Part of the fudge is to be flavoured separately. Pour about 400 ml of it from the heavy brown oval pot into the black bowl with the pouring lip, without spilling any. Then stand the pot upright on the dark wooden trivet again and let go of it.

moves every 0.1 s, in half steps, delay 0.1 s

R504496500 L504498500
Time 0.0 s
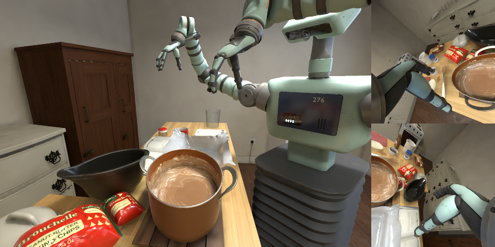C515 R483490454500600500421500439081t513490603i518589604m503590605e527498513 L524506361500600500579500561080t513510603i518411604m503411605e599468325

R503504499 L503504499e502498505
R501520498e493526495 L501520498e507498509
R501534498e490544494 L501534498e508508512
R503538499e488552493 L501540498e507518509
R504534500e488548491 L503534499e505518508
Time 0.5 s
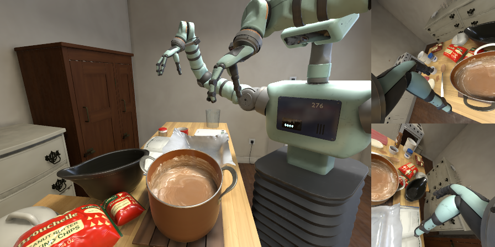C515 R483497454500600500421500439081t513490603i518589604m503590605e526504513 L524512360501600500579500561080t513510603i518411604m503411605e600469326

R506518500e491532495 L506516500e508506512
R507500503 L509498504e508494512
R509492504
hold
hold
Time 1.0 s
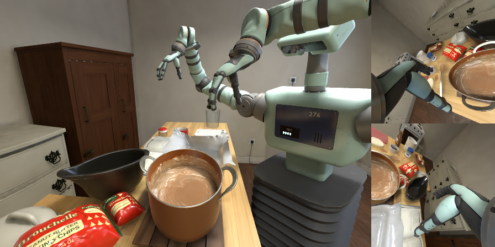C515 R483500454500600500421500439081t513490603i518589604m503590605e524511511 L525515361500600500579500561080t513510603i518411604m503411605e603470328

hold
E496496
E480481
E462463
E454456
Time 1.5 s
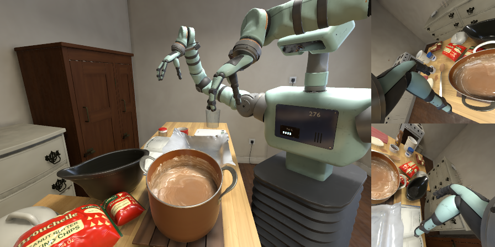C515 R483500454500600500421500439081t513490603i518589604m503590605e524511511 L524516361501600500579500561080t513510603i518411604m503411605e603470328

E466467
R504498499
hold
hold
L504498499
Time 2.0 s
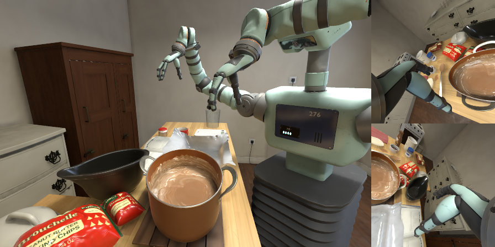C515 R483501454500600500421500439081t513490603i518589604m503590605e524511511 L524516361500600500579500561080t513510603i518411604m503411605e603470328

hold
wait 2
Lt515493502i501494498m500497500
Lt540468497i502483491m500486497
Lt550442483i503476485m500477493
Lt533424466i504474480m500471487
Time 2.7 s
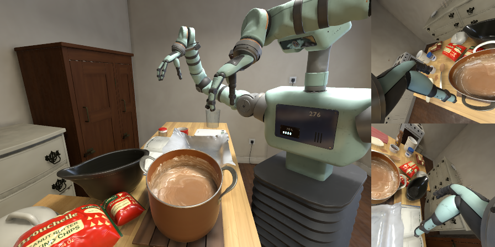C515 R483501454500600500421500439081t513490603i518589604m503590605e524511511 L524516361500600500579500561075t550485602i519398598m503398603e603470328

Lt501430462m500478487
hold
Lt482478488i500498497m500492492
Li500505504m500498498
Lt497499500i498524511m501514508
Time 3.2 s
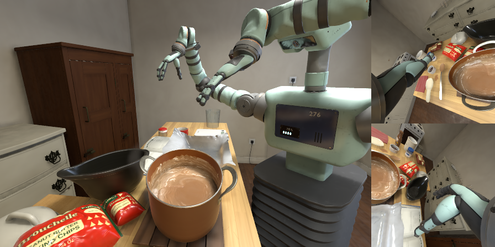C515 R483501454500600500421500439081t513490603i518589604m503590605e524511511 L524516361500600500579500561025t552416564i522383585m503374589e603470328

Lt501502502i498540506m501538512
Lt504504503i498542497m501547504
Lt504504502i499526492m500538496
Lm500520494
Li500504498m500508497
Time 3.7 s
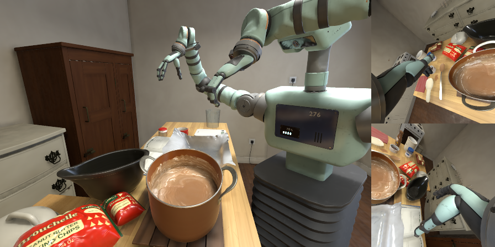C515 R483501454500600500421500439081t513490603i518589604m503590605e524511511 L524516361500600500579500561000t553418567i519430590m504424595e603470328

hold
Li499508504m499508505
Li500508504m499508505
Li500508504m499509504
Li500508503m500509503
Li499508503m500509503
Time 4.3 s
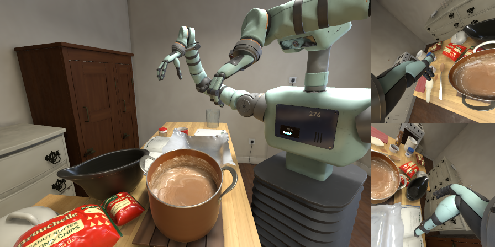C515 R483501454500600500421500439081t513490603i518589604m503590605e524511511 L524516361500600500579500561000t554420567i519440593m503436599e603470328

Li499509502m500509503
Li499509502m500510502
Li499509501m500509502
Li499509501m500505502
Li499509500m500501502
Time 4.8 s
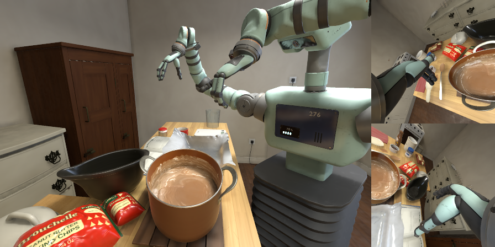C515 R483501454500600500421500439081t513490603i518589604m503590605e524511511 L524516361500600500579500561000t554420567i518452597m503450603e603470328

Li500506501
Li500502502m500500501
Li500499503
Li500497504
Li500496504
L504496499i500495504
L506494499i500494503
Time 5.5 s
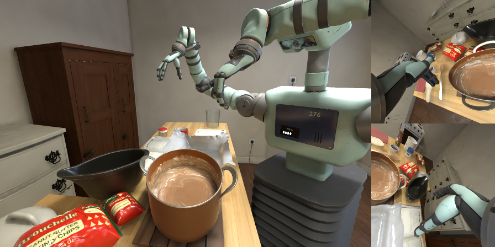C515 R483501454500600500421500439081t513490603i518589604m503590605e524511511 L524516361500600500579500561000t554420567i517456603m503451605e603470328

hold
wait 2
Rt502501500i500501500
Rt523515502i501505498m500505499
Rt545540494i502519490m500516497
Rt548564477i504527482m500526491
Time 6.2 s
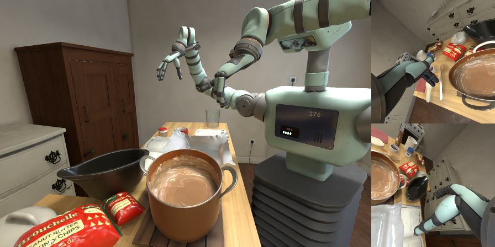C515 R483501454500600500421500439081t518492604i518590604m503590605e524511511 L525515360500600500579500561000t554420567i517451605m503451605e603470328

Rt523576462i504524482m500531483
Rt495563464m500523484
Rm500512490
Rt488516489i500500499m500505496
Rt493504499i499489507m501496504
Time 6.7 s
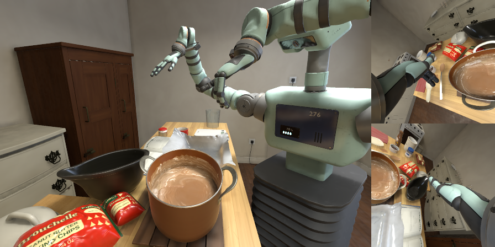C515 R483501454500600500421500439030t557580566i522618584m503626588e524511511 L525515360500600500579500561000t554420567i517451605m503451605e603470328

Rt499499501i498470511m501477513
Rt502497503i497457505m501455511
Rt503496503i498464498m500452502
Rt503497502i499480495
Ri500492496m500487496
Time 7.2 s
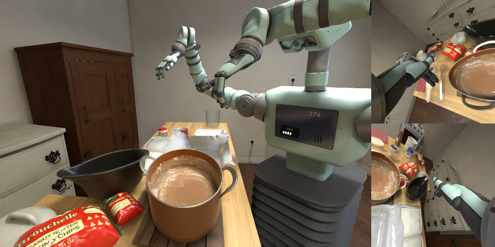C515 R483501454500600500421500439000t553582566i519576593m504586600e524511511 L525515360500600500579500561000t554420567i517451605m503451605e603470328

Ri500496497m500495497
hold
Ri500492504m499491505
Ri500492504m499491505
Ri500492504m499491504
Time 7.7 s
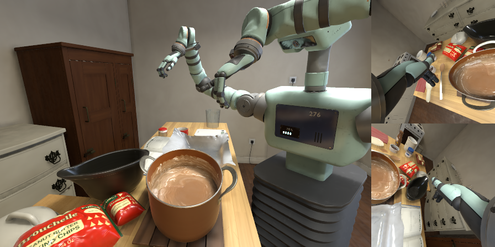C515 R483501454500600500421500439000t554580567i519563592m503566599e524511511 L525515360500600500579500561000t554420567i517451605m503451605e603470328

Ri499492503m500491503
Ri499492503m500491503
Ri499491502m500491503
Ri499491502m500490502
Ri499491501m500492502
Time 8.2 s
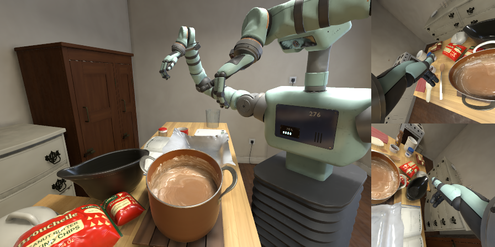C515 R483501454500600500421500439000t554580567i518552596m503555603e524511511 L525515360500600500579500561000t554420567i517451605m503451605e603470328

Ri499491501m500496502
Ri499491500
Ri500493501
Ri500497502
Ri500501503
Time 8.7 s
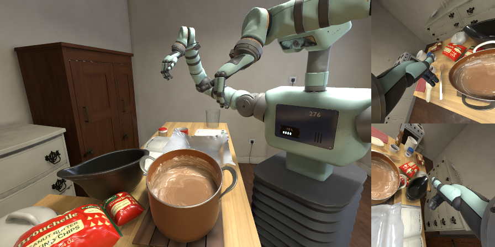C515 R483501454500600500421500439000t554580567i517540598m503549605e524511511 L525515360500600500579500561000t554420567i517451605m503451605e603470328

Ri500503504
Ri500504504
R506494499i500505504
R508492499i500506503
hold
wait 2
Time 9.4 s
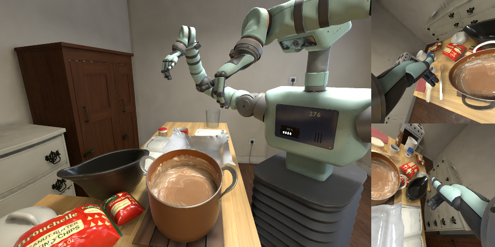C515 R484500454500600500421500439000t554580567i517549605m503549605e524510511 L525515360500600500579500561000t554420567i517451605m503451605e603470328

R502498500
R498502500500502500500
R492510499498508498500
R486518498497512495500
R479528494497516493500e489516496
R471538491497520493500e483522493
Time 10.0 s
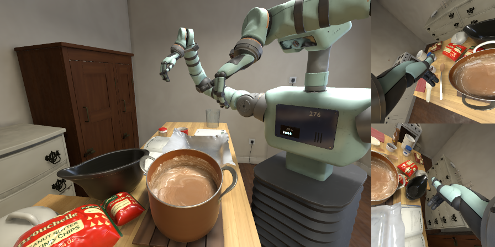C515 R481503454502600499418501443000t554580567i517549605m503549605e524511512 L525515360500600500579500561000t554420567i517451605m503451605e603470328

R464546485497522491500e479528490
R461554479497524491500e476528486
R461562471497526491500e475532483
R460568462497528493500e470532476
R462572451499526494500e467528470
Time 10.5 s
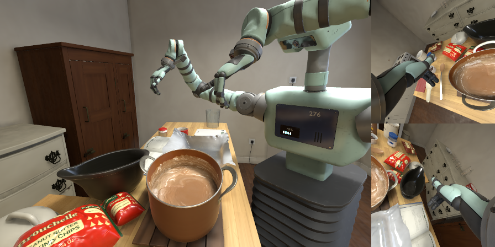C515 R470520447511599495407508465000t554580567i517549605m503549605e517520507 L525515360500600500579500561000t554420567i517451605m503451605e603470328

R466574439503522496500e466526465
R470574428504520501500e461526456
R476570418503518505500e462522452
R485568412504514509500e463514447
R492562409506512513500e464506441
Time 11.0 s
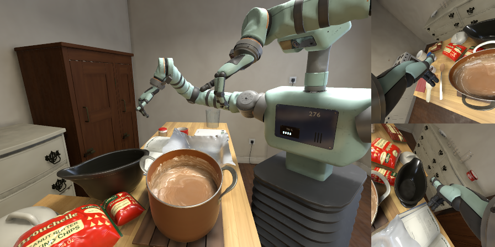C515 R461539431512599495402511483000t554580567i517549605m503549605e509524498 L525515360500600500579500561000t554420567i517451605m503451605e603470328

R500552409505508517500e467498437
R506546412507504519500e471492438
R509536416506500521500e476484441
R512530423506498525500e480476440
R512522433504496525500e485476447
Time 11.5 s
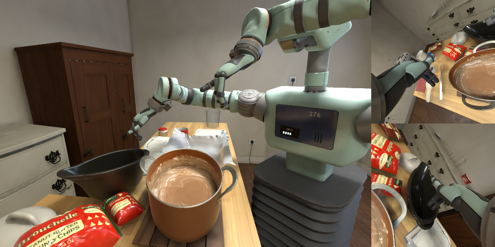C515 R459554407497600502401497490000t554580567i517549605m503549605e500523481 L525515360501600500579500561000t554420567i517451605m503451605e603469328

R512516443504494525500e489478449
R512512453504494523500e493472458
R511506461502494521500e497470463
R508502469501494518500e498476467
R506502479501494516500e499482473
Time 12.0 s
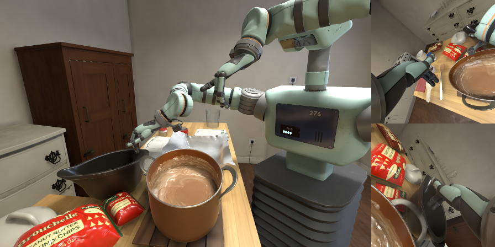C515 R461559392474596506404475485000t554580567i517549605m503549605e497515468 L525515360500600500579500561000t554420567i517451605m503451605e603469328

R507498485502496513500e500486480
R506496491501498506500e499490484
R505496495501498504500
hold
R502496500500500500500
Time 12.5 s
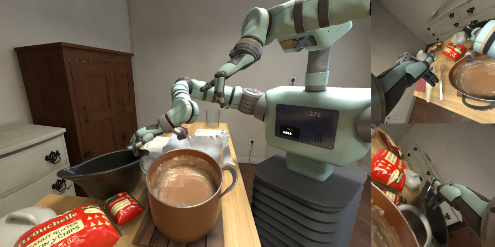C515 R461560388464593506408466481000t554580567i517549605m503549605e497511464 L525515360501600500579500561000t554420567i517451605m503451605e603469328

hold
hold
L508510501499506504500
L509524504499512508500
L511536504498518510500
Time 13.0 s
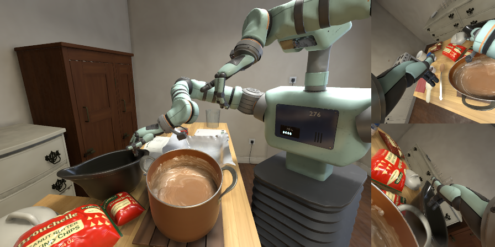C515 R461560388464593506408466481000t554580567i517549605m503549605e497511464 L525517361499600499581502558000t554420567i517451605m503451605e603471326

L513544504496522511500
L515554507496526513500
L517564509497530516500
L517568509497530518500
L517566509495530517500
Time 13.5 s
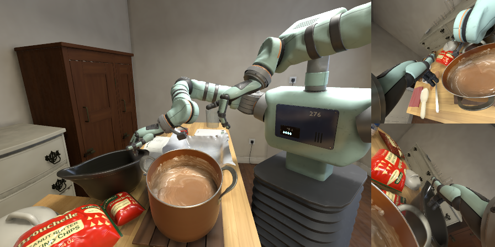C515 R461560388464593506408466481000t554580567i517549605m503549605e497511464 L528533363485599498592515537000t554420567i517451605m503451605e604480315

L519566509495532517500
L519566509495532517500
L517566509497532516500
L515562509497530516500
L513554506498524514500
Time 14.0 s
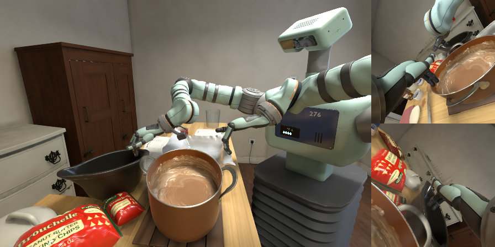C515 R461560388464593506408466481000t554580567i517549605m503549605e497511464 L531552365469595500595530508000t554420567i517451605m503451605e602497304

L511544506498520512500
L509532504496516509500
L508520503497512506500
L506508503
hold
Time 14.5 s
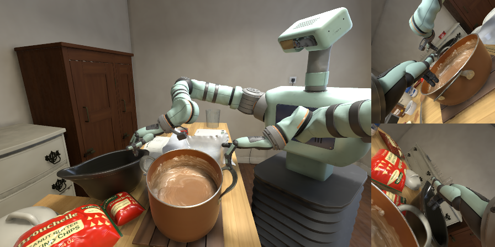C515 R461560388464593506408466481000t554580567i517549605m503549605e498511464 L533562367462592503592538492000t554420567i517451605m503451605e603508299

L502498500
hold
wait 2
R502510498 L502510498
R501526496 L500522498500500502500
R501534496 L500528498
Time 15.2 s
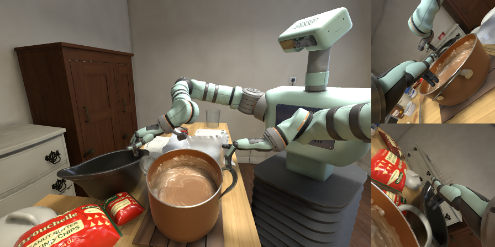C515 R461561388464593506408466481000t554580567i517549605m503549605e497512463 L533563367462592504592538492000t554420567i517451605m503451605e603509299

R502534498 L500530498
R502534502 L502530500e494526497
R502534502 L504530501e494524499
R504532501 L504528501
R504528499 L502526500
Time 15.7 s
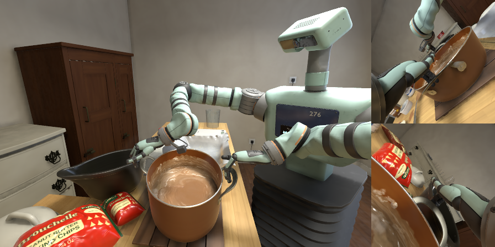C515 R460571388464593506408466481000t554580567i517549605m503549605e496517462 L533572366461592504592539492000t554420567i517451605m503451605e601517298

R502524500 L502522500
R502520500 L504516501
R504514501 L504512501
R504510501 L502508500
L502506500
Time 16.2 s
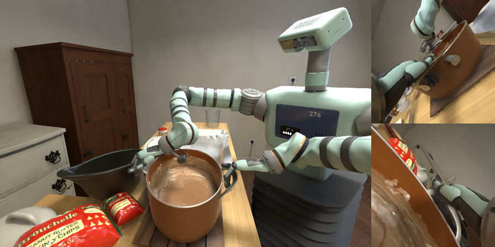C515 R461578387464593506408466481000t554580567i517549605m503549605e496521461 L533578366461592504592539492000t554419566i517451605m503451605e600522298

Li501501501
hold
Li501503500
Ri500491497m501493497 Li500505499
Ri500485493m501483489 Li499506498
Ri499485492m501483489
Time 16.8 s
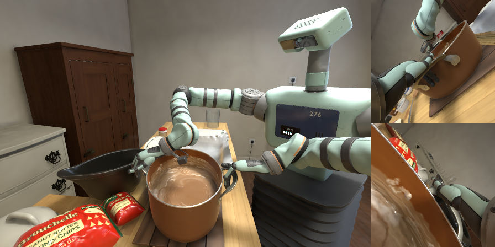C515 R461579387464593506408466481000t554581567i517545604m504546604e496521461 L533578367461592504592539492000t553418565i519451606m503451605e600523298

Ri498483489m500485488
Ri498485488m500487486
Ri498487488m500490487
Rt500499501i498492492m500494489
Rt500499502i499496496m500498492
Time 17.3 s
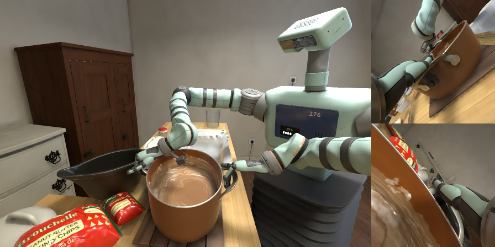C515 R460579387465593506408467481000t554580567i515523589m504523583e496521460 L532578367461592504592539492000t553418565i518454605m503451605e600523298

Rt499499502m500500493
hold
hold
hold
Li499510495m501514491
Lm501517489
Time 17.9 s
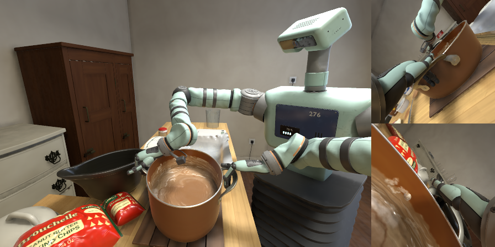C515 R460579387465594506407467481000t553580569i515523588m504522575e496521460 L532578367461592504592539492000t553418565i518454605m503452605e600523298

Li500508496m501516489
Li500503499m500514487
Lt501502502i500501500m500512487
Lm500508488
L506502501500500500500i500502499m500504491
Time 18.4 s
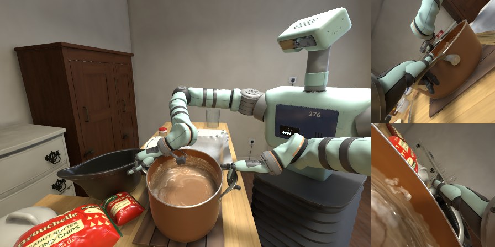C515 R460579387465594506407467481000t553580569i515522587m504522574e496521460 L532578366461592504592539492000t553419566i517460602m504476586e600523298

Lm501503491
hold
hold
Li500502499m500499494
L508502499i500504498
Rt501501498i501507502m500510498 Lt501500501i499510489m499497494
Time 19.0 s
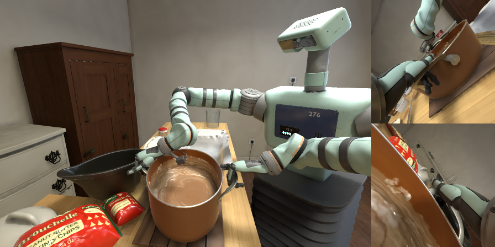C515 R460579387465594506407467481000t553580569i515522587m504522574e496521461 L532578366462592504592538492000t553419566i517461601m505477573e600523298

Ri503526505m500523495 Li500511469m499498495
Ri504542500m500520494 Li500508468m500499495
Rm500509489 Li501502476m500500494
Ri500503491m500500499 Li501500489m500500493
Ri500494493m500500498 Li501500493m500499493
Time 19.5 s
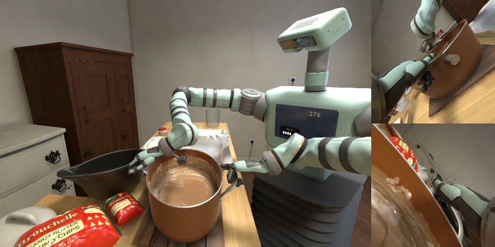C515 R461579388465593506408466481000t554581567i519561588m504542565e496521461 L532578367462592504592538492000t555419567i517471568m504475566e600523298

Ri500493494m500500498 Li500501492m500501492
Ri500494495m500499496 Lm500501492
Ri500494494m500499495 Li500501493m500500492
Ri500495494 Li500501493m500500493
Ri500496495m500500496 Li501500493m500500493
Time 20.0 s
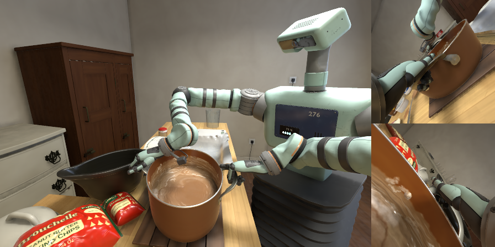C515 R460579388464593506408466481000t554581566i519547578m504541561e496521461 L532579367462593504592538492000t555419567i518470559m504473557e600522298

Ri500497496m500500496 Li501500494m500499493
Ri500497496m500500496 Li500500494m500499493
Ri500497496m500500496 Li500499495m500499494
Ri500497494 L512500500i500499495m500498495
Ri500497494m500500496 Li500498496m500498495
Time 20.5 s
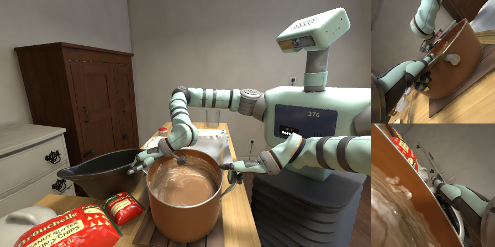C515 R460579387464593506408466481000t554581566i519543571m504539558e496521461 L531579367463593504592537492000t554419567i518468553m504471551e600522298

Ri500498494m500501496 Li500498496m500498496
Ri500498494m500501495 Lm500498496
Ri500498494m500501495 Li500498497m500498496
Ri500499494m500501495 Li501498497m500498496
Ri500499495m500501495 Lm500498497
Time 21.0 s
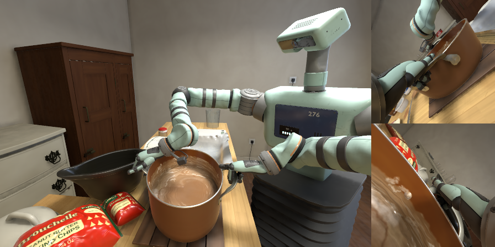C515 R460579387464593506408466481000t554581566i519539561m504539552e496521460 L531579367463593504593537492000t554419567i519464550m504466547e600522299

Ri500500495m500502496 Li500498497m500497497
R504490501i500500495m500502496 L512496500i500498497
R504484501i500500496m500501497 L512490500i500498497m500497497
R506478499m500501498 L514482499i500498498m500497497
R506472499i500501497m500501498 L512476500i500498498
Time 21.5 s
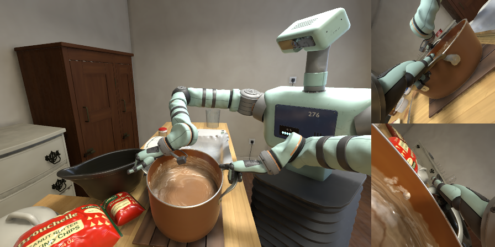C515 R460578388464593506408466481000t554581566i518537556m504539548e496521461 L532578367464593504593537492000t554419567i519461548m504462546e600522298

R504466499t497501500i500501497 L510466500t499500500e507478497
R504458501t496502500i501501496m500502497e504478503 L510458500m500497497e506470501
R506452503498500500500t495502500i501501495m500502495 L512454502i500497498
R506452501t496502499i501501495 L512456502t499500500
R506456501i500501496 L514448502t498499499
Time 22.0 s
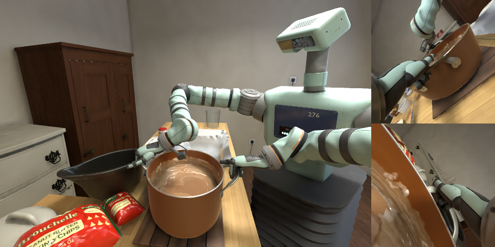C515 R460574387464593506408466481000t550582566i519536551m504538548e496518462 L532574366463593504592537492000t553419567i519461548m504461546e600518299

R506450501t501500500i500502497 L512452502t497499499
R506456501t504498501 Lt496498499
Rt505497501i500503498 Lt496498499
Rt503498501 Lt496498499
Ri500503499 L508480499
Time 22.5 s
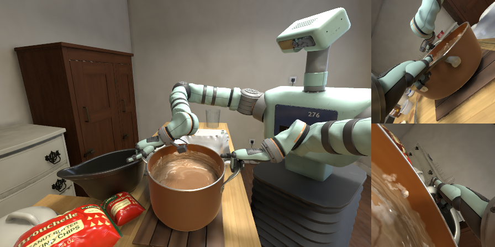C515 R461570388464593506408466481000t553581566i519538547m504538546e496516463 L532570366462593504592538492000t548417566i519461548m504461546e601514299

R506476499i500503499 L510478500
R505464497 L510466500
R503452494500498500500i500503499 L508454499500498502500t499500500
R500440490 L506444499
R496434487500498500500 L503436496501496504500
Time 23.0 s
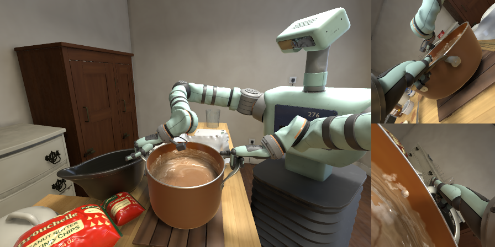C515 R460565386464593506408466480000t553581567i519539547m504538546e497514462 L532565366463593503592538492000t546416565i519461548m504461546e602510299

R493426482498496500500 L499428492e514458502
R489418480498494500500m500503497 L496422491500496502500e521440508
R482416476498494500500 L489418492499494504500e516440513
R472420473496492501500 L481422493499492508500e507456516
R463420467493490503500 L471422491496490511500
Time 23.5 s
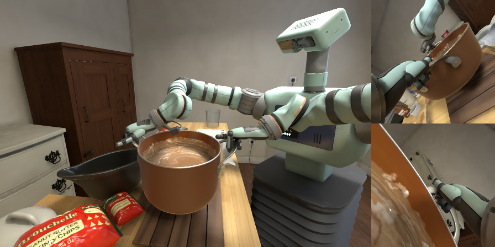C515 R455552380464593503409465476000t553581567i519539547m505539546e497510461 L527552363461592501592539496000t546416565i519461547m504461546e605501301

R459432468493490503500 L467430492496490511500
R455436469491490503500 L461434493496492511500
R450440471491490503500 L456436496494492511500
R448444474489490504500e499504471 L451440499492490513500
R445448478485490503500e498506467 L451444503489490514500
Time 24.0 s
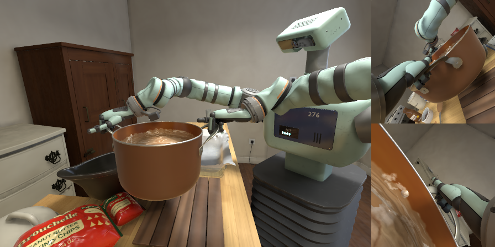C515 R440542371462592494412462470000t553581567i519539547m505539546e497509455 L513540361455589492589546502000t546416565i519461547m504462546e601494306

R442452481485490503500e498508465 L448446507488492512500
R442456485485492503500e500512465 L446448508486494512500
R443458488483492503500e499512459 L446450508486494512500
R443460488481492503500e500514453 L445450510486494512500
R445458488480492500500e504512444 L447448511484494511500
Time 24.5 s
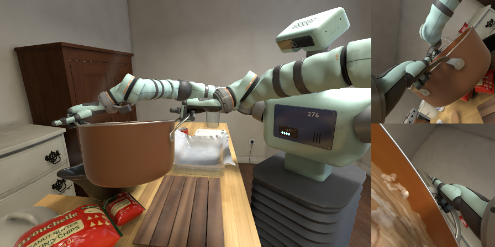C515 R420536364462589477416456469000t553581567i519539547m505538546e497513446 L493532361449582476585553501000t546416565i519461547m504462545e588493319

R450458493480494500500e507514440 L451448512480496509500
R467458502480496500500e505512448 L467446514480498509500
R484464507480498496500e505512458 L483450515482500507500
R496464509484500497500e504506464 L496450513485502505500
R504470509488500498500e505506470 L504458511489502504500
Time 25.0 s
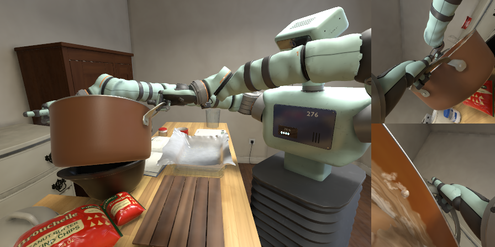C515 R408533362465585461416453474000t553581567i519539547m505538546e498516439 L480526363447576462583555494000t546416565i519461547m504462546e582491329

R509470508492500499500e505502472 L506460509493502503500
R511474508496500499500e505500472 L509466508495502503500
R515476509498500498500e505500474
Re506498479 L517472505
hold
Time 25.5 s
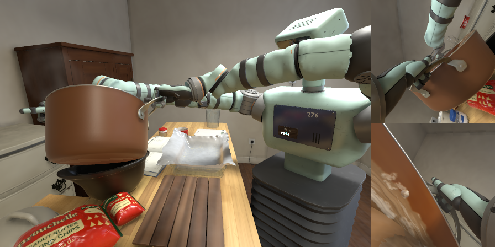C515 R406532362465583456415452477000t553581567i519539546m505538546e498517437 L478524363446573457583555489000t546416565i519460548m504462546e581491333

hold
R523474510500498498500 L520468512500500502500
R521472510498496498500 L520464516498498502500
R523470508499494496500 L519462520498496502500
R523470508497494495500 L520460522498494502500
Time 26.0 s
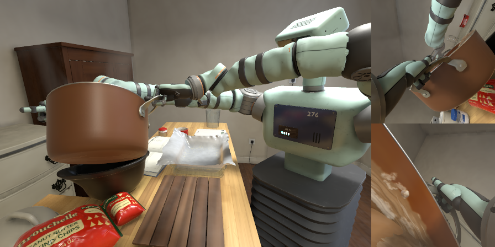C515 R406531362466582453416452476000t553581567i519539546m505538546e498517437 L478522365448572455584554489000t546416565i519460548m504462546e581490335

R525468509497494495500 L520458524498494502500
R525468509497492495500 L520458526496494499500
R525468507497492495500 L522460524496494499500
R525470507496494497500 L520462522498494502500
R523470508498494498500 L519462520498496502500
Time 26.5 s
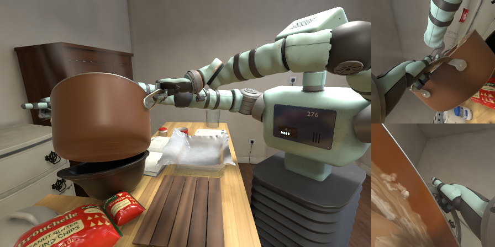C515 R407529362472580446416453473000t553581567i519539546m505538546e497518439 L479518370453571447586551492000t546416565i519460548m504462546e579487343

R523472506499496496500 L519466518500496502500
R521474506
L519472507502500502500t501500500
hold
hold
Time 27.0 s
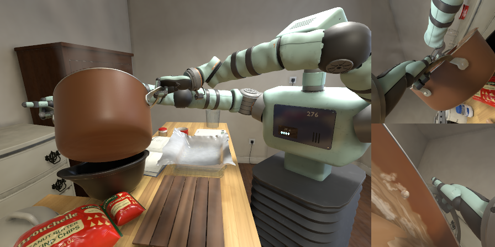C515 R408529361474579444416453473000t553581567i519539546m504538546e497518438 L479517371455570445586550493000t546416565i519460548m504462546e579487346

hold
R521474510
hold
hold
hold
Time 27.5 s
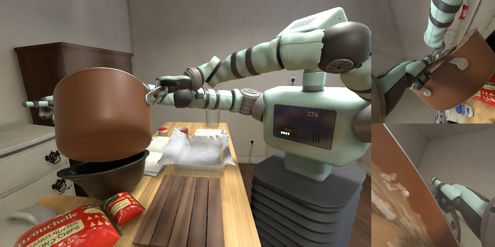C515 R408529362474579444416453473000t553581567i519539546m504538546e497518439 L479517371455570445586550493000t547416565i519460548m504462546e578487346

hold
hold
hold
hold
hold
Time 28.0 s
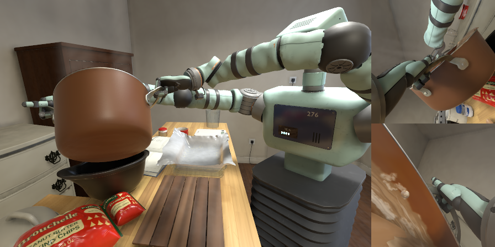C515 R408529361474579444416453473000t553581567i519539546m504538546e497518439 L479517371455570445586550493000t547416565i519460548m504462546e578487346

hold
hold
hold
hold
hold
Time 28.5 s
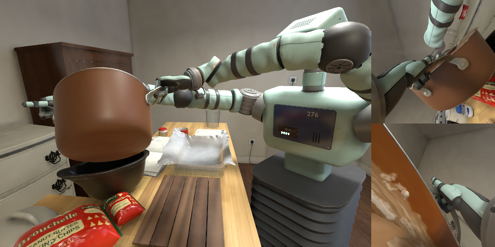C515 R408529361474579444416453473000t553581567i519539546m504538546e497518439 L479517371455570445586550493000t547416565i519460548m504462546e578487346

hold
hold
hold
hold
hold
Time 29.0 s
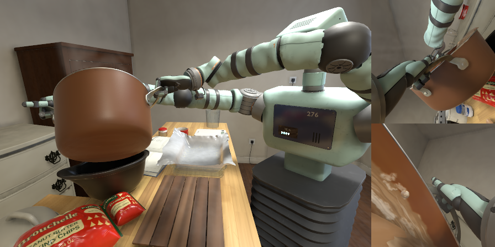C515 R408529361474579444416453473000t553581567i519539546m504538546e497518439 L479517371455570445586550493000t547416565i519460548m504462546e578487346

hold
hold
hold
hold
hold
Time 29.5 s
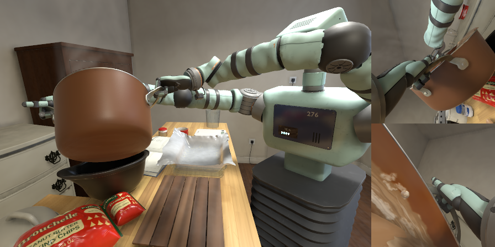C515 R408529361474579444416453473000t553581567i519539546m504538546e497518439 L479517371455570445586550493000t547416565i519460548m504462546e578487346

hold
hold
hold
hold
hold
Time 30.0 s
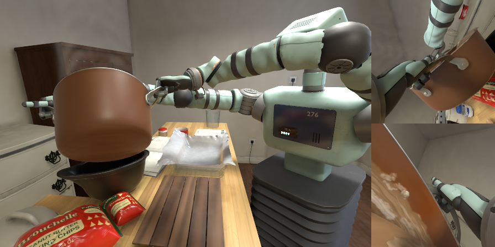C515 R408529361474579444416453473000t553581567i519539546m504538546e497518439 L479517371455570445586550493000t547416565i519460548m504462546e578487346

hold
hold
R523476508
hold
R521474508
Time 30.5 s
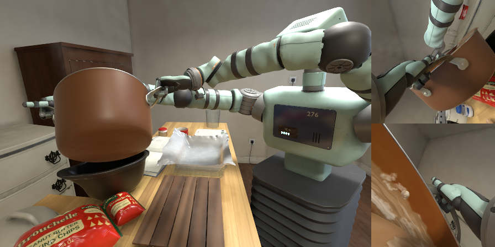C515 R408529362474579444416453473000t553581567i519539546m504538546e497518439 L479517371455570445586550493000t547416565i519460548m504462546e579487346

hold
hold
hold
hold
hold
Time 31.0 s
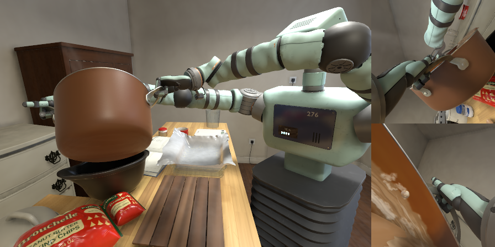C515 R408529362474579444416453473000t553581567i519539546m504538546e497518439 L479517371455570445586550493000t547416565i519460548m504462546e579487346

hold
hold
hold
hold
hold
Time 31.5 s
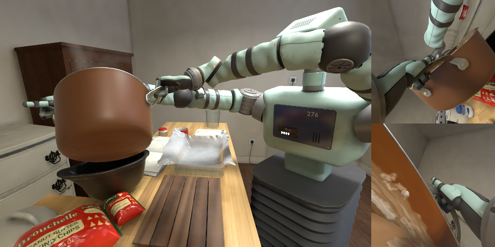C515 R408529362474579444416453473000t553581567i519539546m504538546e497518439 L479517371455570445586550493000t547416565i519460548m504462546e579487346

hold
hold
hold
hold
hold
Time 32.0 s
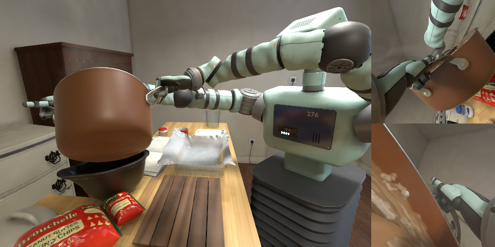C515 R408529362474579444416453473000t553581567i519539546m504538546e497518439 L479517371455570445586550493000t547416565i519460548m504462546e579487346

hold
hold
hold
R521474510502498498500 L517472507502502502500
R521474510498498498500 L515470509498502502500
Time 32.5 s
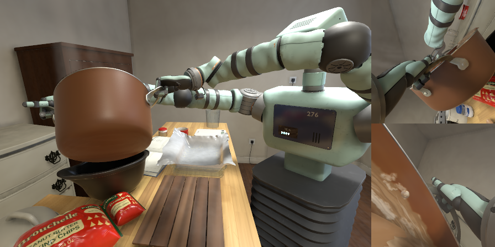C515 R408529362475579444416454472000t553581567i519539546m504538546e497518439 L479517371455570445586550492000t547416565i519460548m504462546e579487346

R518472511496500497500 L514468511496500501500
R518472513496500497500 L514466513496500501500t501501500
R518472513496500497500 L514466513496500501500t503501501
R521472510498500498500 L516470511
L517472507t505502501
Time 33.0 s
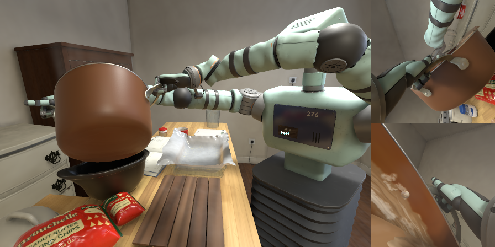C515 R408528363477576440415454475000t553581567i519539546m504538546e497519440 L479516373456567441587548490000t548417566i519460547m504462546e578487349

L517472505502500502500t505503501
hold
R519474507
hold
hold
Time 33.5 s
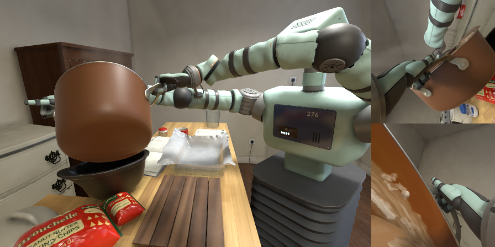C515 R408528363477576440415454475000t553581567i519539546m504538546e497519440 L479515373456567440587548490000t553419566i519460547m504462546e578487349

hold
hold
R521474508502500500500
hold
hold
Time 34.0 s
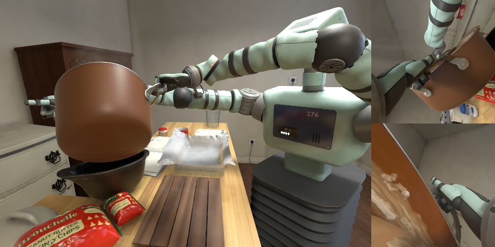C515 R408528363477576439415454475000t553581567i519539546m504538546e497519441 L479515373456567440587548490000t553419566i519460547m504462546e578487349

hold
hold
hold
hold
hold
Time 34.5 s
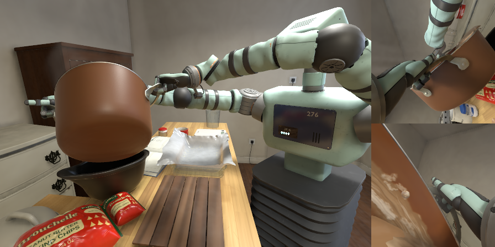C515 R408528363477576439415454475000t553581567i519539546m504538546e497519441 L478515373456567440587548490000t553419566i519460547m504462546e578487349

hold
hold
hold
hold
hold
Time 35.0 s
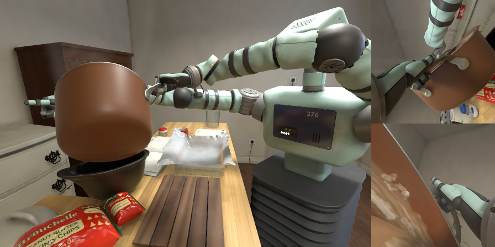C515 R408528363477576439415454475000t553581567i519539546m504538546e497519441 L479515373456567440587548490000t553419566i519460547m504462546e578487349

hold
hold
hold
hold
hold
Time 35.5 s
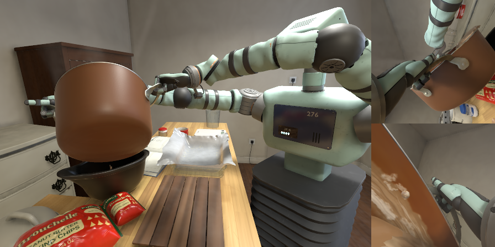C515 R408528363477576439415454475000t553581567i519539546m504538546e497519441 L479515373456567440587548490000t553419566i519460547m504462546e578487349

hold
hold
hold
hold
hold
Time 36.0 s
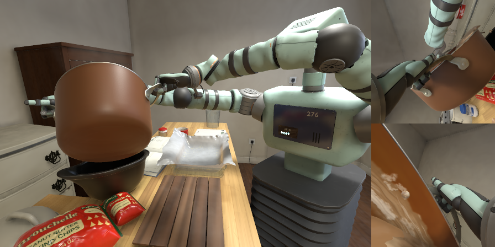C515 R408528363477576439415454475000t553581567i519539546m504538546e497519441 L479515373456567440587548490000t553419566i519460547m504462546e578487349

hold
hold
hold
hold
hold
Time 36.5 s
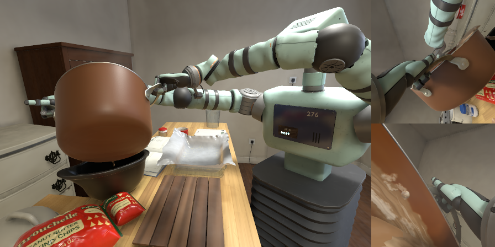C515 R408528363477576439415454475000t553581567i519539546m504538546e497519441 L479515373456567440587548490000t553419566i519460547m504462546e578487349

hold
hold
hold
hold
hold
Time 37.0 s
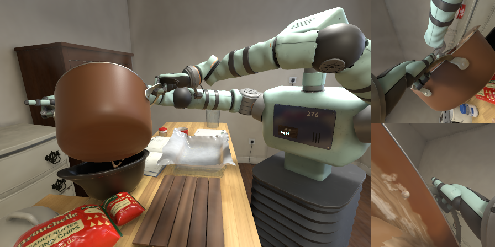C515 R408528363477576439415454475000t553581567i519539546m504538546e497519441 L479515373456567440587548490000t553419566i519460547m504462546e578487349

hold
hold
hold
hold
hold
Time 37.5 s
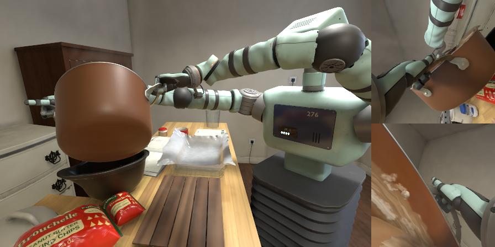C515 R408528363477576439415454475000t553581567i519539546m504538546e497519441 L479515373456567440587548490000t553419566i519460547m504462546e578487349

hold
hold
hold
hold
hold
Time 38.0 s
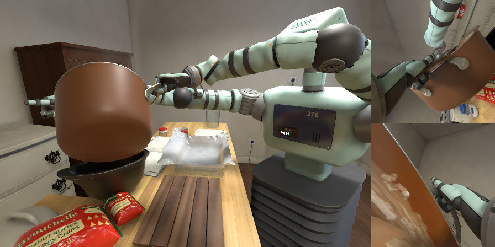C515 R408528363477576439415454475000t553581567i519539546m504538546e497519441 L479515373456567440587548490000t553419566i519460547m504462546e578487349

hold
hold
hold
hold
hold
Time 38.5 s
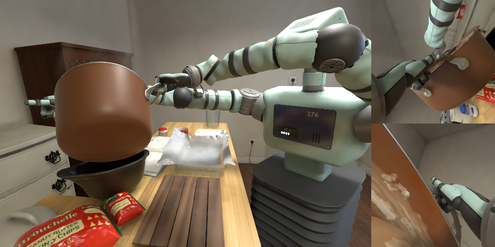C515 R408528363477576439415454475000t553581567i519539546m504538546e497519441 L479515373456567440587548490000t553419566i519460547m504462546e578487349

hold
hold
hold
hold
hold
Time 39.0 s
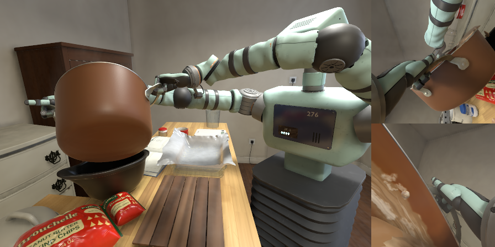C515 R408528363477576439415454475000t553581567i519539546m504538546e497519441 L479515373456567440587548490000t553419566i519460547m504462546e578487349

hold
hold
hold
hold
hold
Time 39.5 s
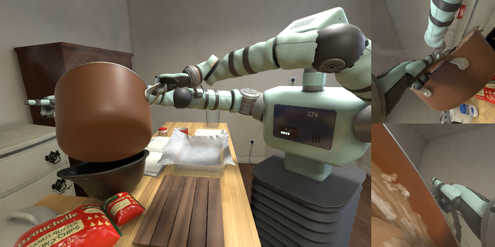C515 R408528363477576439415454475000t553581567i519539546m504538546e497519441 L479515373456567440587548490000t553419566i519460547m504462546e578487349

hold
hold
hold
R521472508500500498500 L517472507500502502500
R519472509498500498500 L517472509
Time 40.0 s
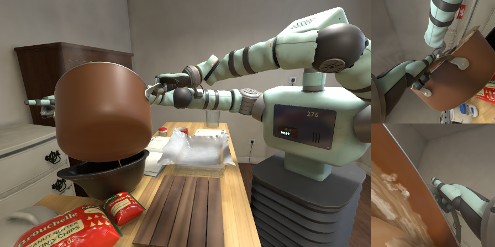C515 R408528363477576439415454475000t553581567i519539546m504538546e497519441 L479515373456567440587548489000t553419566i519460547m504462546e578487349

L515472509500500500500
R519474509500500500500 L515472509498500500500
hold
hold
R521476506502500498500 L517474505
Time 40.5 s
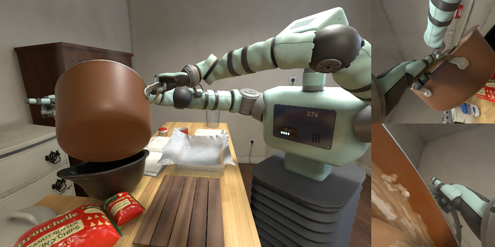C515 R407528364477574437414454476000t553581567i519539546m504538546e497520442 L478515374457566438588546488000t553419566i519460547m504462546e578487351

hold
hold
hold
hold
hold
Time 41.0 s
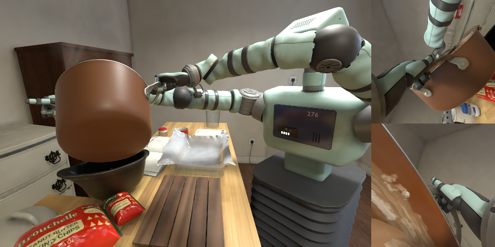C515 R407528363478574437414454477000t553581567i519539546m504538546e497520442 L478515374457566438588546488000t553419566i519460547m504462546e578487351

hold
hold
hold
hold
hold
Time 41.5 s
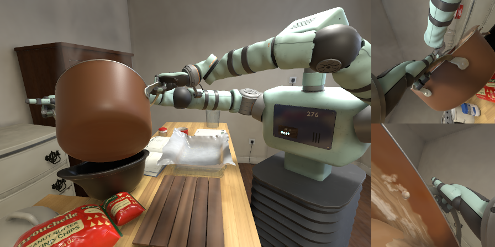C515 R407528363478574437414454477000t553581567i519539546m504538546e496520442 L478515374457566438588546488000t553419566i519460547m504462546e578487351

hold
hold
hold
hold
hold
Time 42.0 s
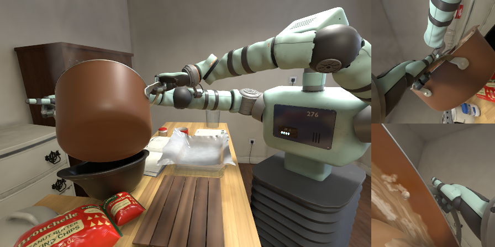C515 R407528363478574437414454477000t553581567i519539546m504538546e496520442 L478515374457566438588546488000t553419566i519460547m504462546e578487351

hold
hold
hold
hold
hold
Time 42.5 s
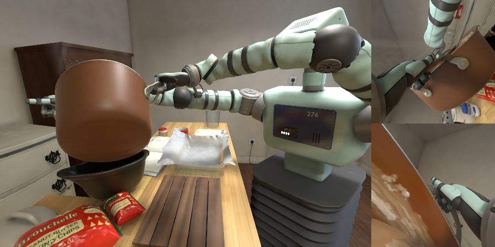C515 R407528363478574437414454477000t553581567i519539546m504538546e496520442 L478515374457566438588546488000t553419566i519460547m504462546e578487351

hold
hold
hold
hold
hold
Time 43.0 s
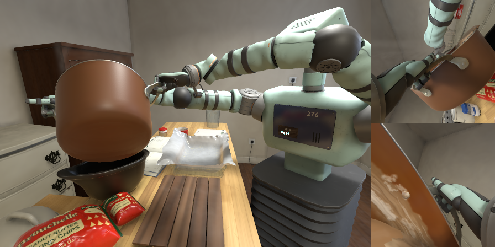C515 R407528363478574437414454477000t553581567i519539546m504538546e496520442 L478515374457566438588546488000t553419566i519460547m504462546e578487351

hold
hold
hold
hold
hold
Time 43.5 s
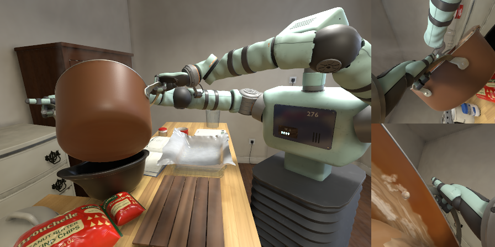C515 R407528363478574437414454477000t553581567i519539546m504538546e496520442 L478515374457566438588546488000t553419566i519460547m504462546e578487351

hold
hold
hold
hold
hold
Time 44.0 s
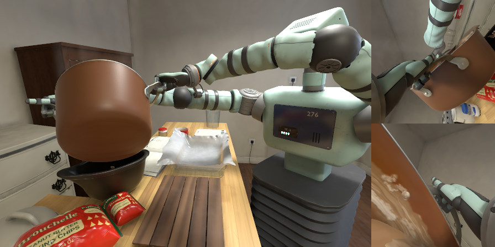C515 R407528363478574437414454477000t553581567i519539546m504538546e497520442 L478515374457566438588546488000t553419566i519460547m504462546e578487351

hold
hold
hold
hold
hold
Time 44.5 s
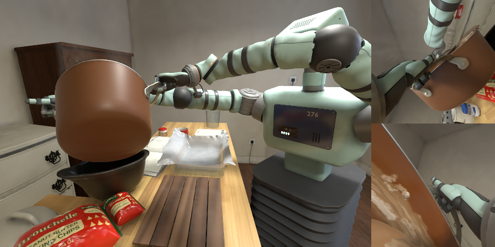C515 R407528363478574437414454477000t553581567i519539546m504538546e497520442 L478515374457566438588546488000t553419566i519460547m504462546e578487351

hold
hold
hold
hold
hold
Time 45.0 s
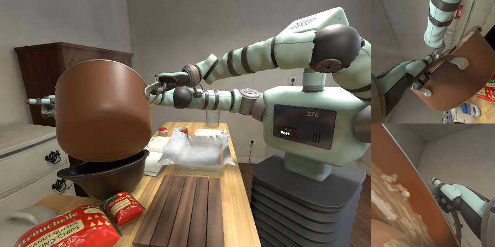C515 R407528363478574437414454477000t553581567i519539546m504538546e497520442 L478515374457566438588546488000t553419566i519460547m504462546e578487351

hold
hold
hold
hold
hold
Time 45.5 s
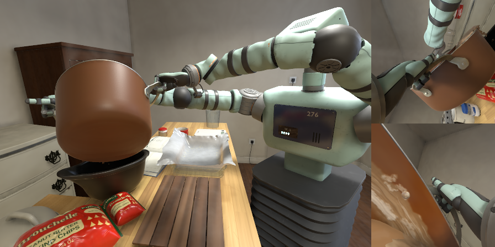C515 R407528363478574437414454477000t553581567i519539546m504538546e497520442 L478515374457566438588546488000t553419566i519460547m504462546e578487351

hold
hold
hold
hold
hold
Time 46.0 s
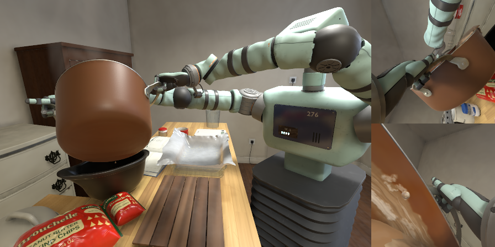C515 R407528363478574437414454477000t553581567i519539546m504538546e497520442 L478515374457566438588546488000t553419566i519460547m504462546e578487351

hold
hold
hold
hold
hold
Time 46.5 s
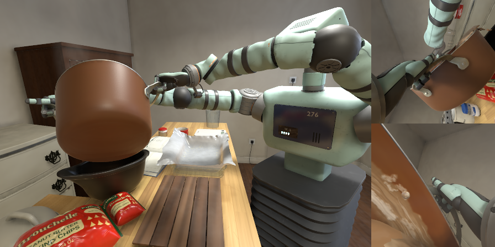C515 R407528363478574437414454477000t553581567i519539546m504538546e497520442 L478515374457566438588546488000t553419566i519460547m504462546e578487351

hold
hold
hold
hold
hold
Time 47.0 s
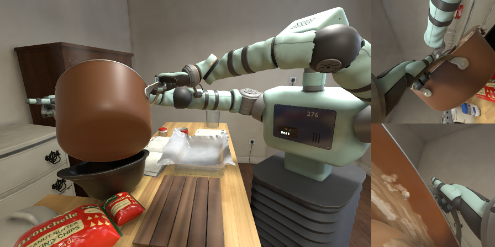C515 R407528363478574437414454477000t553581567i519539546m504538546e497520442 L478515374457566438588546488000t553419566i519460547m504462546e578487351

hold
Le491520492
Re503492482 Le486532485
R519478506502500500500 L516476503502500502500
R517476507500500500500 L515476505500500502500
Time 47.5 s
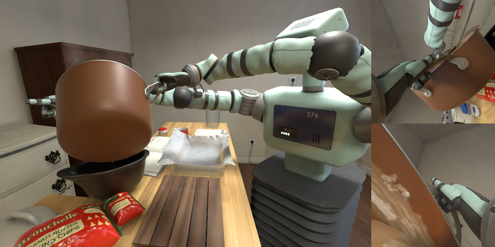C515 R408528363478574437414454477000t553581567i519539546m504538546e496520442 L478514374457566439588546488000t553419566i519461547m504462546e576490349

R519480509498500498500 L515480509498502502500
R518482511498502498500 L515480509498502502500
R516484511498502498500 L515480507498502502500
R516484511496500497500 L515480507498502500500
R517484509 L515480507498500500500
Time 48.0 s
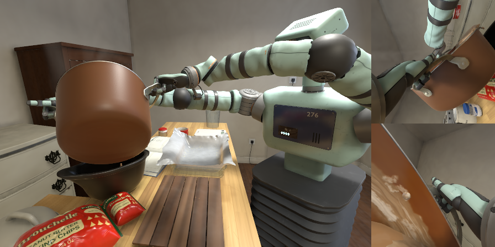C515 R407529364478572434413455479000t553581567i519539546m504538546e496521443 L478515375457564436588545485000t553419566i519460547m504462546e575491350

R517480507498500498500t498501500 L515478507498500502500
R517478507t496502499 L515478507
L517476507502502502500
Rt496502499
Rt496501499
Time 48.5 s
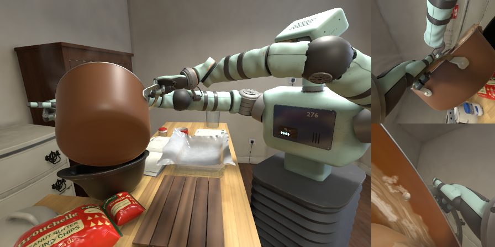C515 R407530364479571432413455480000t550583566i519539546m504538546e496522444 L477516375458563435589543484000t553419566i519460547m504462546e575492351

hold
hold
Rt499501500
hold
hold
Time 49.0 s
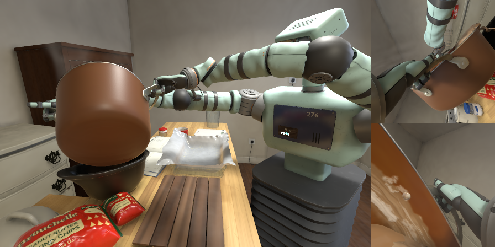C515 R407530365479571432413455480000t546584565i519539546m504538546e496522444 L477516375458563435589543484000t553419566i519460548m504462546e575492351

Rt499500500
hold
hold
hold
hold
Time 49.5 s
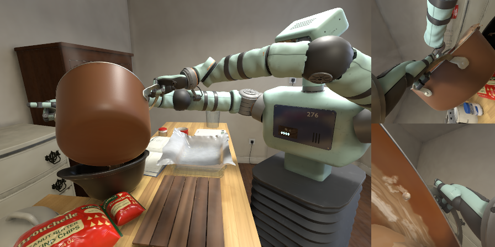C515 R407530365479571432413455480000t545584565i519539546m504538546e496522444 L477516375458563435589543484000t553419566i519460548m504462546e575492351

hold
hold
hold
hold
hold
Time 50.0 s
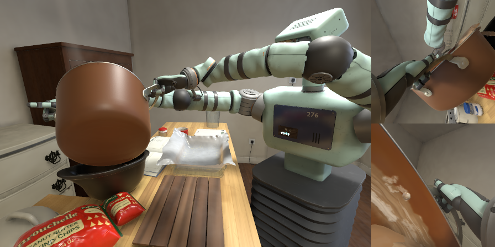C515 R407530365479571432413455480000t545584565i519539546m504538546e496522444 L477516375458563435589543484000t553419566i519460548m504462546e575492351

hold
hold
hold
hold
hold
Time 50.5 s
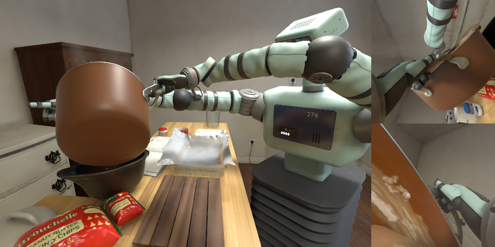C515 R407530365479571432413455480000t545584565i519539546m504538546e496522444 L477516375458563435589543484000t553419566i519460548m504462546e575492351

hold
hold
hold
hold
hold
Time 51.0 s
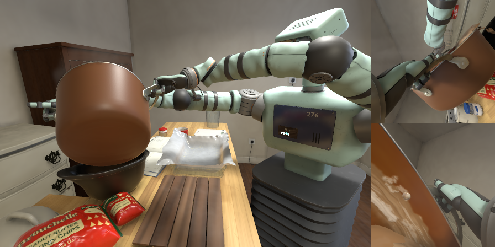C515 R407530365479571432413455480000t545584565i519539546m504538546e496522444 L477516375458563435589543484000t553419566i519460548m504462546e575492351

hold
hold
hold
hold
hold
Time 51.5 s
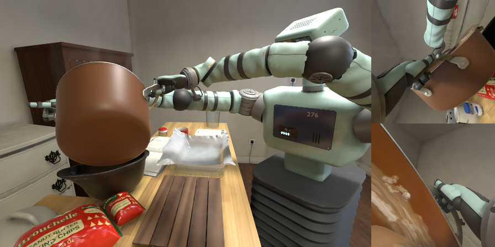C515 R407530365479571432413455480000t545584565i519539546m504538546e496522444 L477516375458563435589543484000t553419566i519460548m504462546e575492351

hold
hold
hold
hold
hold
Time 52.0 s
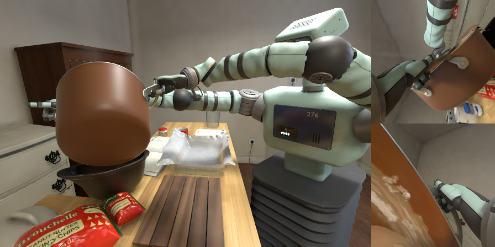C515 R407530365479571432413455480000t545584565i519539546m504538546e496522444 L477516375458563435589543484000t553419566i519460547m504462546e575492351

hold
hold
hold
hold
hold
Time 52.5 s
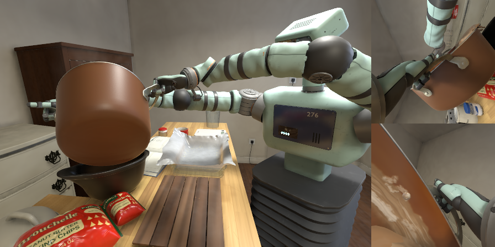C515 R407530365479571432413455480000t545584565i519539546m504538546e496522444 L477516375458563435589543484000t553419566i519460547m504462546e575492351

hold
hold
hold
hold
hold
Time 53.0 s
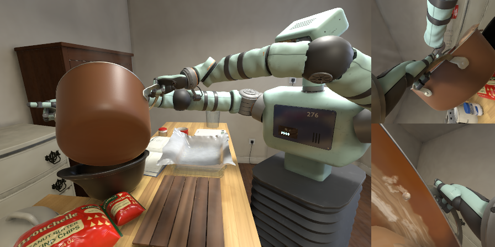C515 R407530365479571432413455480000t545584565i519539546m504538546e496522444 L477516375458563435589543484000t553419566i519460547m504462546e575492351

hold
hold
hold
hold
hold
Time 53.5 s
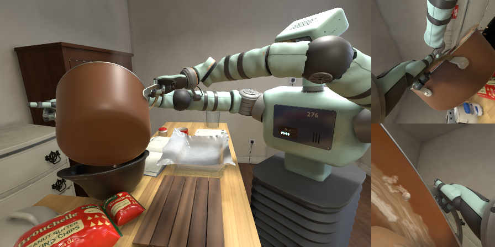C515 R407530365479571432413455480000t545584565i519539546m504538546e496522444 L477516375458563435589543484000t553419566i519460548m504462546e575492351

hold
hold
hold
hold
hold
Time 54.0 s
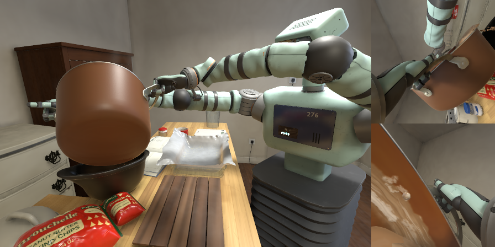C515 R407530365479571432413455480000t545584565i519539546m504538546e496522444 L477516375458563435589543484000t553419566i519460548m504462546e575491351

hold
hold
hold
hold
hold
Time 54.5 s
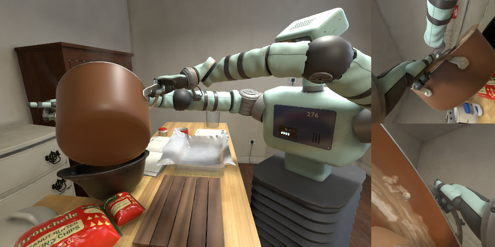C515 R407530365479571432413455480000t545584565i519539546m504538546e496522444 L477516375458563435589543484000t553419566i519460547m504462546e575491351

hold
hold
hold
hold
hold
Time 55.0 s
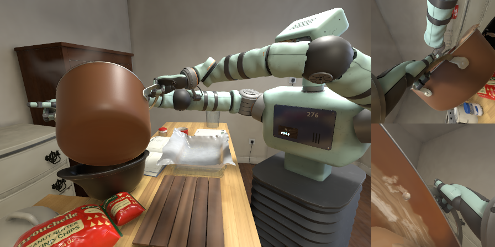C515 R407530365479571432413455480000t545584565i519539546m504538546e496522444 L477516375458563435589543484000t553419566i519460547m504462546e575491351

hold
hold
hold
hold
hold
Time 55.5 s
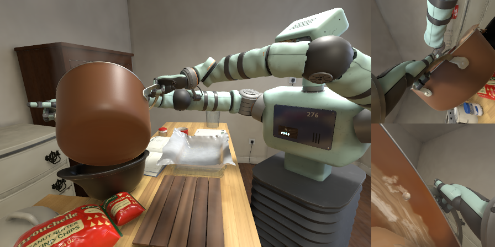C515 R407530365479571432413455480000t545584565i519539546m504538546e496522444 L477516375458563435589543484000t553419566i519460548m504462546e575491351

hold
hold
hold
hold
hold
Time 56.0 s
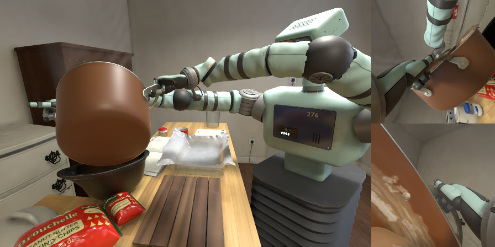C515 R407530365479571432413455480000t545584565i519539546m504538546e496522444 L477516375458563435589543484000t553419566i519460547m504462546e575491351

hold
hold
hold
hold
hold
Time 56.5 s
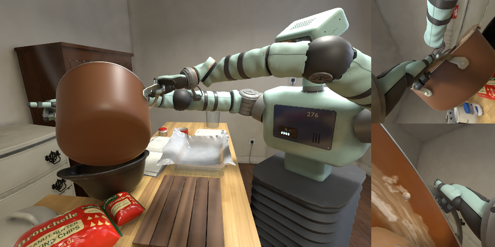C515 R407530365479571432413455480000t545584565i519539546m504538546e496522444 L477516375458563435589543484000t553419566i519460547m504462546e575491351

R519478506504500501500 L518476503
R522474502508500501500 L521476498507500505500
R523470498514500502500 L523476494513500506500
R524466492517498505500 L524474488517500509500
R526466490519498506500 L525474484521500510500
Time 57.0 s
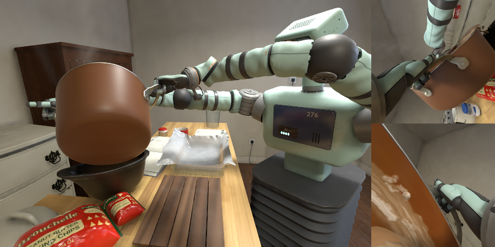C515 R407529364477574436414454478000t545584565i519539546m504538546e496521443 L478516374457565438588546487000t553419566i519460548m504462546e575491349

R526472492523500506500 L527480487523500510500
R525474494523500506500 L526484489523500510500
R525478498523500506500t502499501 L524488490523500510500
R524480502523500506500t505498501 L524492492525500511500t497498500
R522484504525500507500t507497501 L524496492525500511500t495498499
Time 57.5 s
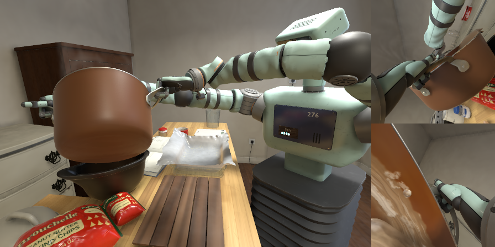C515 R409529360472583452417453468000t546584565i519539546m505538546e498517437 L480519369452573452584554498000t553419567i519460548m504461546e578493338

R524486502525500507500t508497502 L524498492523500510500t495498499
R526488503523500506500 L526498492523500510500
R526488503521500508500 L525498494523500510500t497499499
R524486504519500506500 L523494498519500509500t497499500
R521486506518500503500 L522492500515502509500
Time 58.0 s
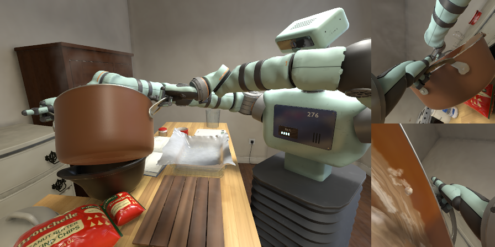C515 R410531360466587465420454461000t554581566i519539546m505538547e498516435 L482525367448577464581558507000t548417565i519461547m504461546e579496332

R521484508516500503500 L522488502513502508500t498499500
R519482507514500502500e511492472 L520486504511500506500
Re511492472
L519476506e503500496
Le500498500
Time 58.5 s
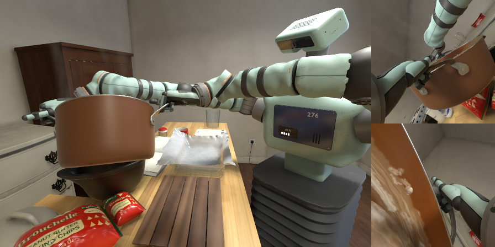C515 R411533359465589471422455457000t554582566i519539546m505538547e499515434 L483527366446578469580560511000t545416565i519460547m504461546e579499329

hold
hold
hold
hold
hold
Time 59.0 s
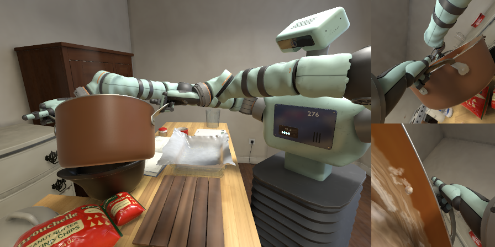C515 R411533359464589471422455457000t554582566i519539546m505538547e499515434 L483527366446578469580559511000t545416565i519460547m504461546e579499329

hold
hold
hold
hold
hold
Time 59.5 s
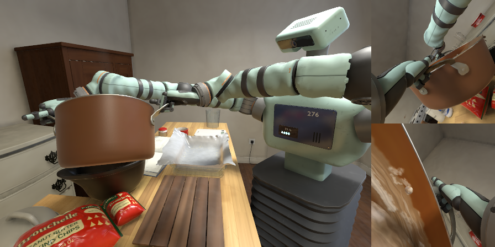C515 R411533359465589471422455457000t554582566i519539546m505538547e499515434 L483527366446578469580559511000t545416565i519460547m504461546e579499329

hold
hold
hold
hold
hold
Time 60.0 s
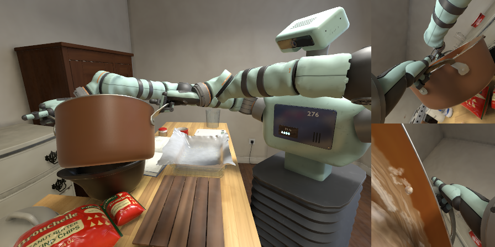C515 R411533359465589471422455457000t554582566i519539546m505538547e499515433 L483527366446578469580559511000t545416565i519460547m504461546e579499329

hold
hold
hold
hold
hold
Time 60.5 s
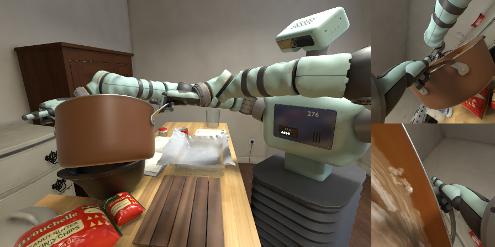C515 R411533359464589471422455457000t554582566i519539546m505538547e499515433 L483527366446578469580559511000t545416565i519460547m504461546e579499329

hold
hold
hold
hold
hold
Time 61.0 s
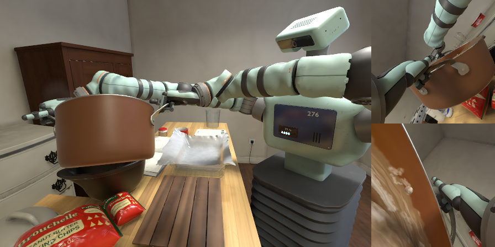C515 R411533359465589471422455457000t554582566i519539546m505538547e499515433 L483527366446578469580559511000t545416565i519460547m504461546e579499329

hold
hold
hold
hold
hold
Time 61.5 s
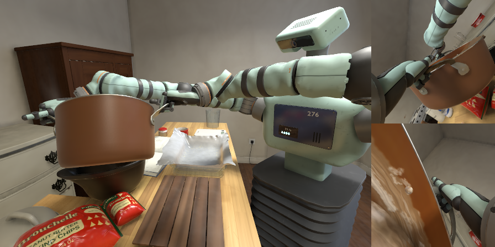C515 R411533359465589471422455457000t554582566i519539546m505538547e499515433 L483527366446578469580559511000t545416565i519460547m504461546e579499329

hold
hold
hold
hold
hold
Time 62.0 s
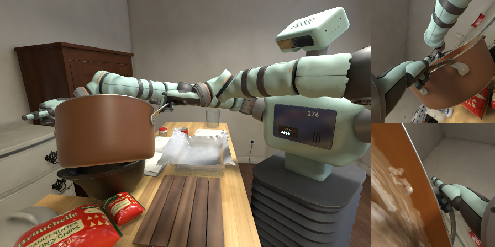C515 R411533359465589471422455457000t554582566i519539546m505538547e499515433 L483527366446578469580559511000t545416565i519460547m504461546e579499329

hold
hold
hold
hold
hold
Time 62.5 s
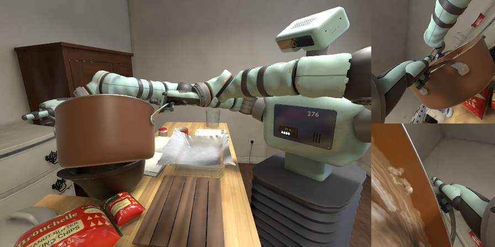C515 R411533359465589471422455457000t554582566i519539546m505538547e499515433 L483527366446578469580559511000t545416565i519460547m504461546e579499329

hold
hold
hold
hold
hold
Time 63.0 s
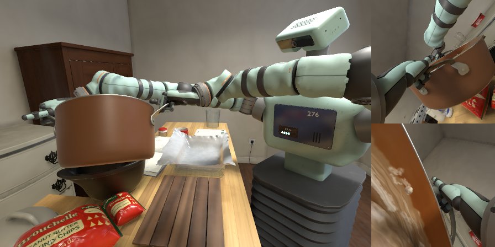C515 R411533359465589471422455457000t553582566i519539546m505538547e499515433 L483527366446578469580559511000t545416565i519460547m504461546e579499329

hold
hold
hold
hold
hold
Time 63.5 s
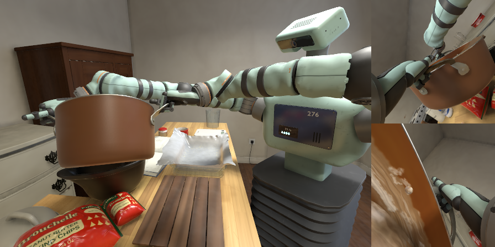C515 R411533359465589471422455457000t553582566i519539546m505538547e499515433 L483527366446578469580559511000t545416565i519460547m504461546e579499329

hold
hold
hold
hold
R518478511508502501500 L517478505507502505500e500500498
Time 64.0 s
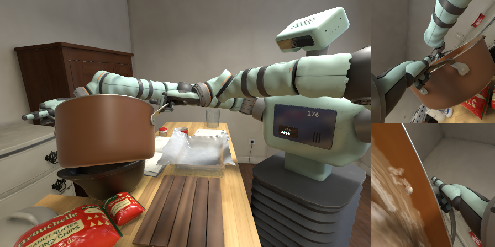C515 R411533359465589471422455457000t553582566i519539546m505538547e499515433 L483527366446578469580559511000t545416565i519460547m504461546e579499329

R518478511512502502500 L520480504511502508500e502508490
R518478511516502503500 L520482504513500508500e502512488
R518478511517502505500 L520484504513500508500e503502492
R518478511517500505500 L520484504515500509500
R518476513517500505500 L521484506515500509500
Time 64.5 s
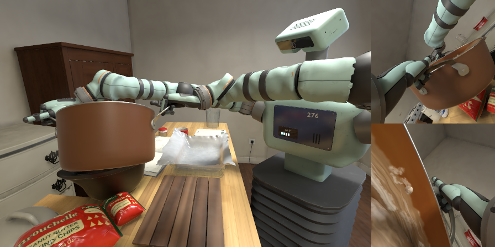C515 R411533360461590478423456454000t553582566i519539547m505538547e499515434 L483529366443578475578561516000t545416565i519461547m504461546e579501327

R520480514520502504500 L521488506515502509500
R518478511520502504500 L520486504515502509500
R517480509517502505500 L520484504515500507500
R517480509515502505500 L520484504513500506500
R516478511514502502500 L518482503509500508500
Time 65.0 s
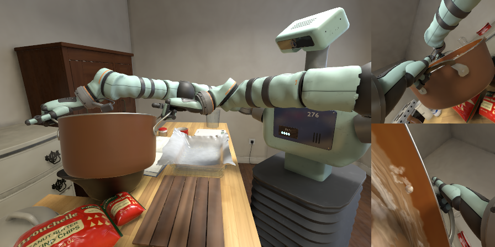C515 R411533361457590489424458450000t553582566i519539547m505537548e500513432 L484532367440579485575562523000t545416565i519461547m504461546e580504324

R516478511512502502500 L517480505507500507500
R517478509 L519478506505500505500
hold
L518474503
hold
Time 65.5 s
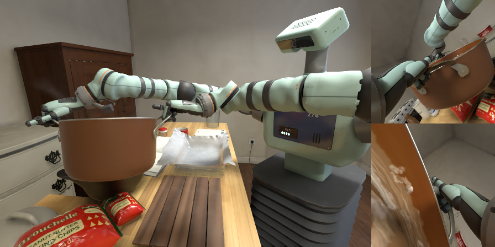C515 R411533361456590492425459449000t553582566i519539547m505537548e500513432 L484533367439578488574562524000t545416565i519461547m504461546e580506323

hold
hold
hold
hold
hold
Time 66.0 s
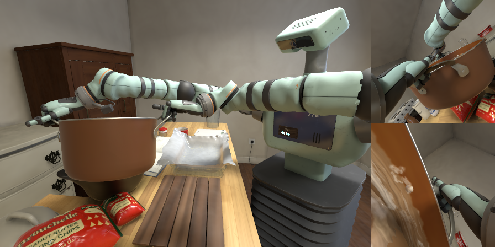C515 R411533361456590492425459449000t553582566i519539547m505537548e500513432 L483533367439578488574562524000t545416565i519461547m504461546e580506323

R526478511506502499500 L528474501504502503500
R536478513508504499500 L541476499506504501500
R546478514510506500500e499488508 L551474497506506499500
R554478516511508498500e500482510 L558476496507506497500
R560478517511510498500e500482510 L566476494509508496500
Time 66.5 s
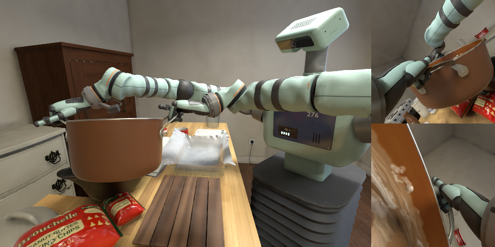C515 R417534363457590495423460450000t552583566i519539547m505537548e499512437 L489533366440580492576560523000t545416565i519461547m504461546e583506319

R566478516513510496500e501484506 L572478493509510494500
R572480519515512497500e503482509 L579480490510510492500
R573482521515514497500e502482511 L581482488510512490500
R575484524515514497500e507476505 L581484492510512490500
R574492528515514495500e505482505 L580492496510512490500
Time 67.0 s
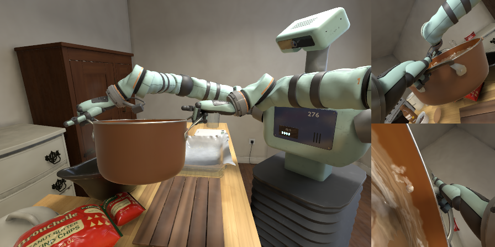C515 R433535367459591505417465456000t552583565i519539547m505537548e498507446 L506534364447585504584551519000t545416565i519461547m504461546e594503308

R572496531513514494500e503490507 L575496499508514489500
R567502534513514496500e503490507 L571502501506514489500
R560506537511514496500e503490507 L567508502504514489500
R556510539511514496500e503492507 L562512505504514489500e533506477
R554518538511514494500e501496504 L558518506504512489500e526510482
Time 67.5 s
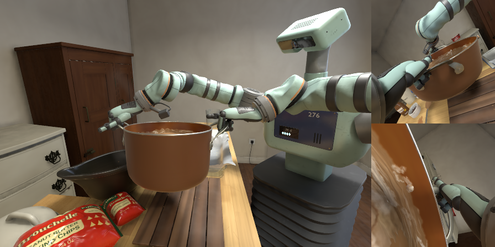C515 R452542377465592515411471465000t552583565i519539547m505537549e499504454 L524542364459590515591540509000t545416565i519461547m504461546e607505298

R549520535509514496500e501496504 L552522507504512491500e521508485
R541532534509512496500e498504500 L543534508503510492500e513524486
R529536530509510497500e498506498 L531538506503508496500e508528489
R516538521e497510493 L519538506502506500500e504528491
R507534516506504499500 L513534504
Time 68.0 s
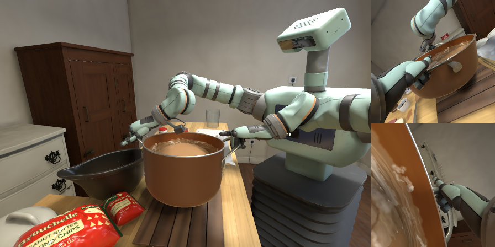C515 R460556385469593520407475472000t552583565i519539547m505537549e498506457 L532555366467592521594534501000t545416565i519461548m504461546e609512295

R506526513504504499500 L511526504500502502500
R506518511 L509518504
R504508509 L510510502
R505500507506502501500 L512502502
R505490505 L512492502502500502500
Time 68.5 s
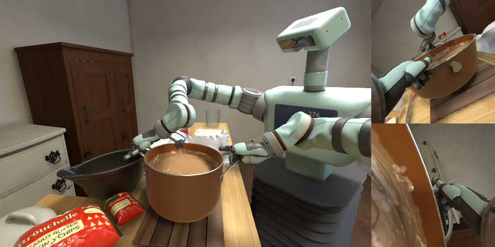C515 R460565387469593521407475474000t552583565i519539547m505537549e497509457 L532564367467592521594533500000t545416565i519461548m504461546e607520295

L510482500
hold
hold
hold
hold
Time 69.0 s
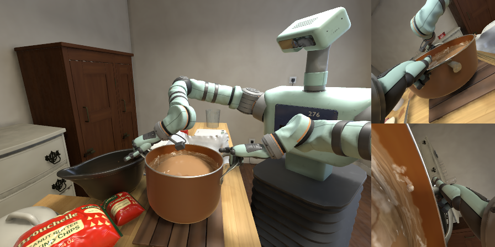C515 R460565387469593521407475475000t552583565i519539547m505537549e497510457 L532565367468592521594533500000t545416565i519461548m504461546e607521294

hold
hold
hold
R505490507 L511492504
R508502512 L515504509
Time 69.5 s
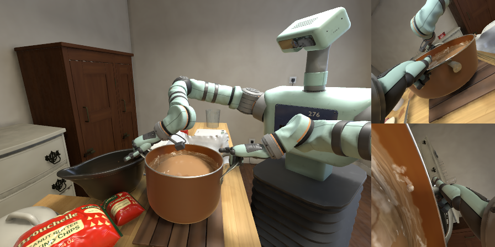C515 R460566387469593521407475475000t552583565i519539547m505537549e497510457 L532566367467592521594533500000t545416565i519461548m504461546e606522295

R509508516504502499500 L515508509
R510506514 L514504511
R508502512504502501500 L515502509497500504500
R507498507500502502500 L513498504
R506494499497500504500 L513496496495500505500
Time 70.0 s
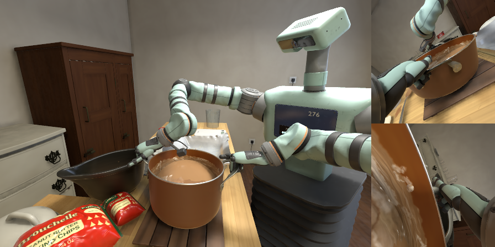C515 R462572390469593521406475476000t552583565i519539547m505537549e497512459 L533572370467592520594534499000t545416565i519461548m504461546e605527295

R504494491495500503500 L510496488491500506500
R502498486493500503500 L509498483489500506500
R502498486493500503500 L507500483489500506500
R502498486491500503500 L507500485489500506500e504504499
R504500489489500504500 L508498487489498506500e502506500
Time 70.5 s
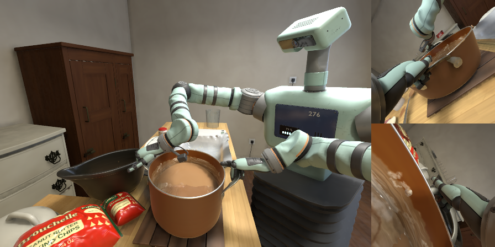C515 R461576386466593513407470478000t554581567i519539547m505539546e496516457 L533577365464593511593536494000t545416565i519461548m504461546e606530295

R503496492487502504500 L508494489489498506500e500502502
R505492497487500502500 L509490496489500506500e497498504
R506488499491500503500t499500500 L509486497e500494502
Lt501500500e500494502
Lt503501501e498496502
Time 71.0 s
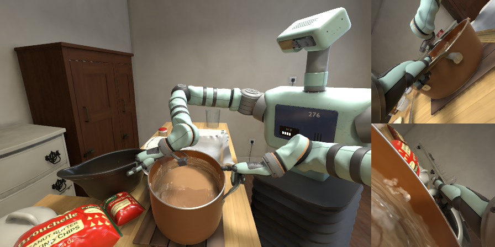C515 R461578384464593506408466480000t554581567i519539547m505539546e496518457 L532578364462592504592538492000t545416565i519461547m504461546e605531295

Rt498501500 Lt506502501e498496502
Rt497501499 Lt507503501e498496502
Lt506503501e498496502
Rt498501499 Le498496502
R504496503t497501499i501502496m500502495 L508496501t503502501i501498496m500498495e497496504
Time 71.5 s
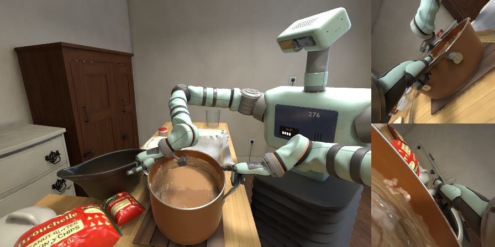C515 R461578384464593507408466480000t550582566i519539547m505539546e496518457 L532578364462592505592538492000t551418566i519461547m504461546e605531295

R504498503t499501500i500501500m500501500 L509498504i501499500m500499500
R507496505t502499501i500502511m500502513 L511498504i500498510m500498513
R507496505498500500500t502499501i499506520m500507523 L511498504498498502500i500495518m500493522
R505498505t505498501i500507519m500508522 L509500504i500492516m500492521
Rt503498500i500508514m499509516 Li500492514m500492515
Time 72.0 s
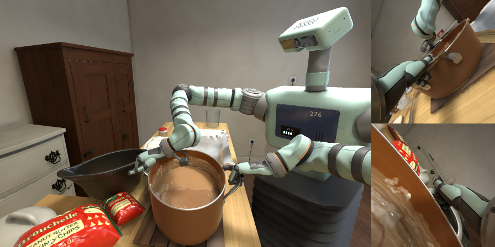C515 R462579385464593506408465480000t551582567i518539559m505540561e496519457 L534578364461592504592539493000t551417566i519459559m504459561e605531295

Rt503498500i500507508m499509510 L502502502t504503502i499495507
Ri500504504m499503503 Lt505504502i500499503m500498502
Ri500501500m500500499 Lt505504502
Ri499492501m501491501 Li500501499
Rm501491501 Lt506505502
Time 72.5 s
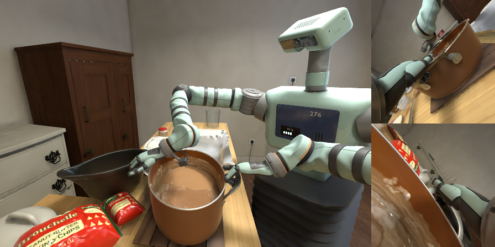C515 R461579385464593506408466481000t554580567i519547569m504548571e496519457 L534578364461592505592539493000t551418566i519454568m504453570e605531295

Ri499492500m500492501 Lm500501500
Ri499492500m500495503 Lt506506503
Ri500492499m500497505 L503502505t507506503
Ri500493500m500499505
Ri500496502m500500506 Lt507506503
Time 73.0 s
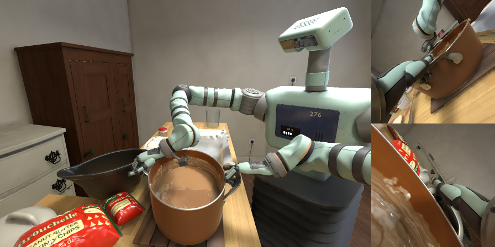C515 R461579385464593506408466481000t554580567i518533570m505537577e496519457 L534578364461592505592539494000t552419566i519454568m504454570e605531295

Ri500498504m500500506 Lt507506503
Ri500499505m500500506
Ri500499505m500501506
Ri499500505m499501506 Li500500499
Ri499500505m499502506 Lm500499500
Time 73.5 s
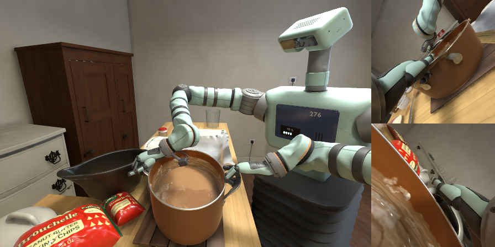C515 R461579385464593506408466481000t554580567i518530577m505538586e496519458 L534578364462592505592539494000t554420567i519454568m504454570e605531295

Ri500501506m499502506
Ri500501506m500502506 Lt499500500i500501505m500499507
Ri500501505m500502506 Lt500501500i500498506m499493509
Ri500501505m500503505 Lt501500500i500504503m500498507
Ri500502505m500503505 Li499508500m500505504
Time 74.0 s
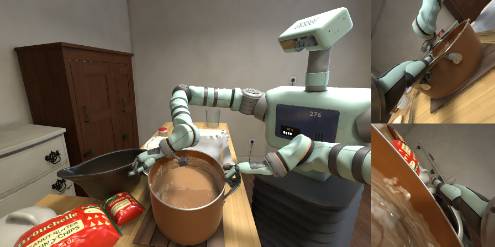C515 R462579385464593506408466481000t554580567i517531586m504541597e496519457 L534578364461592505592539494000t551417566i519455572m504450578e605531295

Ri500502505m500504505 Li499508501m500509501
Ri500503505m500504505 Li499506502m500509501
Ri500503505m500504505 Li500503504m500507502
Ri500503505 Li500502504m500501505
Ri500503505 Li500501505m500497507
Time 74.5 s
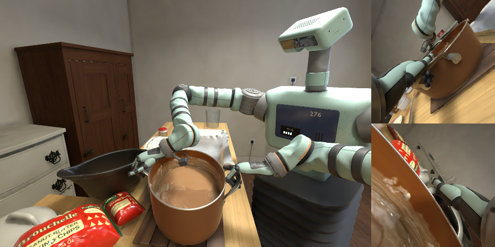C515 R462579385464593506408466481000t555580567i517535593m504547604e496519457 L534578364461592504592539493000t553418566i518464575m504461581e605532295

Ri500503504 Li500500505m500495508
Ri500504504 Li500500505m500496507
Ri500504504 Li500499505m500497506
Ri500504504 Li500499505m499497506
Ri501504504 Li500499505m499497506
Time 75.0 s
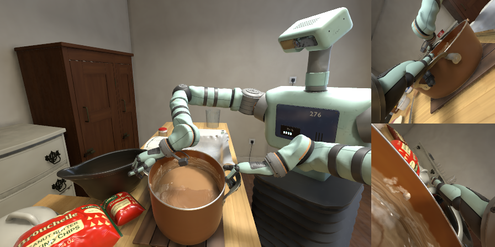C515 R462579385464593506408466481000t555580567i517541601m504548605e496519457 L534578364461592504592539493000t553418566i518464583m504456592e605531295

R502496500i501505503 L502500502i500498505m499497505
R502494500i501505503 L502498502i500498505m500497505
R502494502 L502496502i500498505m500496505
R502494502i500502501 L502494502i500498505m501496505
R502494502 L502494502i500497505m501495505
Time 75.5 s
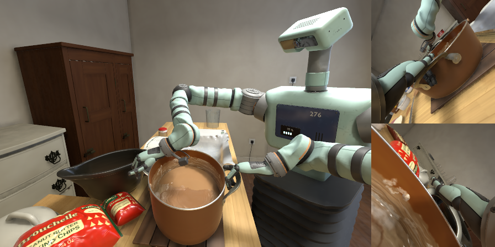C515 R462578385464593506408466481000t555580567i518548605m504548605e496519457 L534578364461592504592539493000t554419567i518461592m503450601e605531295

R502492502 L502492502i500497505m501494505
R502492500 L500492500i500496505m500495503
R502492500 L500492500i500496504m499497500
R502492500 L500492500i500496504m498500497
R502492500 L500492500i500496504m498500497
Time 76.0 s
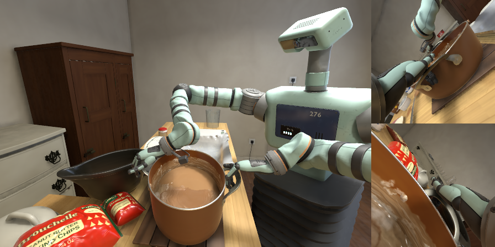C515 R462577385464593506408466481000t555580567i518548605m504548605e496518458 L534577364461592504592539493000t554419567i518455599m504447604e605530295

R502490500 L500490500i500496504m499500498
R502490502 L502490502i500496503m499499498
Li500498501m499499498
R502496500
hold
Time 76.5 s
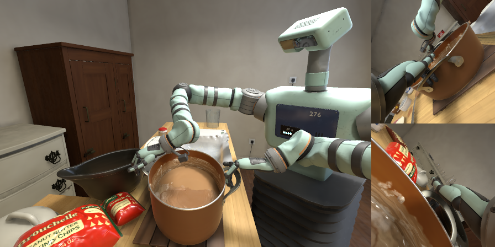C515 R461576385464593506408466481000t555580567i518548605m504548605e496517458 L534575364461592504592539493000t555419567i518450603m502448600e605529295

R502496500
hold
hold
hold
hold
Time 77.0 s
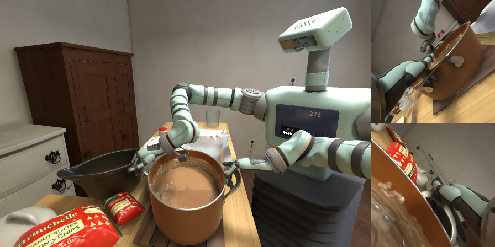C515 R461576385464593506408466481000t555580567i518548605m504548605e496517458 L534575364461592504592539493000t555419567i518450603m501448600e605529295

hold
R502488500 L500490500
R502476500 L500484500
R502466502 L502478502
R502460502e504478501 L504474503
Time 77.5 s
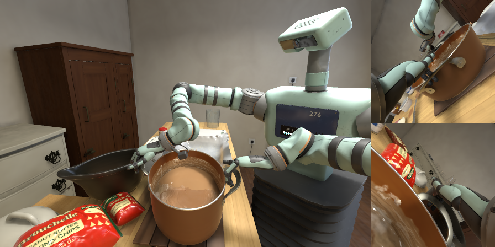C515 R461573385464593506408466481000t555580567i518548605m504548605e496516459 L534573364461592504592539493000t555419567i518450603m501448600e605528295

R502452500e505472505 L504468501i500501501
R504444501 L504464501i500502502
R504438503 L504458501
R503432505500498498500 L502454500
R503426517501496496500 L502448500
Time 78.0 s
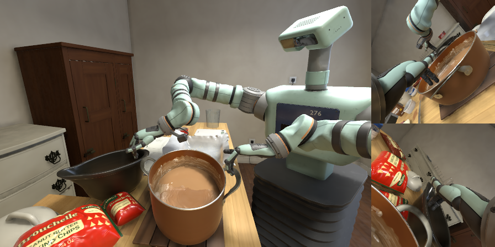C515 R461557385465593505408466480000t555580567i518548605m504548605e498508462 L534563364461592504592539493000t555419567i518452605m501448600e606519295

R502424535499494494500 L504442499500498500500e510450502
R502426555499490492500 L506438491500496498500e518442503
R503430572500488488500 L507436485499492496500
R505432582499486486500 L510436477499488494500
R505438584499486486500 L514444468502486490500
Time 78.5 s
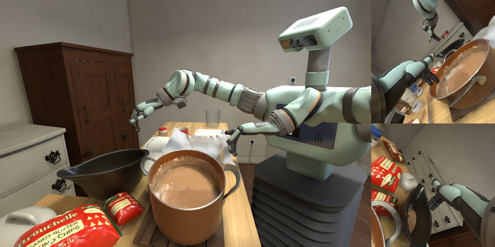C515 R462539399472596502408474472000t555580567i518548605m504548605e503502477 L535548362463593502593537497000t555419567i518452605m501448600e609506296

R504440580501486486500 L515450460502482490500
R503442576501486486500 L516454458500482490500
R503446572501486486500 L515458460500482490500
R504450568501488486500 L515464464500484490500
R503454562502490488500 L514468468499486492500
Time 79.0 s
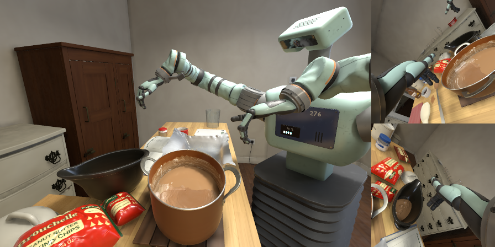C515 R463524420485599498410486460000t555580567i518548605m504548605e515500498 L538536351472596498595528512000t555419567i518452605m501448600e619494297

R503458553502490490500 L514470470501486492500
R504464545499492492500 L511474474501488492500
R503468541499494494500 L508476477499490494500
R502472533501494494500 L509480481499492496500
R503478527501496494500 L509482485501492496500
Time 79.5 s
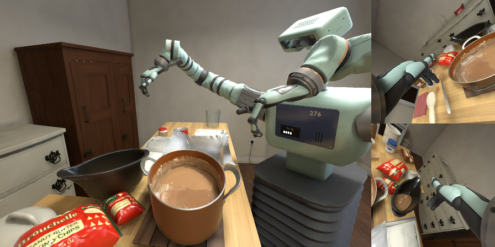C515 R463515434494600497412493452000t555580567i518548605m504548605e521501505 L541529344480598495595521523000t555419567i518452605m501448600e625489298

R503486515500498498500 L506490491
hold
R504496499
hold
hold
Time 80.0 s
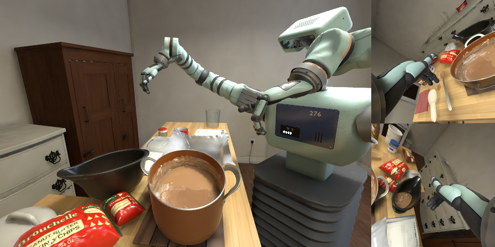C515 R463513437495600497413495451000t555580567i518548605m504548605e522501506 L541528342481598495595519526000t555419567i518452605m501448600e626488298

hold
hold
hold
hold
hold
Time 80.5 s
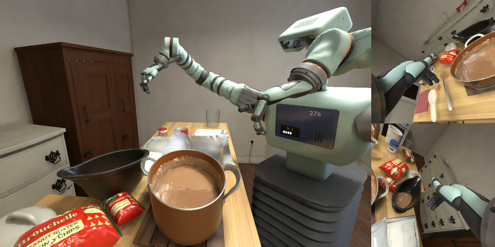C515 R463513437495600497413495451000t555580567i518548605m504548605e522501506 L542528342481598495595519526000t555419567i518452605m501448600e626488298

hold
hold
hold
hold
hold
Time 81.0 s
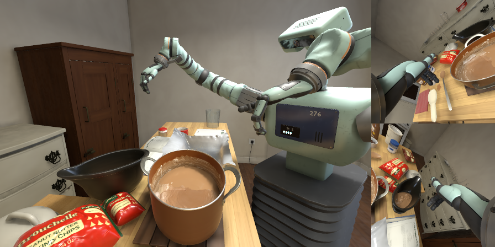C515 R463513437495600497413495451000t555580567i518548605m504548605e522501506 L542528342481598495595519526000t555419567i518452605m501448600e626488298

hold
hold
hold
hold
hold
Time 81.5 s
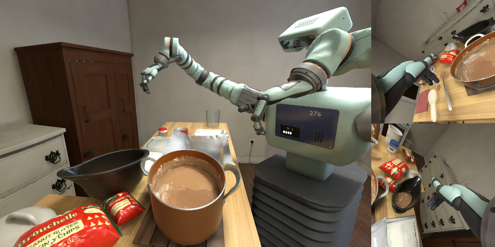C515 R463513437495600497413495451000t555580567i518548605m504548605e522501506 L542528342481598495595519526000t555419567i518452605m501448600e626488298

done
